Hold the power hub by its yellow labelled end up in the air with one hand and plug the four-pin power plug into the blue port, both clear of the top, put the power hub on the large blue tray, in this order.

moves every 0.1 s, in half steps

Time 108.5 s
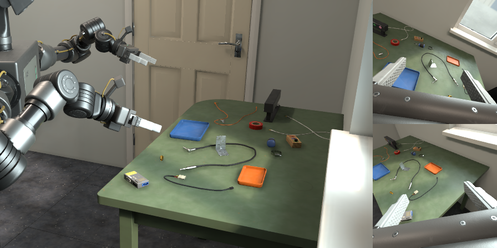C520 R477612551575545548557490419110e404603465 L467604705591533473478484404110e378607771

hold
R500496500 L500496500
R500488500e500488500 L500488500e500488500
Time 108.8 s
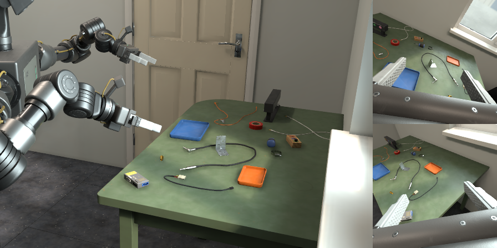C520 R477612551575545548557490419110e404603465 L467604705591533473478484404110e378607771

R500474500e500474500 L500476500e500474500
R500462500e502464500 L500462500e500464500
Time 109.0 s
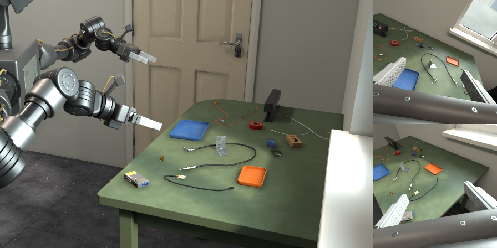C520 R477610551575545548557490419110e404601465 L468602705591533473478484404110e378605771

R498452500e504456501 L498450500e502454499
R500444500e506450501 L500442500e504446499
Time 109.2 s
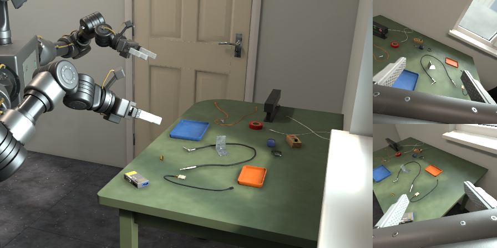C520 R477605551575545548557490419110e404597465 L467597705591533473478484404110e378600771

R500450500e504454501 L500450500e502454499
R500454500e502456500 L500454500e502456500
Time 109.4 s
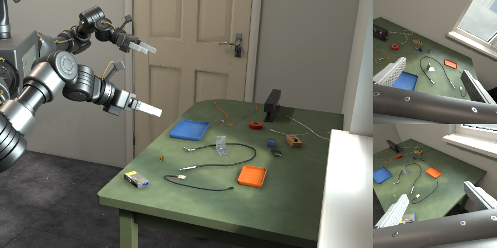C520 R477601551576545548557490419110e404592465 L468593705591533473478484404110e379595771

R500458502e500458500 L500456500e500458500
R500454500e500454500 L500456500e498454500
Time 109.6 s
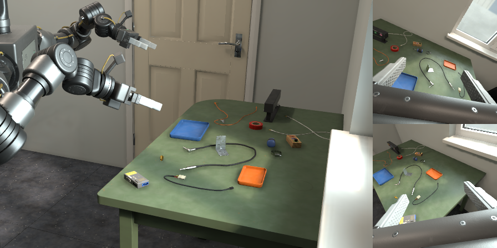C520 R477596551576545548557490419110e405588465 L468587705591533473478484404110e379591771

R498452500e500452500 L500452500e500452500
R500456500e498454500 L498458500e498456500
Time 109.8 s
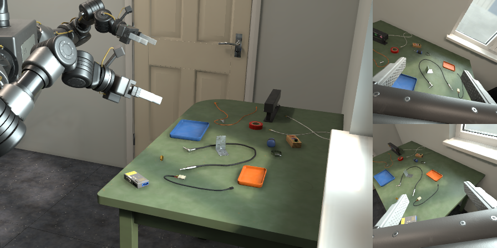C520 R477591551575545548557490419110e405583465 L468583705591533473478484404110e379586771

R500454500e500454500 L500454500e500454500
R500454500e500452500 L500452500e498452500
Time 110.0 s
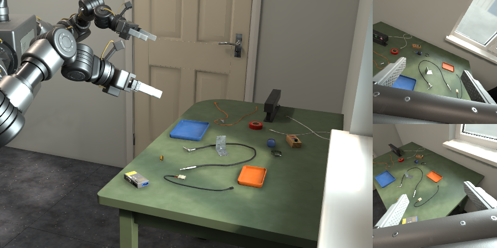C520 R477587551575545548557490419110e405579465 L467578705591533473478484404110e379582771

R500450500e498450500 L500450500e500450500
R500448500e500450500 L498450500e500450500
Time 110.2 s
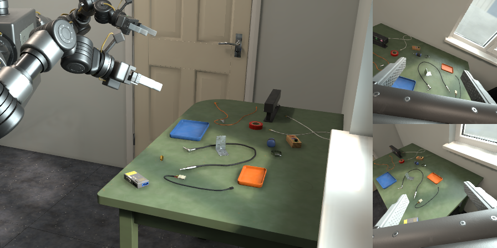C520 R477582551575545548557490419110e404574465 L468573705591533473478484404110e379577771

R500448500e500450500 L500448500e500450500
R500450500e500450500 L500450500e500450500
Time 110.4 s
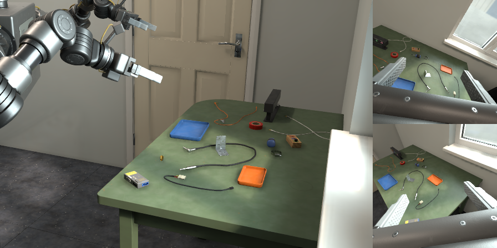C520 R477577551575545548557490419110e405569465 L467568705591533473478484404110e379572771

R500454500e498450500 L500454500e498452501
R500460500e495454497 L500462500e496456501
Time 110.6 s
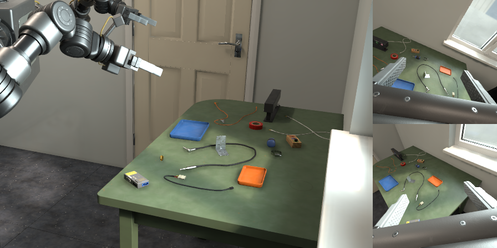C520 R477572551575545548557490419110e404564465 L468564705591533473478484404110e379567771

R498472500e493464496 L500472500e494468501
R498486500e494478499
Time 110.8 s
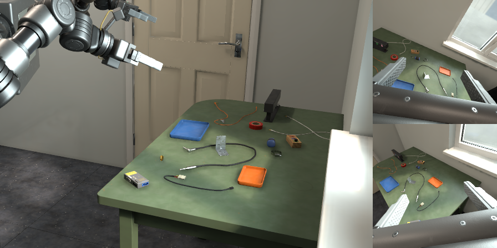C520 R477569551576545548557490419110e404560465 L468561705591533473478484404110e378564771

Re498494500
L500500500
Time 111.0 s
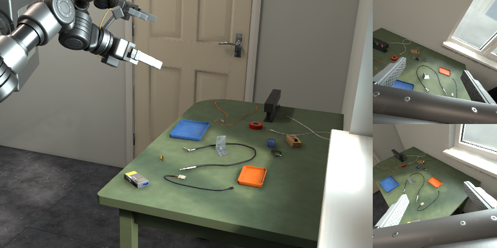C520 R476569551576545548557490419110e403559464 L467561705591533473478484404110e378564771

hold
hold
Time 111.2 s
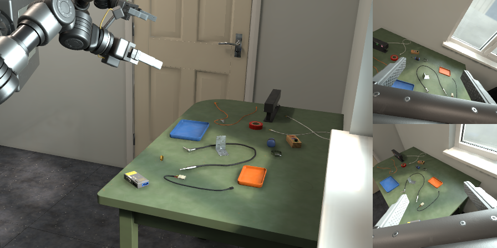C520 R477569551575545548557490419110e403559465 L468560705591533473478484404110e378563771

hold
R507522504501508502500 L496522481503504503460
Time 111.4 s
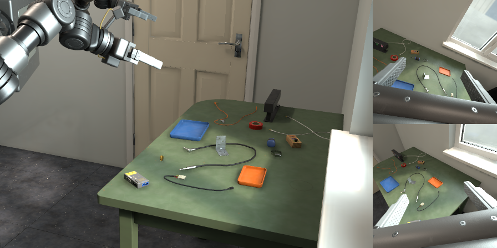C520 R476569551575545548557490419110e403559465 L468560705591533473478484404110e378563771

R519546508501518506500 L496546458507508506500
R530574511502528511500e573526540 L494572437510514511500
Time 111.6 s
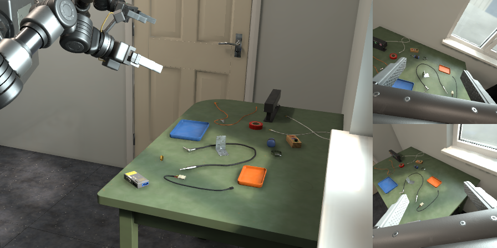C520 R477573552577546544553492416110e407561466 L467564701589535472476485404102e380565770

R536586513501534513500e584514546 L497580427510516511500
R538596513501538515500e592500555 L494588421511516513500
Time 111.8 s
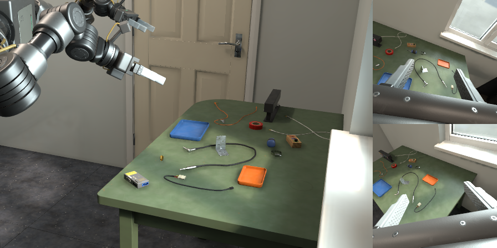C520 R481581553579549536544495410110e415563471 L466572694586539469471488405073e385568768

R534594514501540515500e597488566 L491586418512516511500e563518468
R530590511501538513500e596480572 L489584424514516511500e559516469
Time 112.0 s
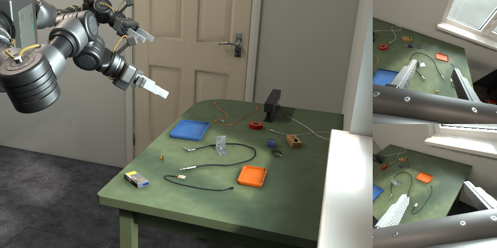C520 R485590554581553526532497405110e424563477 L466580686583544466467490406070e392571765

R530586513501536513500e591462577 L488580427512516511500e552518469
R530586511501534513500e589440587 L490580428511516513500e554518463
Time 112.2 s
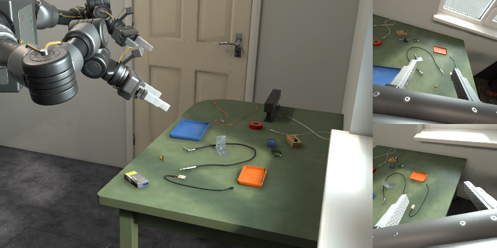C520 R487599556581556517521499402110e433560484 L465588679579548463462493408070e397573762

R532588512501536515500e589430601 L491582426511516513500e558526456
R531590509501536515500e586438615 L492586422511516513500e561534449
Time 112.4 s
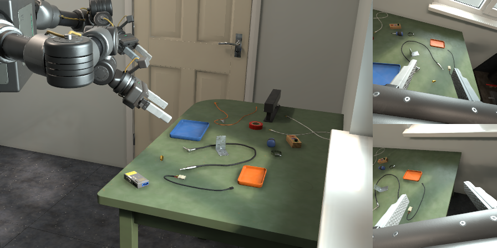C520 R491608557580559508510500400110e441554493 L464596672575553461457495410070e403575758

R531590509501538515500e578458621 L490590420511518513500e556532445
R527586508499536512500e563476616 L490590420513518513500e556534443
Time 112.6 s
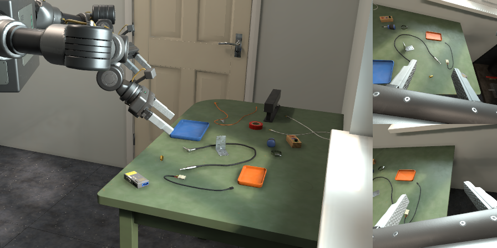C520 R494616558578563499497501400110e449549504 L463605664571558459452496412070e408578752

R524580510501532513500e551484607 L487590417513518513500e552542434
R520570509502528511500e538490593 L487590417513516513500e548556429
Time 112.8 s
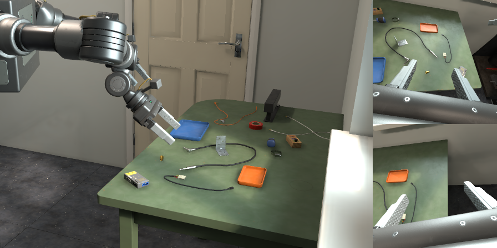C520 R496624559575566490486501401110e454548514 L462614656565563458447498415070e414582746

R517560508502524511500e529494579 L487592417513518513500e540556427
R513550507500520508500e521498567 L488590419514518511500
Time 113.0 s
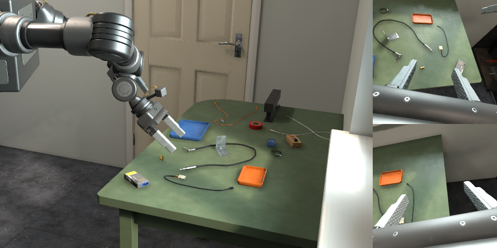C520 R498631560571568484477501403110e457547522 L461623648560567457442499418070e418588739

R511542507501516506500e517500557 L488590419512518511500
R509528506501512504500e511496542 L488590419511516513500
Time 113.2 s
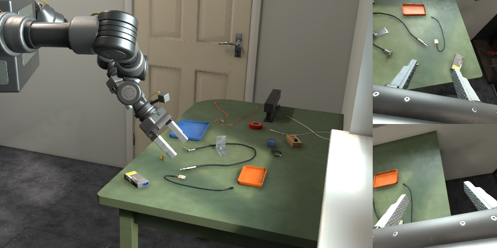C520 R500635561569570480472500404110e459547528 L460632640555572457437501422070e421594731

R503514503 L488590419511516513500
L488588421513516513500
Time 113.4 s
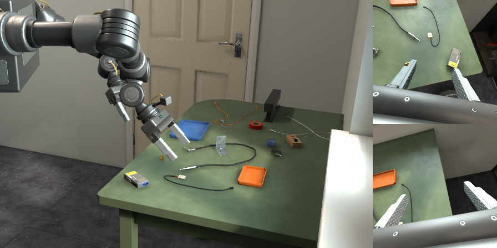C520 R500637561568570478469500405110e459547531 L459641632549576457433500426070e423599724

L487584423512516511500
L488578429512516511500
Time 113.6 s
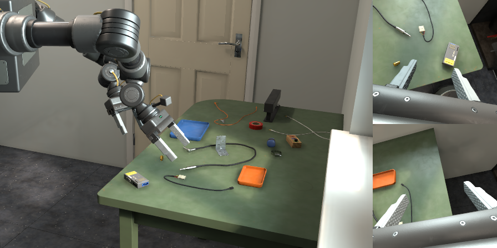C520 R500637561567571478469500405110e459547531 L458649624543579457429501429070e424603716

L490572438510514511500
L492562445508512508500
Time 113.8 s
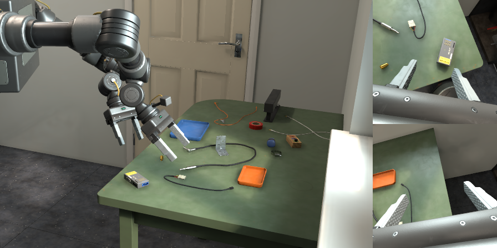C520 R500637561567571479469500405110e459547531 L457657618538583458426501433070e425606709

L493554453506510508500
L494546457507510506500
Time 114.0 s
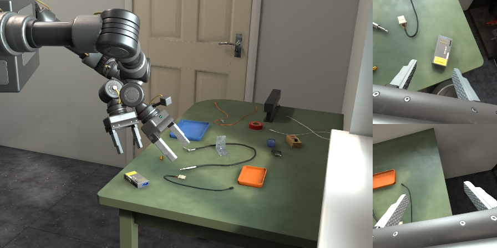C520 R500637561567571479469500405110e459547531 L456663613535584459423500436070e425608704

L494540464505508505500
L496528474503506503500
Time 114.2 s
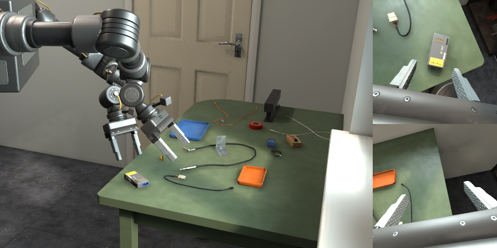C520 R500637561567571479469500405110e459547531 L456667609532586460421500438070e425610700

hold
L499502498
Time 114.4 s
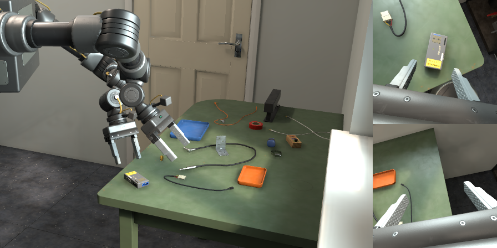C520 R500637561567571479469500405110e459547531 L455669608531586460421500439070e425610698

hold
hold
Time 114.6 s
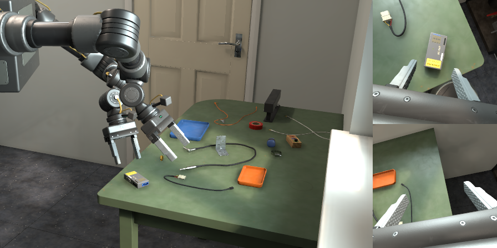C520 R500637561567571479469500405110e459547531 L455669608531586460421500439070e425610698

L505518495
L509536490
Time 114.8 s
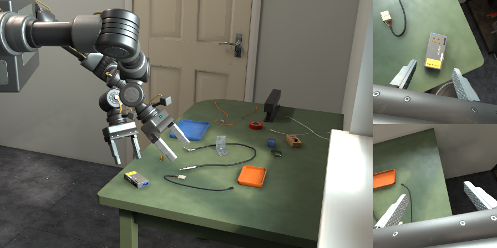C520 R500637561567571479469500405110e459547531 L456669607531586460421500439070e425610698

L511546488501500502500
L511542490
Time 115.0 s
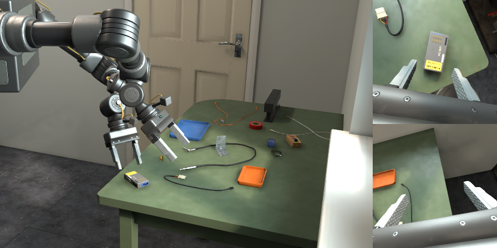C520 R500637561567571479469500405110e459547531 L457674606530587460421500439070e424612696

L508536492
L504534493
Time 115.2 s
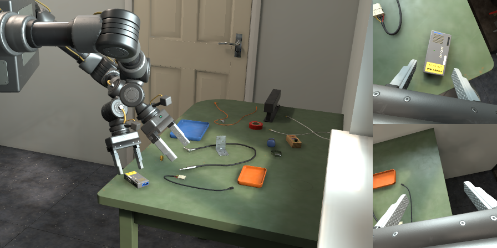C520 R500637561567571479469500405110e459547531 L458678605530587461421500439070e423613695

L504524493
L503518495
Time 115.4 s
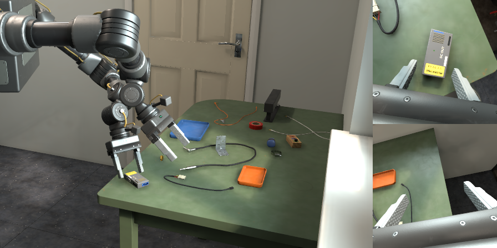C520 R500637561567571479469500405110e459547531 L458681605530587461421500439070e423614694

L503510497
hold
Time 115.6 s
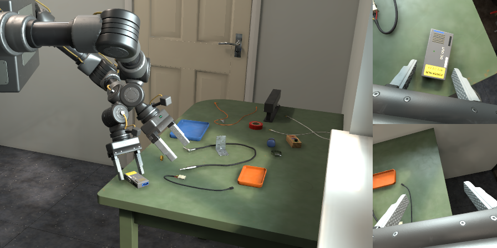C520 R500637561567571479469500405110e459547531 L458682604530587461421500439070e423615693

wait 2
L500500502500500500460
L500500500500500500460
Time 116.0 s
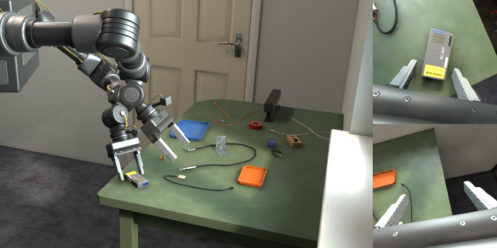C520 R500637561567571479469500405110e459547531 L458682604530587461421500439070e422615693

L500500500500500500460
L500500500500500500460
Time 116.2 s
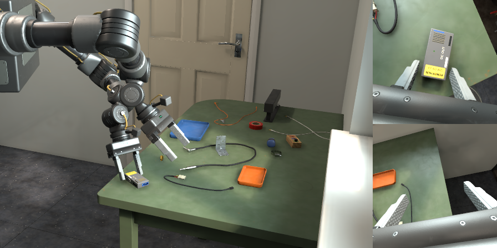C520 R500637561567571479469500405110e459547531 L458682604530587461421500439053e422615693

L500500500500500500460
L500500500500500500490
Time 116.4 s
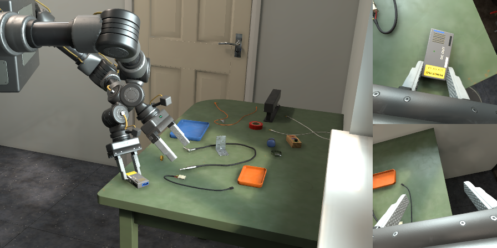C520 R500637561567571479469500405110e459547531 L458682604530587461421500439045e422615694

L500486500500500500490
L500462500498502500490
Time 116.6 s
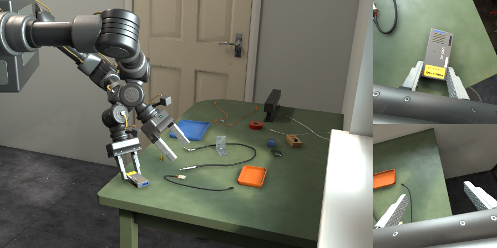C520 R500637561567571479469500405110e459547531 L458682604530587461421500439045e423615694

L500430500496506499500
L498410501496514499500
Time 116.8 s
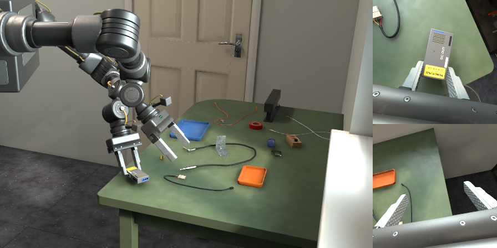C520 R500637561567571479469500405110e459547531 L458676604530586459420499440045e424612695

L498400516494520499500
L499404539492524498500
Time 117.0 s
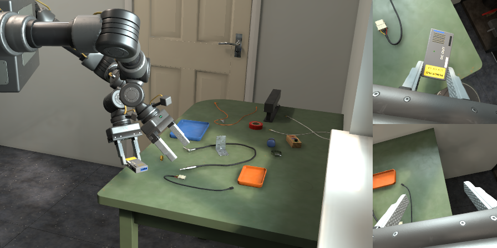C520 R500637561567571479469500405110e459547531 L458666605528585456416499446045e427608697

R499508512500500500460 L501412564490526498500
R496522536500500500460 L502422581490528498500
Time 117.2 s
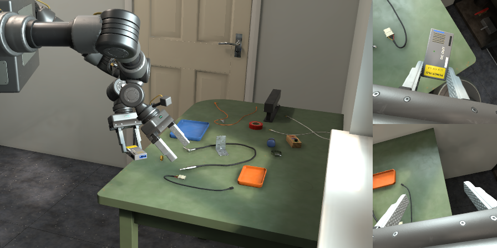C520 R500637561567571479469501405110e459547531 L458657611524584451412498453045e428603705

R492540562498500500460 L501432591492526498500
R489554582498500500460 L500438597492526498500
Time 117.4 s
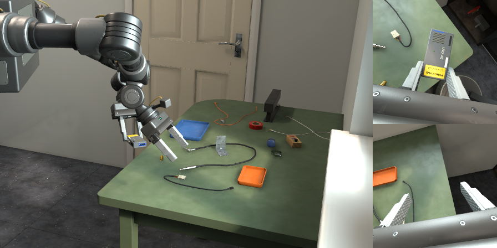C520 R500641566567571478469500405090e461550537 L458650619521582447408498461045e427598715

R488562594500500500460 L501440599492524498500
R487566598500500500466 L502442597492524498500
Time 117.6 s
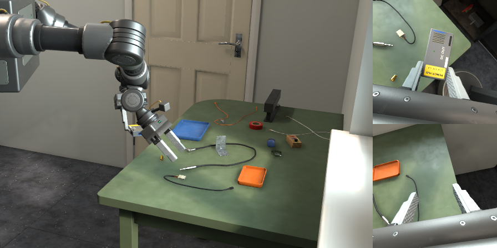C520 R499647576567571478469500405061e462556547 L458645629517581443405498469045e425594724

R488566596e496556606 L500442597492524498500
R486564593e489556598 L500442597492526498500
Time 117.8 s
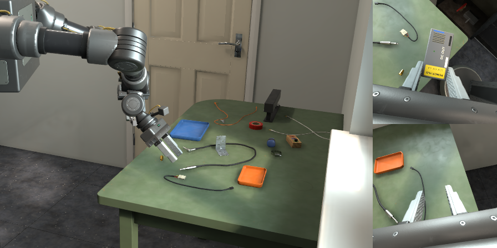C520 R497654585567571478469500405042e461563558 L459639638513579440403498476045e422590733

R490556588e484552587 L501442599492526498500
R489554582 L501442599492524498500
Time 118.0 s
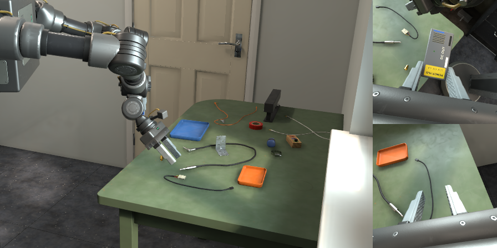C520 R496659594567571478469500405042e460568567 L459634648508578438401498485045e418585740

R492546570 L500444595492522500500
R491542557 L500446588492522500500
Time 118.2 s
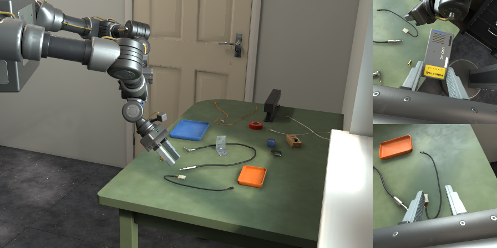C520 R496664601567571478469500405042e458573574 L459628657504576435400498492045e414580746

R492534550 L501450582492522498500
R494528542 L501454574492520498500e480454532
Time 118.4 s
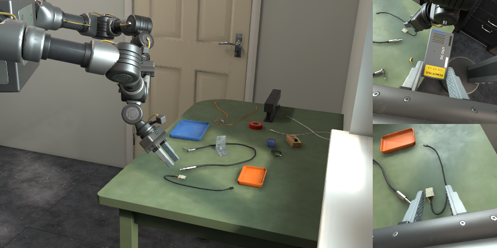C520 R495668606567571478469500405042e456576579 L459623665499574433400499500045e412576750

R495520530 L501460566494516499500e483452527
L499466555496514499500e489454520
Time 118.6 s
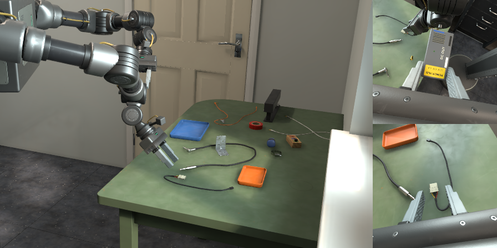C520 R494670610567571478469500405042e454578582 L459619672496573431400499505045e410572753

R499502504 L499472547496512499500e492456517
L499476539498510500500e493458513
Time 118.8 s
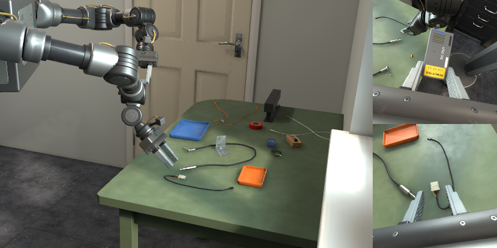C520 R494671610567570478469500405042e454579582 L459616677493572431400500510045e409567755

L501482529498506500500e493462511
L501490515
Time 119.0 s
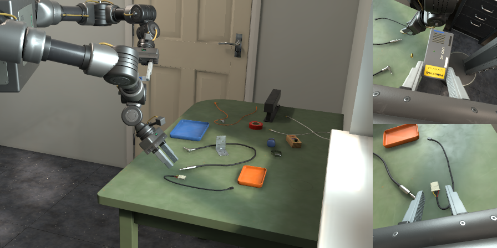C520 R494671610567571478469500405042e454579582 L459614680492572431401500512045e408563756

hold
hold
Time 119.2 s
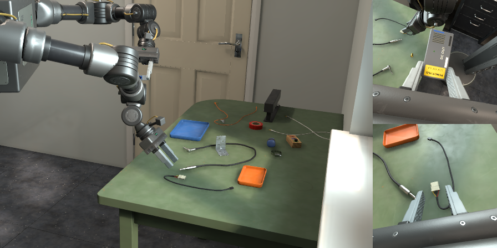C520 R494671610567571478469500405042e454579582 L459614681491571430401500512045e408563756

hold
R513518497
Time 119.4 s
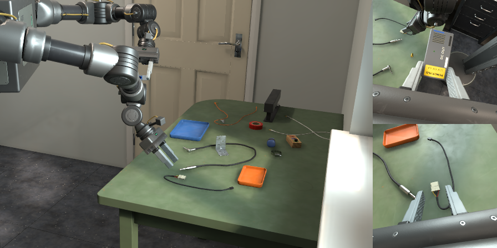C520 R494671610567571478469500405042e454579582 L459614681491571430401500512045e408563756

R524538495 L498500500
R528548494e491540486
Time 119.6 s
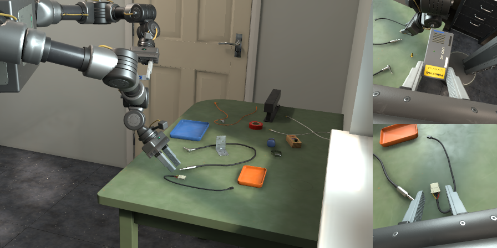C520 R497675610567571478469500405042e453581582 L459614681491571430401500512045e408563756

R524542495e492542480
R516534493e494534480
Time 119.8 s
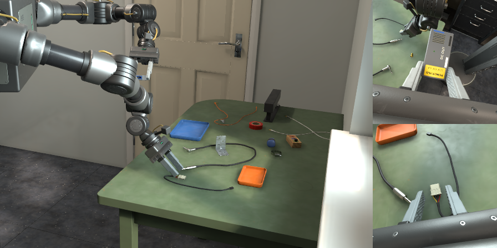C520 R499679609567571478469500405042e452585580 L459614681491571430401500512045e408563756

R512526495e495524486
R507512497502500500500
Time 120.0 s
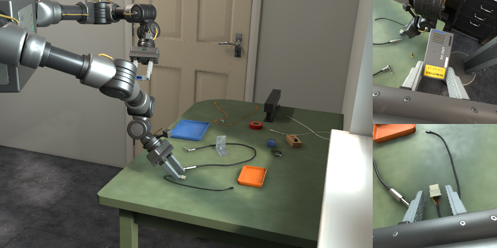C520 R501681609567571478469500405042e452588579 L459614681491571430401500512045e408563756

hold
hold
hold
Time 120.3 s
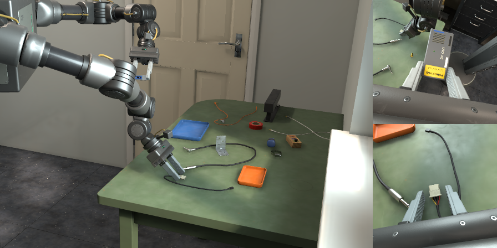C520 R501682609567571478469500405042e452588579 L459614681491571430401500512045e408563756

R500500500500500500460
R500500500500500500460
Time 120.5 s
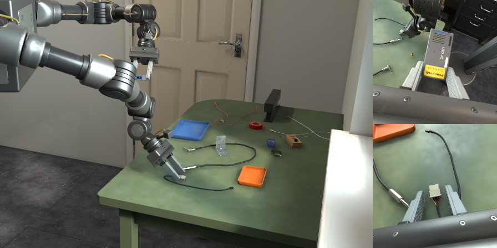C520 R501682609567571478469500405036e452588579 L459614681491571430401500512045e408563756

R500500500500500500460
R500500500500500500471
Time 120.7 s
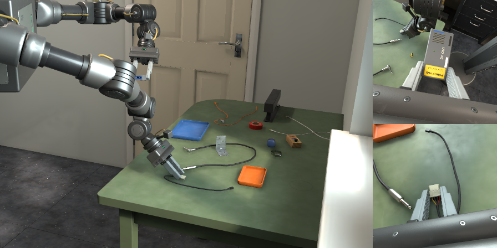C520 R501682609567571478469500405022e452588579 L459614681491571430401500512045e408563756

hold
hold
R498484500500496500500 L501500486
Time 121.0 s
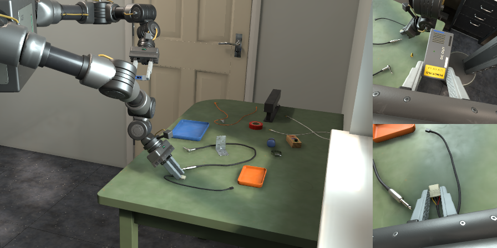C520 R501682609567571478469500405022e451588579 L459614681491571430401500512045e408563756

R500460500498492501500 L504500464500502500500
R501434502497484503500 L508500438
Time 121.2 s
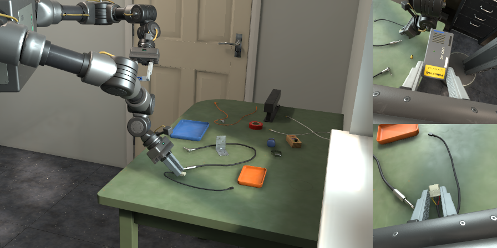C520 R501677609567571480473499404022e453586577 L459614677491571431401500513045e409563755

R501422502497474505500 L511500416
R499416504496464507500 L512500406
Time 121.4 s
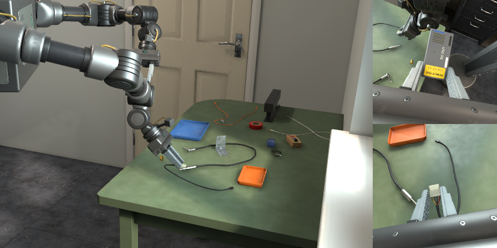C520 R501669609568572486482498402022e456579574 L461615668491571431401500513045e413564751

R499416504496460507500 L512500406
R499418506496460507500 L512500413
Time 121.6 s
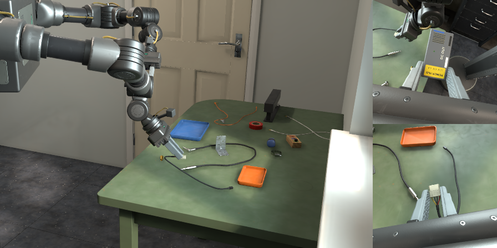C520 R501661610567574494496496400022e459571568 L462615659490572431401500514045e418566747

R499418506496460507500 L510500422
R499416506496458507500e510408439 L508500430
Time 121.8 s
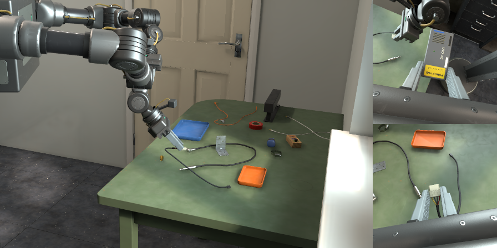C520 R500653611566575502509495401022e461562563 L463615652491572431401500513045e422567742

R499418506496458507500e508410440 L508498440
R499418506496458507500 L507498446500502500500
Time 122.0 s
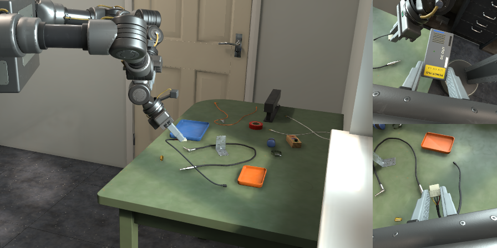C520 R500645611563577510524493403022e462553557 L464615646491571431401500513045e425568738

R499416506496460507500 L506498456
R495418505496460507500 L503502470
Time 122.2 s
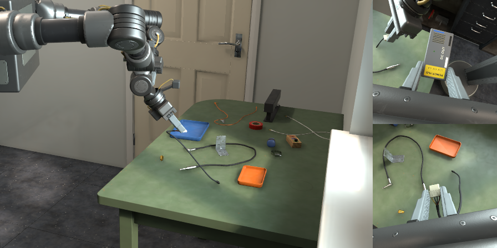C520 R500637612560578518537493407022e462546551 L464615642490572431401500514045e427567735

R490420506496458507500 L502500484
R481428504496458507500
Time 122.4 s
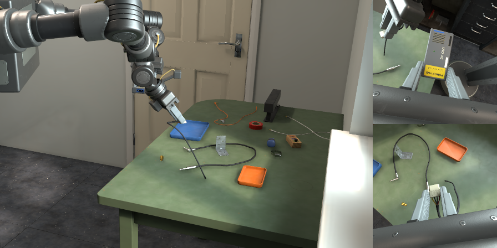C520 R499629612555580524549492413022e461539545 L464615641490572431401500514045e428568734

R473434502496458507500e482444444
R461440499496460507500
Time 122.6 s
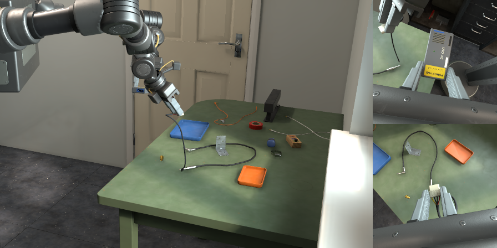C520 R496623612549582531562492422022e459534539 L464615641490572431401500514045e428568734

R451446497496460509500
R441452496496460509500
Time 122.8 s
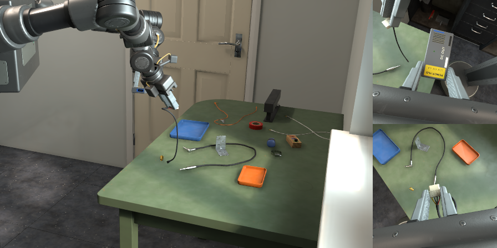C520 R491618612543583536572493430022e457529535 L464615641490572431401500514045e428568734

R433458495496458507500
R426462493496458507500
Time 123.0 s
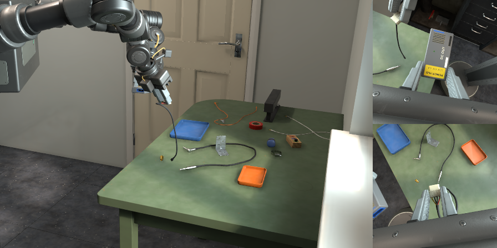C520 R484614611535585540581494441022e455526530 L464615641490572431401500514045e428568734

R422464492496460507500e479468460
R422466492496460509500e479468468
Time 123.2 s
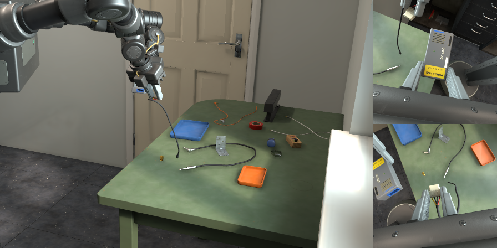C520 R477610611528586543588495453022e453523526 L464615641490572431401500514045e428568734

R426470493496462507500e481474475
R435476497496464507500e486482480
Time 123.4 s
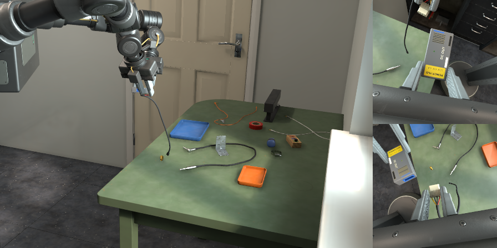C520 R469607610520587545593497465022e451520523 L464615641490572431401500514045e428568734

R446482502496468507500e490484491
R462488514497470505500
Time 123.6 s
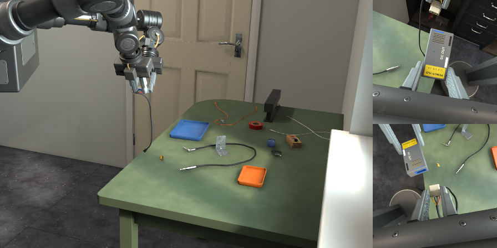C520 R465606610513588546597498475022e450519522 L464615641490572431401500514045e428568734

R478498526497474505500
R491506537499482504500
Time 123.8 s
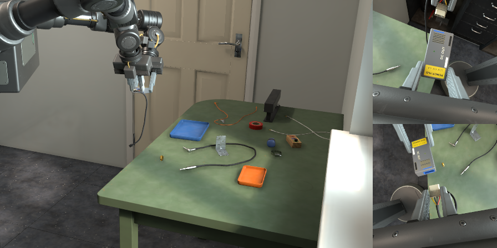C520 R463605613508588546599500484022e450518524 L464615641490572431401500514045e428568734

R499510541499490504500
R503508531500496500500
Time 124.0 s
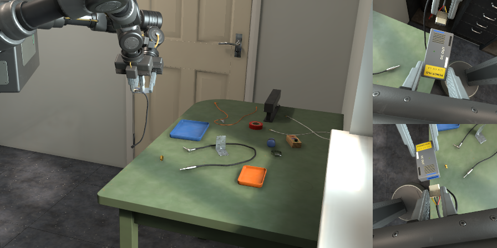C520 R463606617506589546599501486022e452519527 L464615641490572431401500514045e428568734

R503504515500498500500
hold
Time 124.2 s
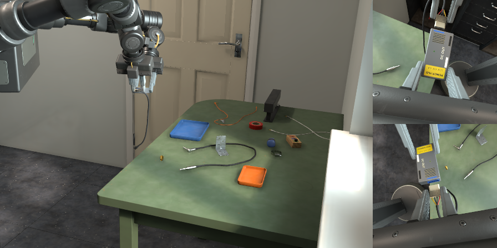C520 R463607618506589546599500487022e452519529 L464615641490572431401500514045e428568734

hold
R500500500
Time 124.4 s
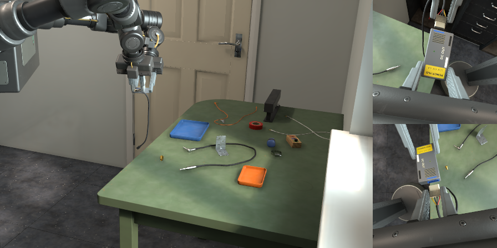C520 R463607618506589546599500487022e452520529 L464615641490572431401500514045e428568734

hold
hold
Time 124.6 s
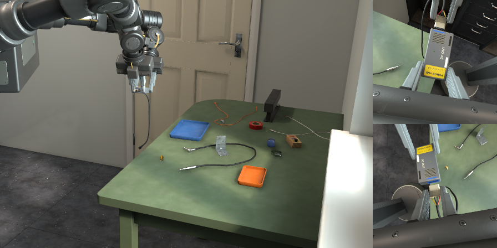C520 R463607618506589546599501487022e453520530 L464615641490572431401500514045e428568734

hold
hold
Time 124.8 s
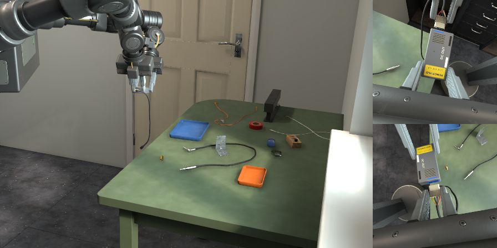C520 R463607618506589546599501487022e453520530 L464615641490572431401500514045e428568734

hold
hold
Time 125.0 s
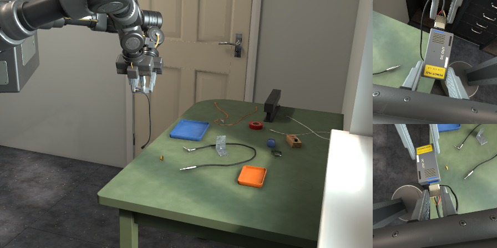C520 R463607618506589546599500487022e453520530 L464615641490572431401500514045e428568734

hold
hold
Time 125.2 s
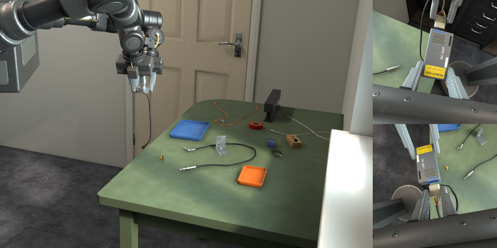C520 R463607618506589546599500487022e453520530 L464615641490572431401500514045e428568734

hold
hold
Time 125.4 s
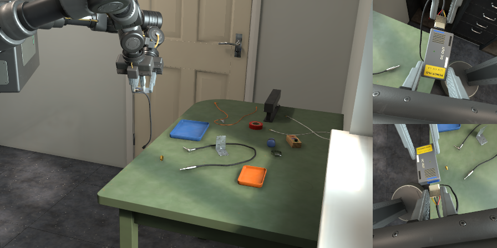C520 R463607618506589546599500487022e453520530 L464615641490572431401500514045e428568734

hold
hold
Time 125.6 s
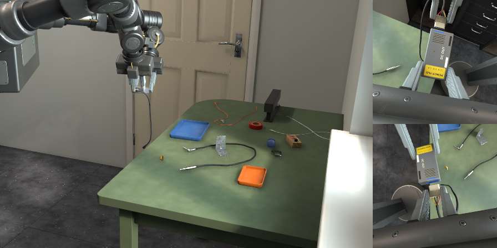C520 R463607618506589546599500487022e453520530 L464615641490572431401500514045e428568734

hold
R501500504498498500500
R501500506
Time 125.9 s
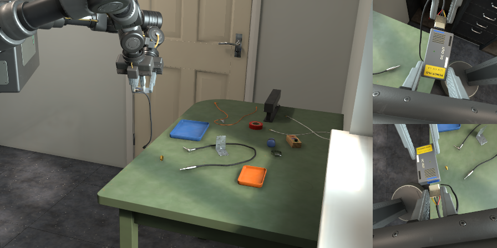C520 R463607618506589546599500487022e453520530 L464615641490572431401500514045e428568734

R500502508
R501502506
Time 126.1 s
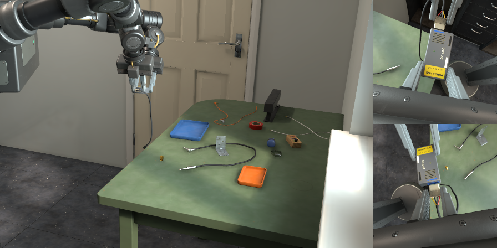C520 R463607619505589545599500488022e453519531 L464615641490572431401500514045e428568734

R501502506
R500500508
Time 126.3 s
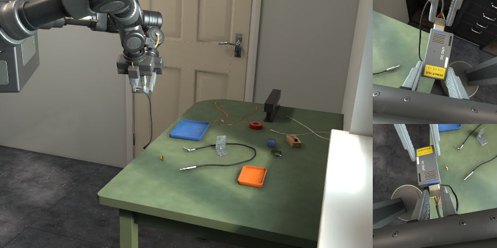C520 R464607620506589545599500488022e453520532 L464615641490572431401500514045e428568734

R500502510502500499500
R501504513504500499500
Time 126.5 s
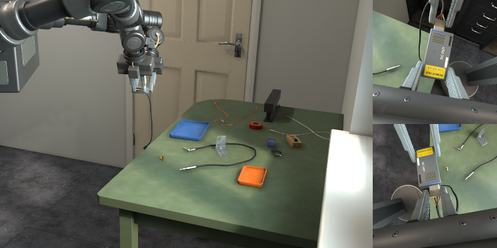C520 R464608621506589545599500488022e453520532 L464615641490572431401500514045e428568734

R503504515
R502504517504500499500
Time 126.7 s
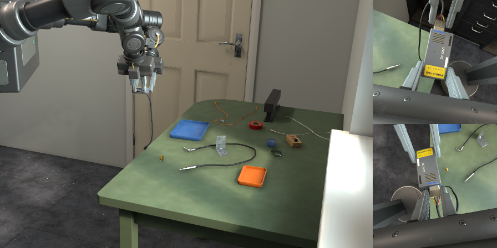C520 R464608621506588546599500487022e454521533 L464615642490572431401500514045e428568734

hold
R500502510504500499500
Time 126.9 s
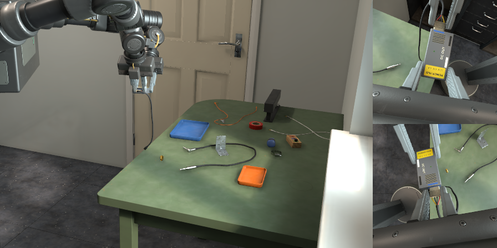C520 R464608622506588547599500487022e454521533 L464615642490572432401499514045e428567734

hold
hold
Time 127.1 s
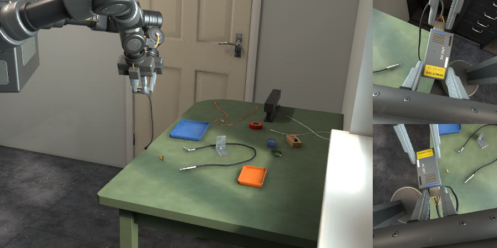C520 R464608622506588547599500487022e454521533 L464615642490572432401500514045e428567734

hold
hold
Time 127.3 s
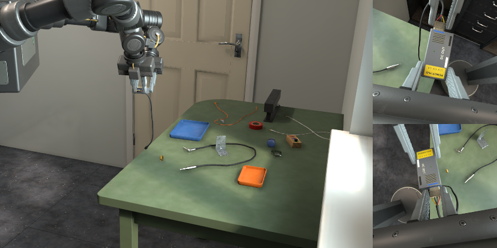C520 R464608622506588547599500487022e454521533 L464615642490573432401500514045e428567734

R500500508
hold
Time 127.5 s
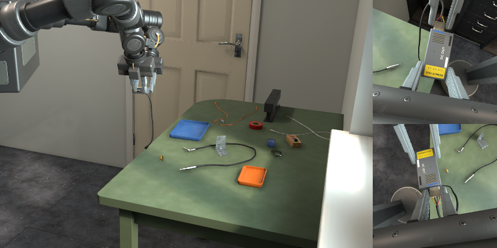C520 R464608622506588547599500487022e454521533 L464615642490573432401500514045e428567734

hold
hold
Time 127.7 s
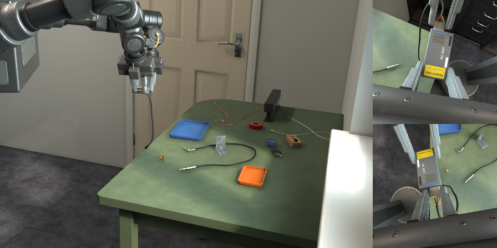C520 R464608622506588547599500487022e454521533 L464615642490572432401500514045e428567734

L498496491
hold
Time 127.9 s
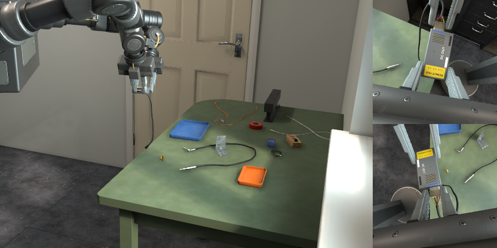C520 R464608622506588547599500487022e454521533 L464615642490572432401500514045e428567734

hold
R503504515506494499500
R504506519508492500500
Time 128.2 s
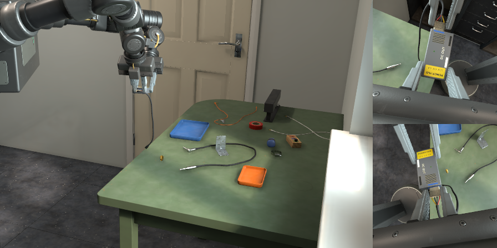C520 R464609623506588547599500489022e454522533 L464615642490573432401499514045e428567734

R501506521506502499500
R499502520505512497500
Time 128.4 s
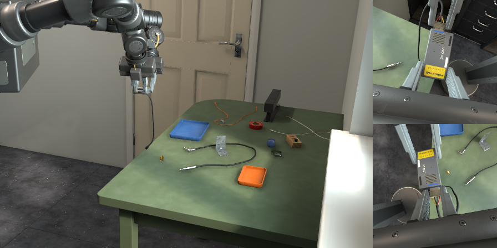C520 R464609623505587548599500489022e455523533 L465616643491573433401499513045e428567734

R499502520505504497500
R503502521506490499500e504506507
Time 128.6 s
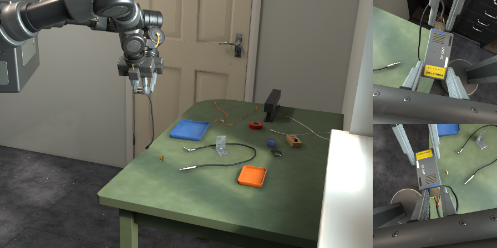C520 R464609624507588548599499486022e455522534 L465616643490573433401499513045e428567734

R501502521506496499500
R499502520505508497500
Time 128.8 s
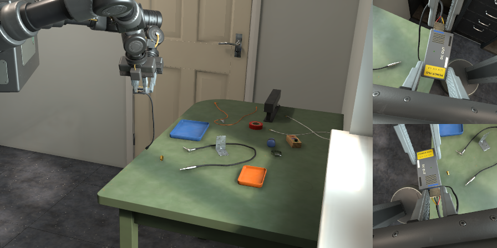C520 R464609624505588548599500489022e455522534 L465616643491573433401499513045e428567734

R497502520505506497500
R501502521506494499500
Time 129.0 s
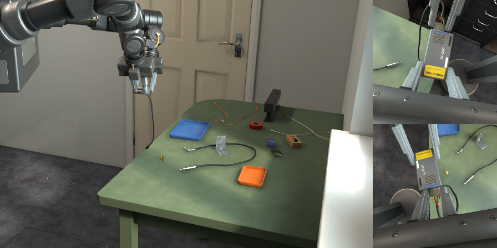C520 R464609624508588547599499485022e455521535 L465616643490573433401499513045e428567734

hold
R502502519506498499500
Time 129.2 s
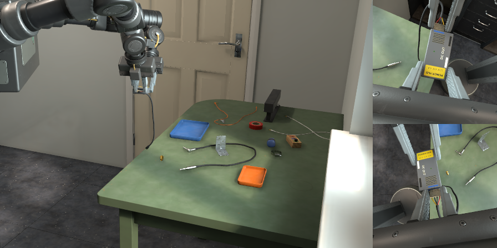C520 R464609625506588548599500489022e455522535 L465616643491573433401499513045e428567734

R500502518506502499500
hold
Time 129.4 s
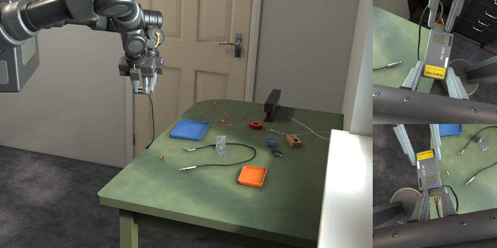C520 R464610625506588548599500488022e455522535 L465616643491573433401499513045e428567734

hold
hold
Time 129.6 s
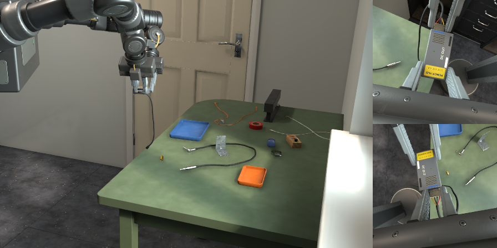C520 R464610625506588548599500488022e455522535 L465616643490573433401499513045e428567734

hold
R500498508502500499500
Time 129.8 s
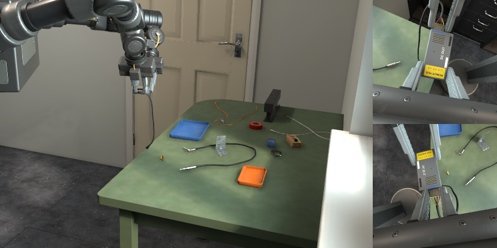C520 R464609625506588548599500488022e455522535 L465616643490573433401499513045e428567734

R498496500500502500500
R496494491498502500500
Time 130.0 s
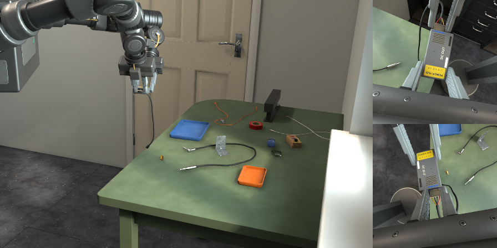C520 R464609624506588547599500488022e454521535 L465615643490573432401499513045e428567734

R496494489496502501510
R498496491498502500508
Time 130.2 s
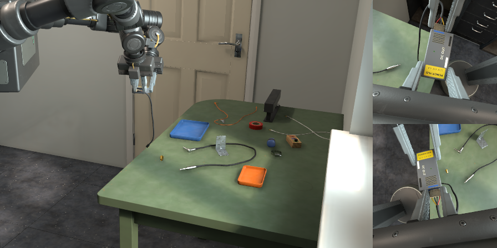C520 R464608623507589546599499487022e454520535 L464615641490572431401500514045e428567734

hold
R499500498500500500500
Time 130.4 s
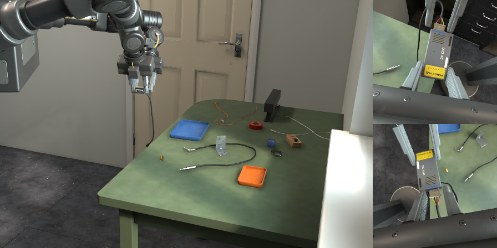C520 R464608622507589546599499486031e454520534 L464615641490572431401500514045e428568734

hold
R500498498504500501500
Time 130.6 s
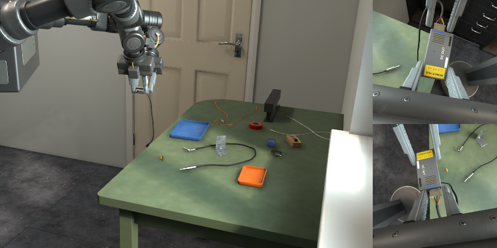C520 R464608622507589545599499487030e454520534 L464615641490572431401500514045e428568734

R499498498508502500500
R499498498511502498500
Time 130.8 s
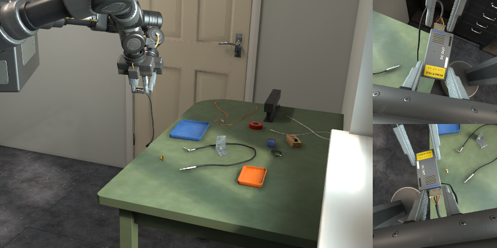C520 R464608622507588547599500486030e454521532 L464615641490572431401500514045e428568734

R499500498509502498500
hold
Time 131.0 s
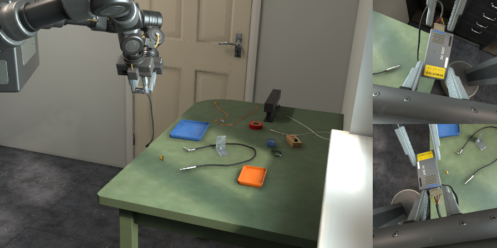C520 R464608622508586550599500485030e454522530 L464615641490572431401500514045e428568734

hold
hold
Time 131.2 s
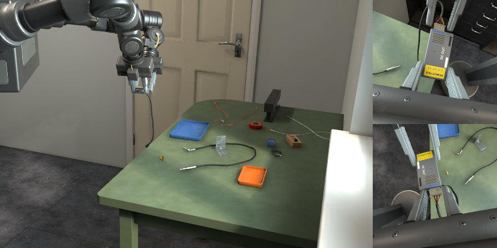C520 R464608622508586551599500485030e454522530 L464615641490572431401500514045e428568734

R500498500500500500470
hold
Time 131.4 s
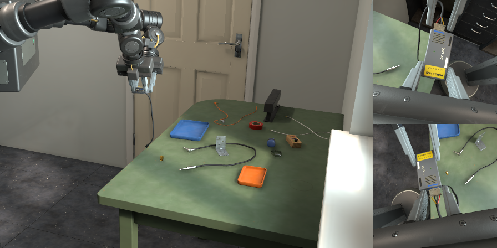C520 R464608622508586551599500485030e454522530 L464615641490572431401500514045e428568734

hold
hold
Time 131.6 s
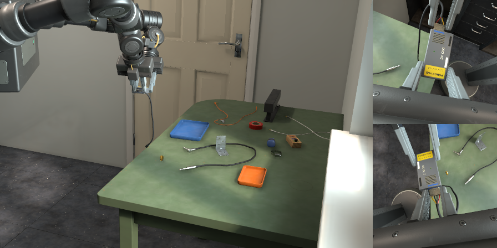C520 R464608622508586551599500485022e454522530 L464615641490572431401500514045e428568734

hold
hold
R500504508504498499500
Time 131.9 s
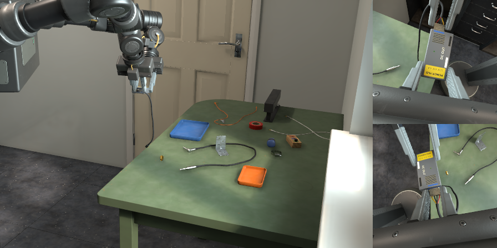C520 R464608622508586551599500485022e454522530 L464615641490572431401500514045e428568734

R501506513507498497500
R499504512506498499500
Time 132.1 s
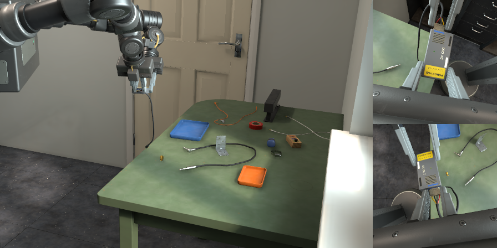C520 R464609622508585552599499486022e454524529 L464615642490572432401500514045e428568734

hold
R498500508
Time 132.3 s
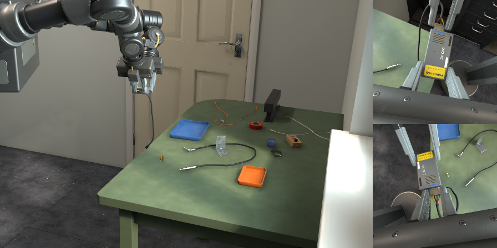C520 R464609623508585553599500486022e454524529 L464615642490572432401499514045e428567734

hold
hold
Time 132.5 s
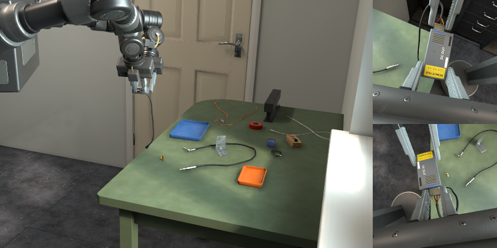C520 R464609623508585553599500486022e454524529 L464615642490572432401500514045e428567734

R503504515506494499500
R504506519508492500500
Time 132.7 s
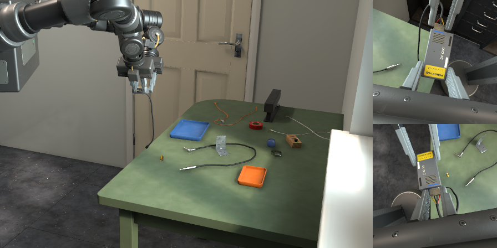C520 R464609623507584553599500487022e454524529 L464615642490573432401499513045e428567734

R501506521509500498500
R495504519507510497500
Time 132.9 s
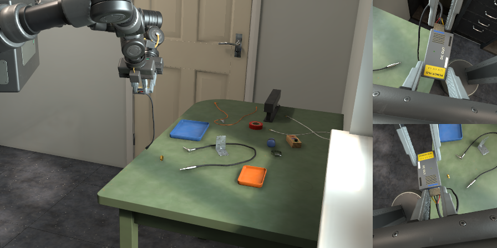C520 R464609624507584555599500488022e455526529 L465616643491573433401499513045e428567734

R498502518504504499500
R502502519504492501500
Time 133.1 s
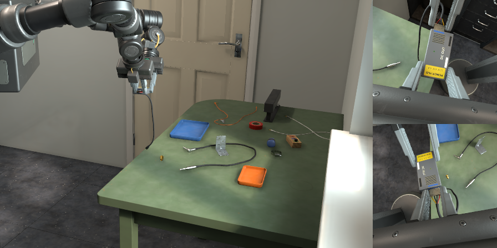C520 R464609624509583554599499485022e455526529 L464616643490573433401499514045e428567734

R502502519504496499500
R498504518505508497500
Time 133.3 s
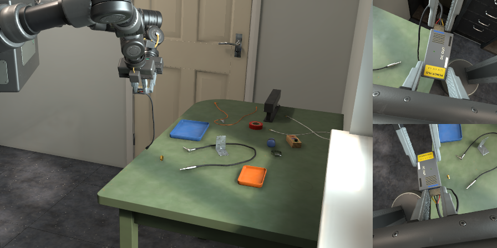C520 R464609624507584555599500488022e455526529 L465616643491573433401499513045e428567734

R498502518505504497500
R500500516506494501500
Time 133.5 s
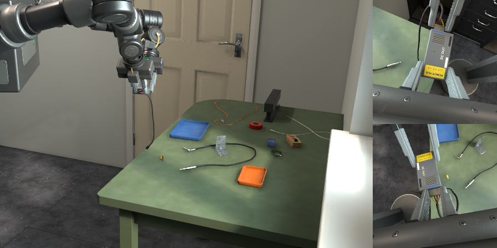C520 R464610624509584554599499484022e455526530 L465616643490573433401499514045e428567734

hold
R500502516504500499500
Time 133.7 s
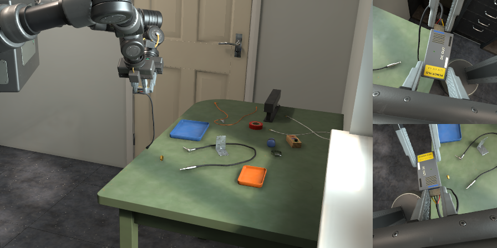C520 R464609624507583555599500487022e455526529 L465615643491573433401499513045e428567734

hold
hold
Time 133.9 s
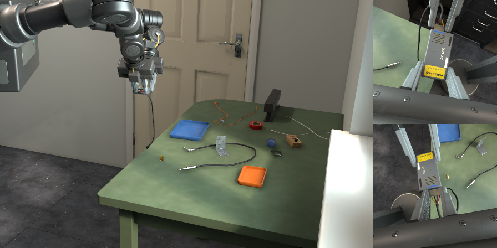C520 R464609624508584554599499486022e455526530 L465616643490573433401499513045e428567734

R498502518
hold
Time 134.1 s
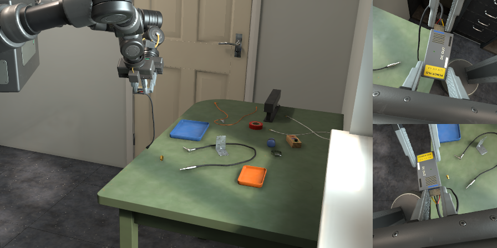C520 R464609625508584554599499486022e455526530 L465616643491573433401499513045e428567734

hold
R500500508502500500500
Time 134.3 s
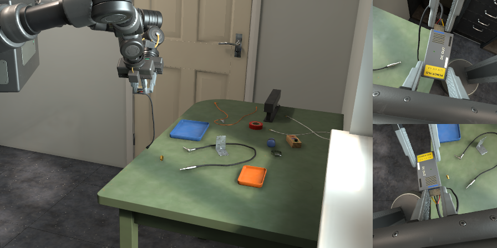C520 R464609625508584554599499486022e455526530 L464616643490573433401499513045e428567734

R498496500500500500500e497490503
R497494493498502500500
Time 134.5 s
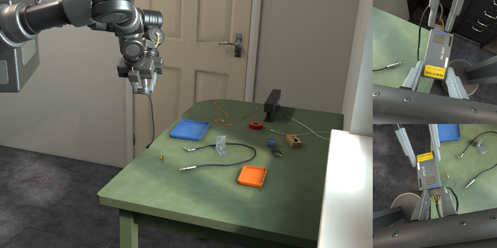C520 R464609624508584553599499486022e455525530 L465615642490573432401499513045e428567734

R496494489498502500500
R496494489496502501500
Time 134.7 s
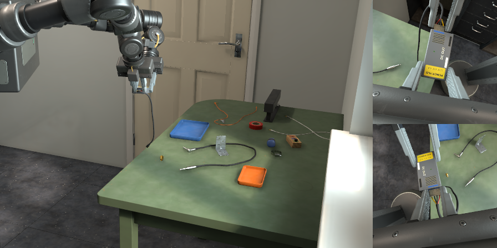C520 R464608623509585553599499485022e454523530 L464615641490572431401500514045e428567734

R497496487
hold
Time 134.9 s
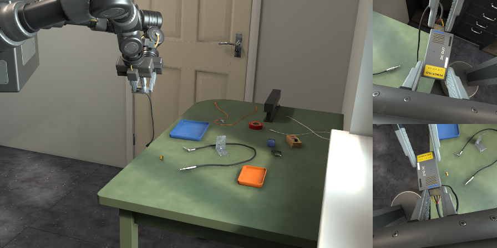C520 R464608622509585552599499485022e454523529 L464615640490571431401500514045e428568733

hold
hold
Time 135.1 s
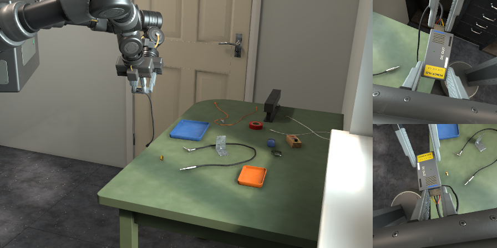C520 R464608622509585552599499485022e454523529 L464615640490571431401500515045e428568733

hold
R500500500
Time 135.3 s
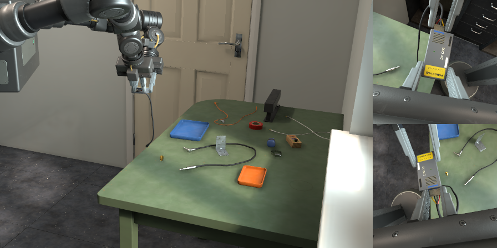C520 R464608622509585552599499485022e454523529 L464615640490571431401500515045e428568733

R501502504500500500518
hold
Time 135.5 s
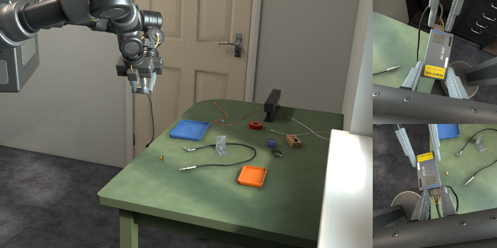C520 R464608622508585552599499485026e454523529 L464615641490572431401500514045e428568733

R500500502
hold
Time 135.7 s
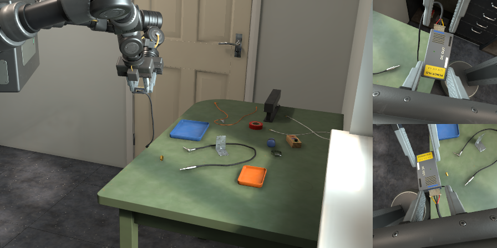C520 R464608622509585552599499485040e454523529 L464615641490572431401500514045e428568734

R499496498
R496482483
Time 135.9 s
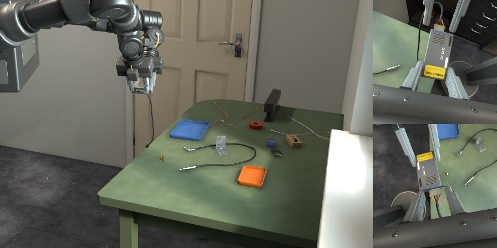C520 R464608622509585552599499485040e454523529 L464615641490572431401500514045e428568734

R494466464
R491456442
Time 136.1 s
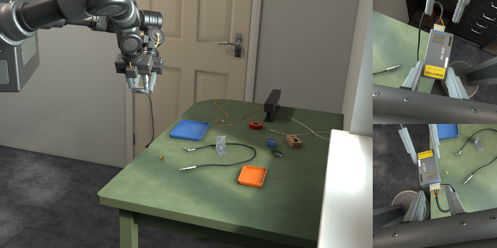C520 R463604618509585552599499485040e452521526 L464615641490572431401500514045e428568734

R488458427 L500498502500498500500
R487474423 L506498518500490502500
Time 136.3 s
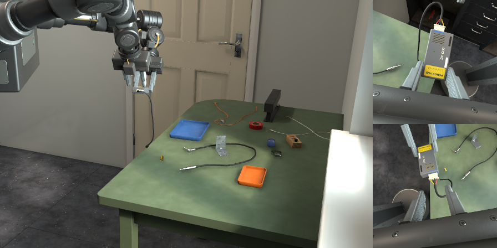C520 R462600611509585552599499485040e449519519 L464615641490572431401500513045e428568734

R489490425e464498426 L517500541500480502500
R489502434e468504435 L526502566501472504500
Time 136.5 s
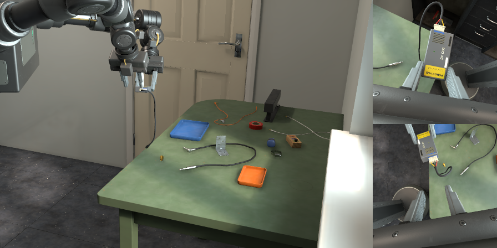C520 R461600603509585552599499485040e445519511 L466615646495572430400499506045e426568737

R491504442e470506444 L531502579501466504500
R491506453e475508451 L533502586503462505500
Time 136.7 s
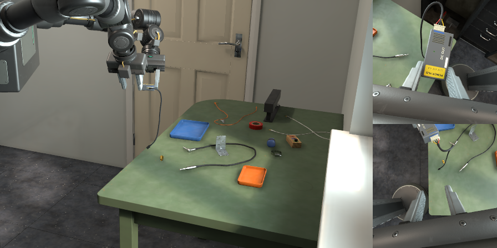C520 R460600598509585552599499485040e442519505 L469615654502572431400497494045e422568741

R493504459e478508462 L533502588503462505500
R495502476e487504476 L535502588503462505500
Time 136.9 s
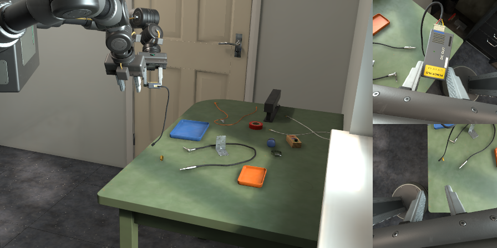C520 R459600594509585552599499485040e440520501 L473615662510573432402495481045e418568746

Re496502491 L534502590503460505500
L534502590503460503500
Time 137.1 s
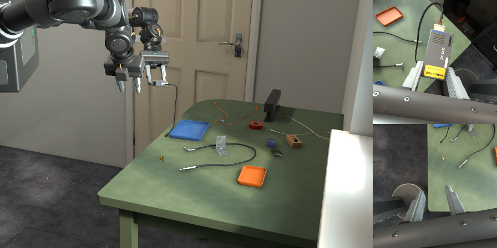C520 R459601593509585552599499485040e439521500 L476616671517574435406494468045e414568750

L534502592503460503500
L534502590501460504500
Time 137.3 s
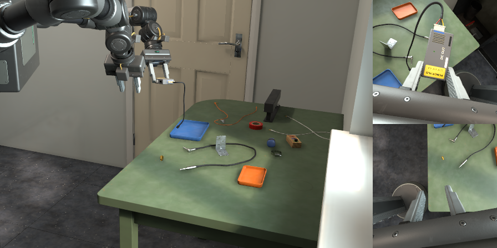C520 R459601594509585552599499485040e439521500 L480616680525575439411493455045e410568754

L534502590501460504500
L534502590503460505500
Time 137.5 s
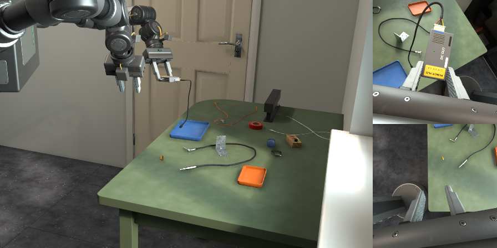C520 R459601594509585552599499485040e439521500 L483616689532575443418492444045e407567756

R500500498 L534502592503460505500
L534502592503460505500
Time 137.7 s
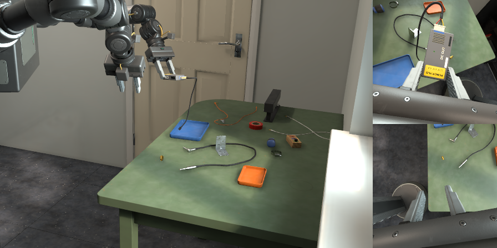C520 R459601594509585552599499485040e439521500 L486616698538577448426491433045e404567758

L532502592503460505500
L532502592503462503500
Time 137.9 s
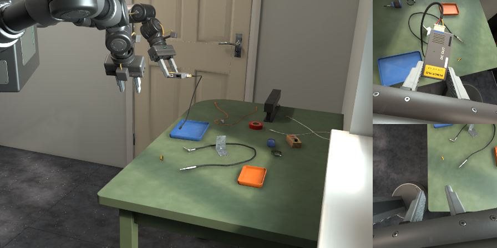C520 R459601594509585552599499485040e439521500 L490617707543578454436490424045e402566759

L532502592503460503500
L531502594503460505500
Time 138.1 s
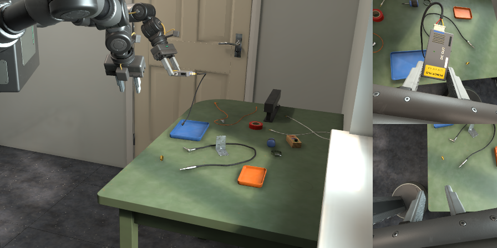C520 R459601594509585552599499485040e439521500 L493617716548579461447491416045e401566760

L530502589503460505500
L528508583503462505500
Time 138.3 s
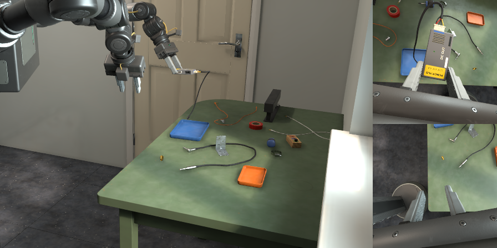C520 R459601594509585552599499485040e439521500 L496617725551580468459490409045e401565761

L526514572503460503500
L524522555503460505500
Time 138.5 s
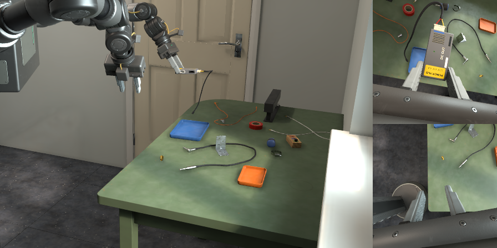C520 R459601594509585552599499485040e439521500 L498619732554581476472491405045e401565761

L522530538503460505500
L520542519505460505500
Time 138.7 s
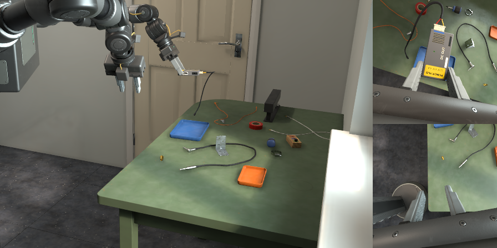C520 R459601594509585552599499485040e439521500 L500622735555582484485491402045e402566760

L515552506505460503500
L511562486503460503500
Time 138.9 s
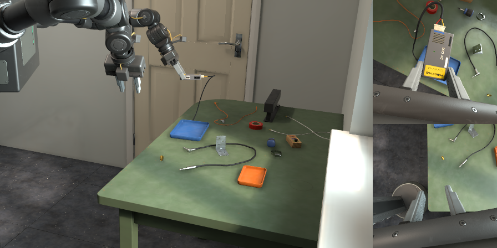C520 R459601594509585552599499485040e439521500 L502628736555583493499492400045e404568758

L509568471503460505500
L507572461503462505500
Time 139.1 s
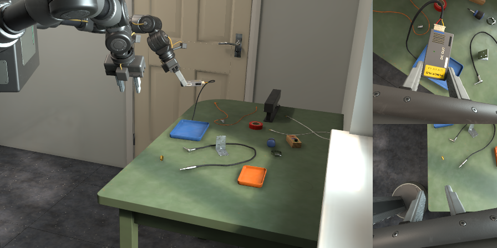C520 R459601594509585552599499485040e439521500 L503635733554584501512493401045e407572755

L506574456503462505500
L505578454503460505500
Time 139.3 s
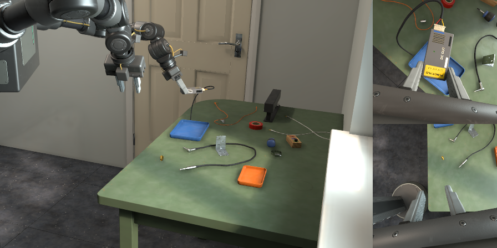C520 R459601594509585552599499485040e439521500 L503642728552585508525494403045e411576751

L505578454503460505500
L504572456503462503500
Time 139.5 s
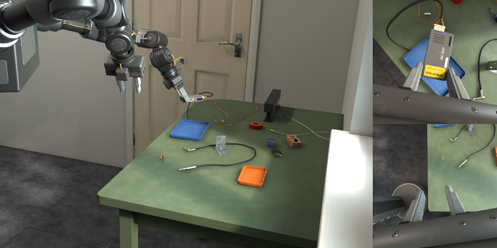C520 R459601594509585552599499485040e439521500 L504650724549586516538496408045e415581745

L503568460503466503500
L503564462503468503500
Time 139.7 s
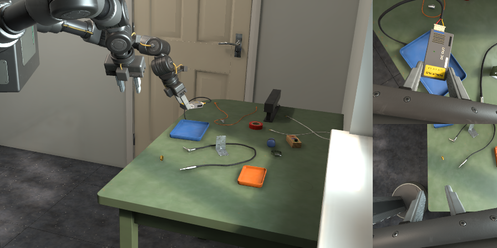C520 R459601594509585552599499485040e439521500 L504657720546586522549497413045e419585739

L502560464503472505500
L501554467501476502500
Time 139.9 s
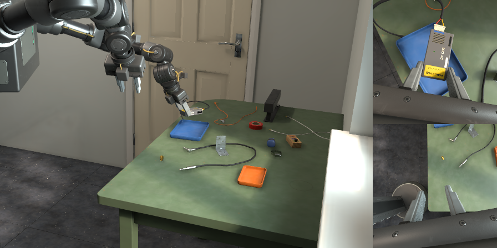C520 R459601594509585552599499485040e439521500 L505661718543586526555498417045e423588732

L501548469501480502500
L500542473502486500500
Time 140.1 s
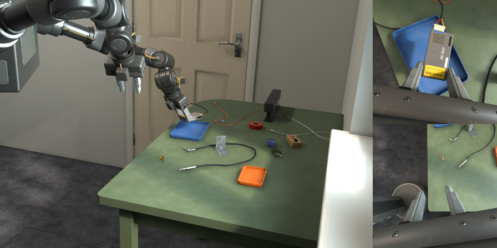C520 R459601594509585552599499485040e439521500 L505667714539587530562499422045e425591727

L503532478500492500500
L501520486
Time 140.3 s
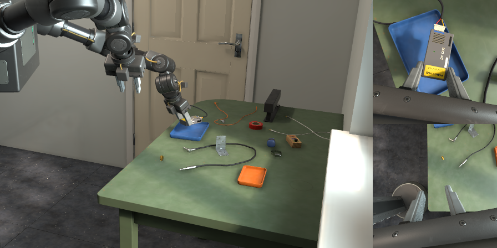C520 R459601594509585552599499485040e439521500 L505670712539587531564499423045e426593723

hold
hold
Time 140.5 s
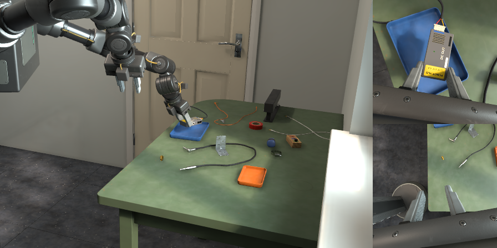C520 R459601594509585552599499485040e439521500 L505671711539587531564499423045e426593722

hold
hold
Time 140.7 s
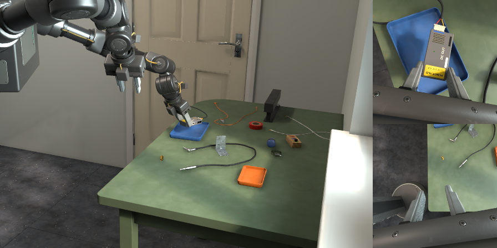C520 R459601594509585552599499485040e439521500 L505671712539587531564499423045e426593722

hold
hold
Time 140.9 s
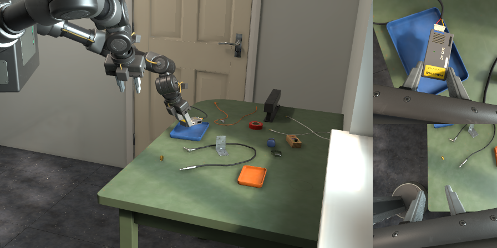C520 R459601594509585552599499485040e439521500 L505671711539587531564499423045e426593722

hold
hold
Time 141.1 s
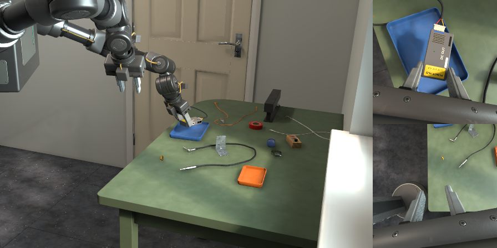C520 R459601594509585552599499485040e439521500 L505671711539587531564499423045e426593722

hold
hold
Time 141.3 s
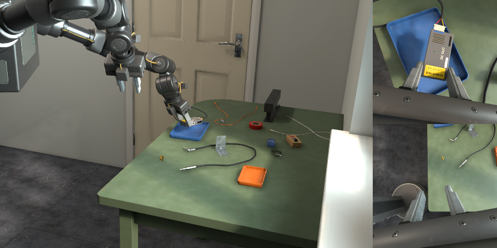C520 R459601594509585552599499485040e439521500 L505671711539587531564499423045e426593722

hold
hold
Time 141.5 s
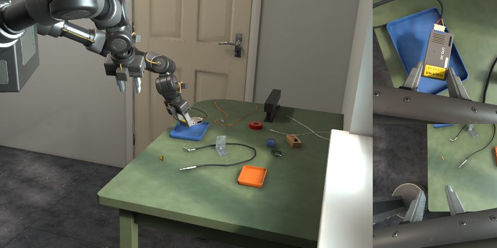C520 R459601594509585552599499485040e439521500 L505671711539587531564499423045e426593722

hold
hold
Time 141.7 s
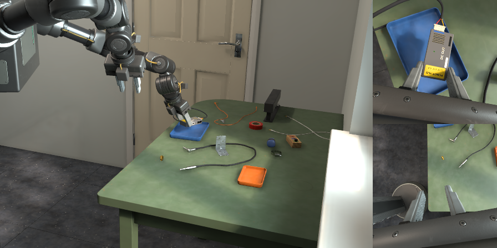C520 R459601594509585552599499485040e439521500 L505671712539587531564499423045e426593723

hold
hold
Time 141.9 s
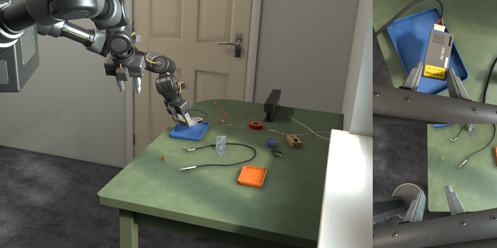C520 R459601594509585552599499485040e439521500 L505671712539587531564499423045e426593723

hold
hold
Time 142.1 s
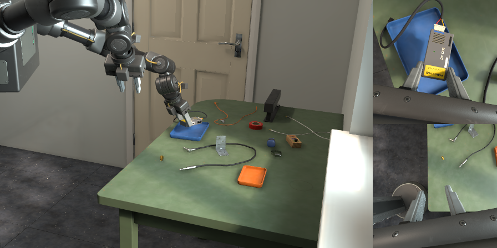C520 R459601594509585552599499485040e439521500 L505671712539587531564499423045e426593723

hold
hold
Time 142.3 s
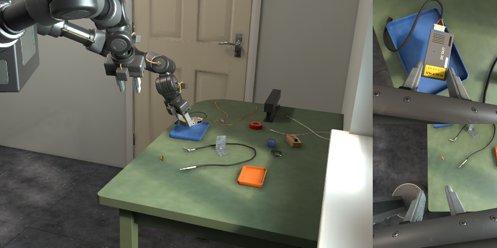C520 R459601594509585552599499485040e439521500 L505671711539587531564499423045e426593722

hold
hold
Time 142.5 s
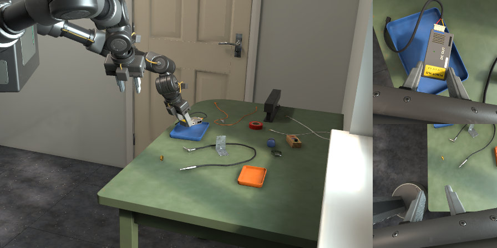C520 R459601594509585552599499485040e439521500 L505671711539587531564499423045e426593722

hold
hold
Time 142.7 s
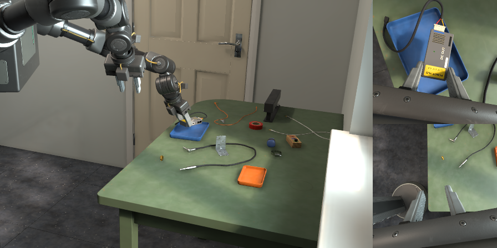C520 R459601594509585552599499485040e439521500 L505671711539587531564499423045e426593722

hold
L498518500502502500500
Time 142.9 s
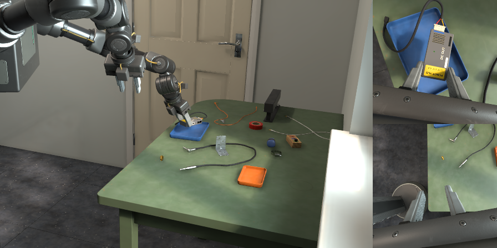C520 R459601594509585552599499485040e439521500 L505671712539587531564499423045e426593722

L498536500
L498546500502502500500
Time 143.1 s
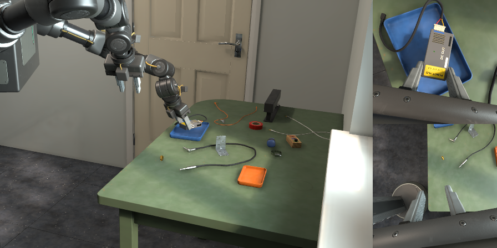C520 R459601594509585552599499485040e439521500 L505675711539587531563500422045e426595721

L500538500500502498500
L500530500
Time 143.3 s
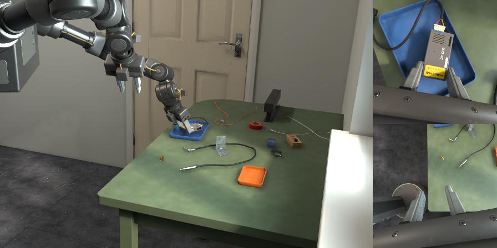C520 R459601594509585552599499485040e439521500 L505679711539587531562500422045e426596720

L498522501
L500510500
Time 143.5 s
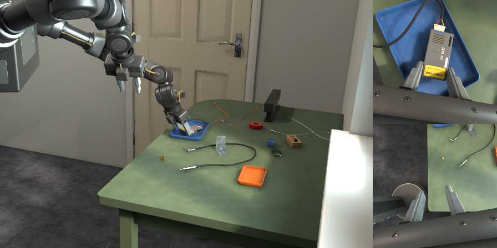C520 R459601594509585552599499485040e439521500 L505681712539586531562500422045e426597720

hold
hold
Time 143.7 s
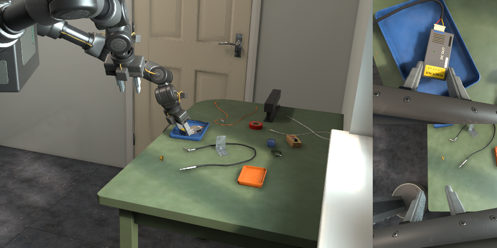C520 R459601594509585552599499485040e439521500 L505681712540586531562500422045e425598720

hold
hold
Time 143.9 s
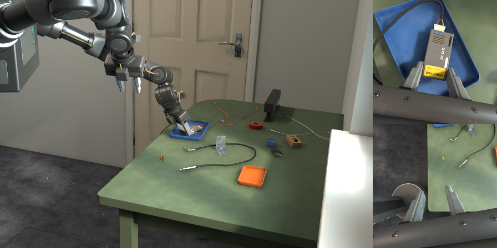C520 R459601594509585552599499485040e439521500 L505681712540586531562500422045e425598720

hold
hold
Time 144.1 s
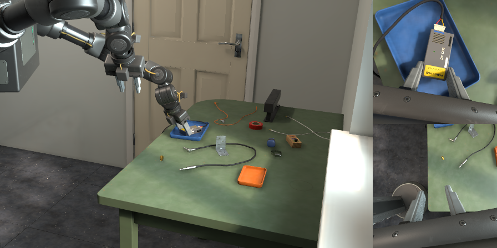C520 R459601594509585552599499485040e439521500 L505681712540586531562500422045e425598720

hold
hold
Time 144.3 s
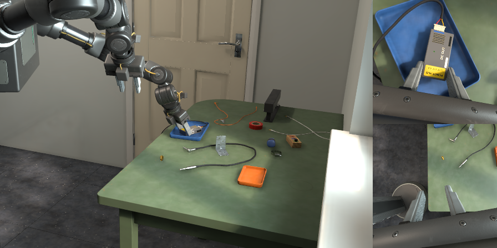C520 R459601594509585552599499485040e439521500 L505681712540586531562500422045e425598720

hold
hold
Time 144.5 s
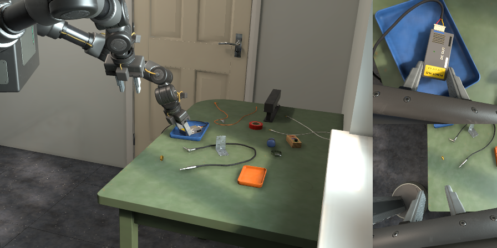C520 R459601594509585552599499485040e439521500 L505681712540586531562500422045e425598720

L500500500500500502513
hold
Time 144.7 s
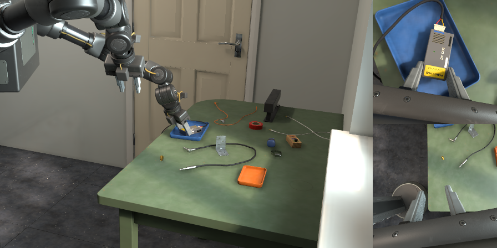C520 R459601594509585552599499485040e439521500 L505681712539586531562500422052e426597719

hold
L500500500
L499496498
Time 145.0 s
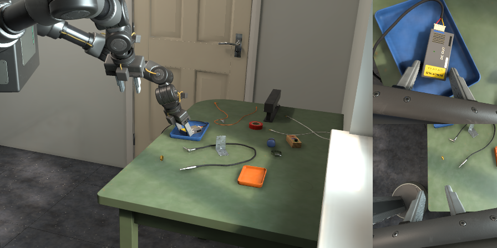C520 R459601594509585552599499485040e439521500 L505681712539587531562500422058e426597719

L493472494
L488446491
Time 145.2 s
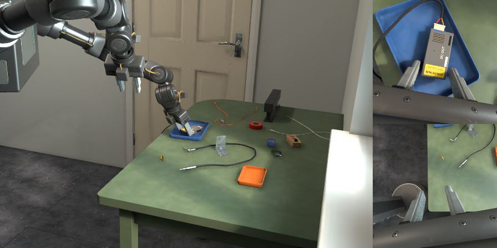C520 R459601594509585552599499485040e439521500 L505681711539587531562500422058e426597720

L479420485
L470414481
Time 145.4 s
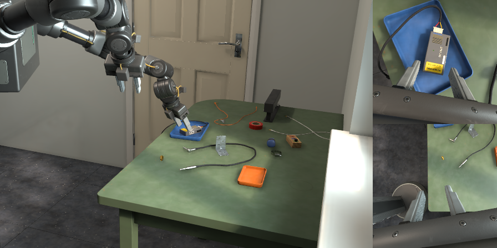C520 R459601594509585552599499485040e439521500 L503673710539587531562500422058e425595723

L461416474e501474521
L455428473e507470514
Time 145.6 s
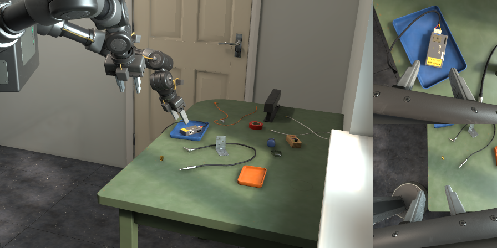C520 R459601594509585552599499485040e439521500 L499664707539587531562500422058e425592726

L457440473e512464509
L460452476e519448508
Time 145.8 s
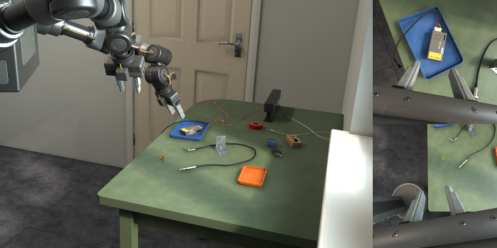C520 R459601594509585552599499485040e439521500 L495658705540586531562499422058e426589727

L466460480e523434505
L471468485e524430502
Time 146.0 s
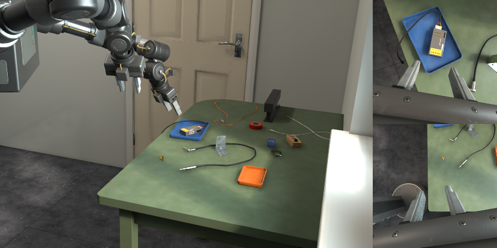C520 R459601594509585552599499485040e439521500 L492654702540586531562499422058e428583728

L481482492e514456503
L492492498e506480499
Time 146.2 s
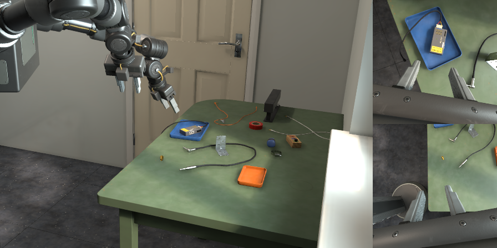C520 R459601594509585552599499485040e439521500 L489652701540586531562500422058e429578728

Le502494500
L500500500500500500500
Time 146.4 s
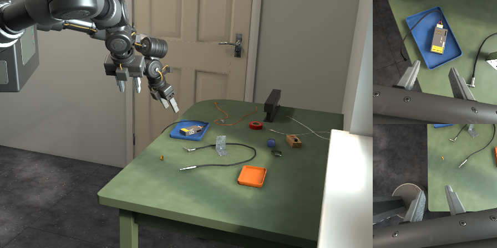C520 R459601594509585552599499485040e439521500 L489651701539587531562500422058e430577728

hold
hold
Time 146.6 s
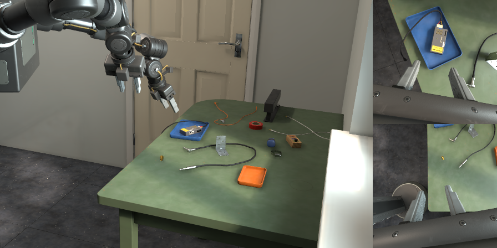C520 R459601594509585552599499485040e439521500 L489652701539587531562500422058e430577728

hold
hold
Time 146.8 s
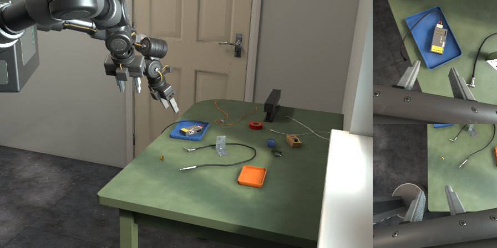C520 R459601594509585552599499485040e439521500 L489651701539586531562500422058e430577728

hold
hold
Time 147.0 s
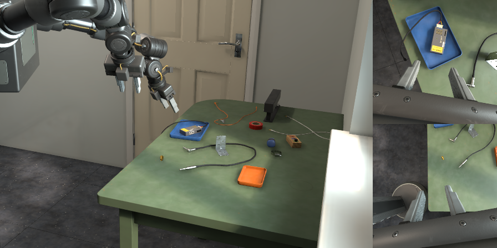C520 R459601594509585552599499485040e439521500 L489651701539587531562500422058e430577728

hold
hold
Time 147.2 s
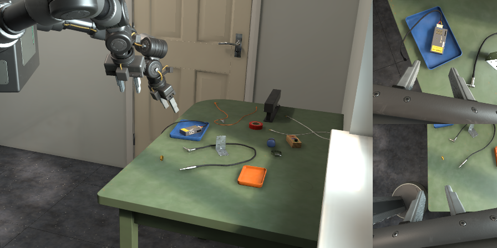C520 R459601594509585552599499485040e439521500 L489652701539587531562500422058e430577728

hold
hold
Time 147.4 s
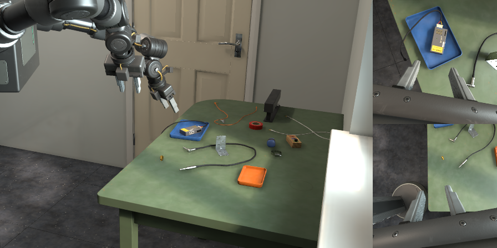C520 R459601594509585552599499485040e439521500 L489651701539587531562500422058e430577728

done
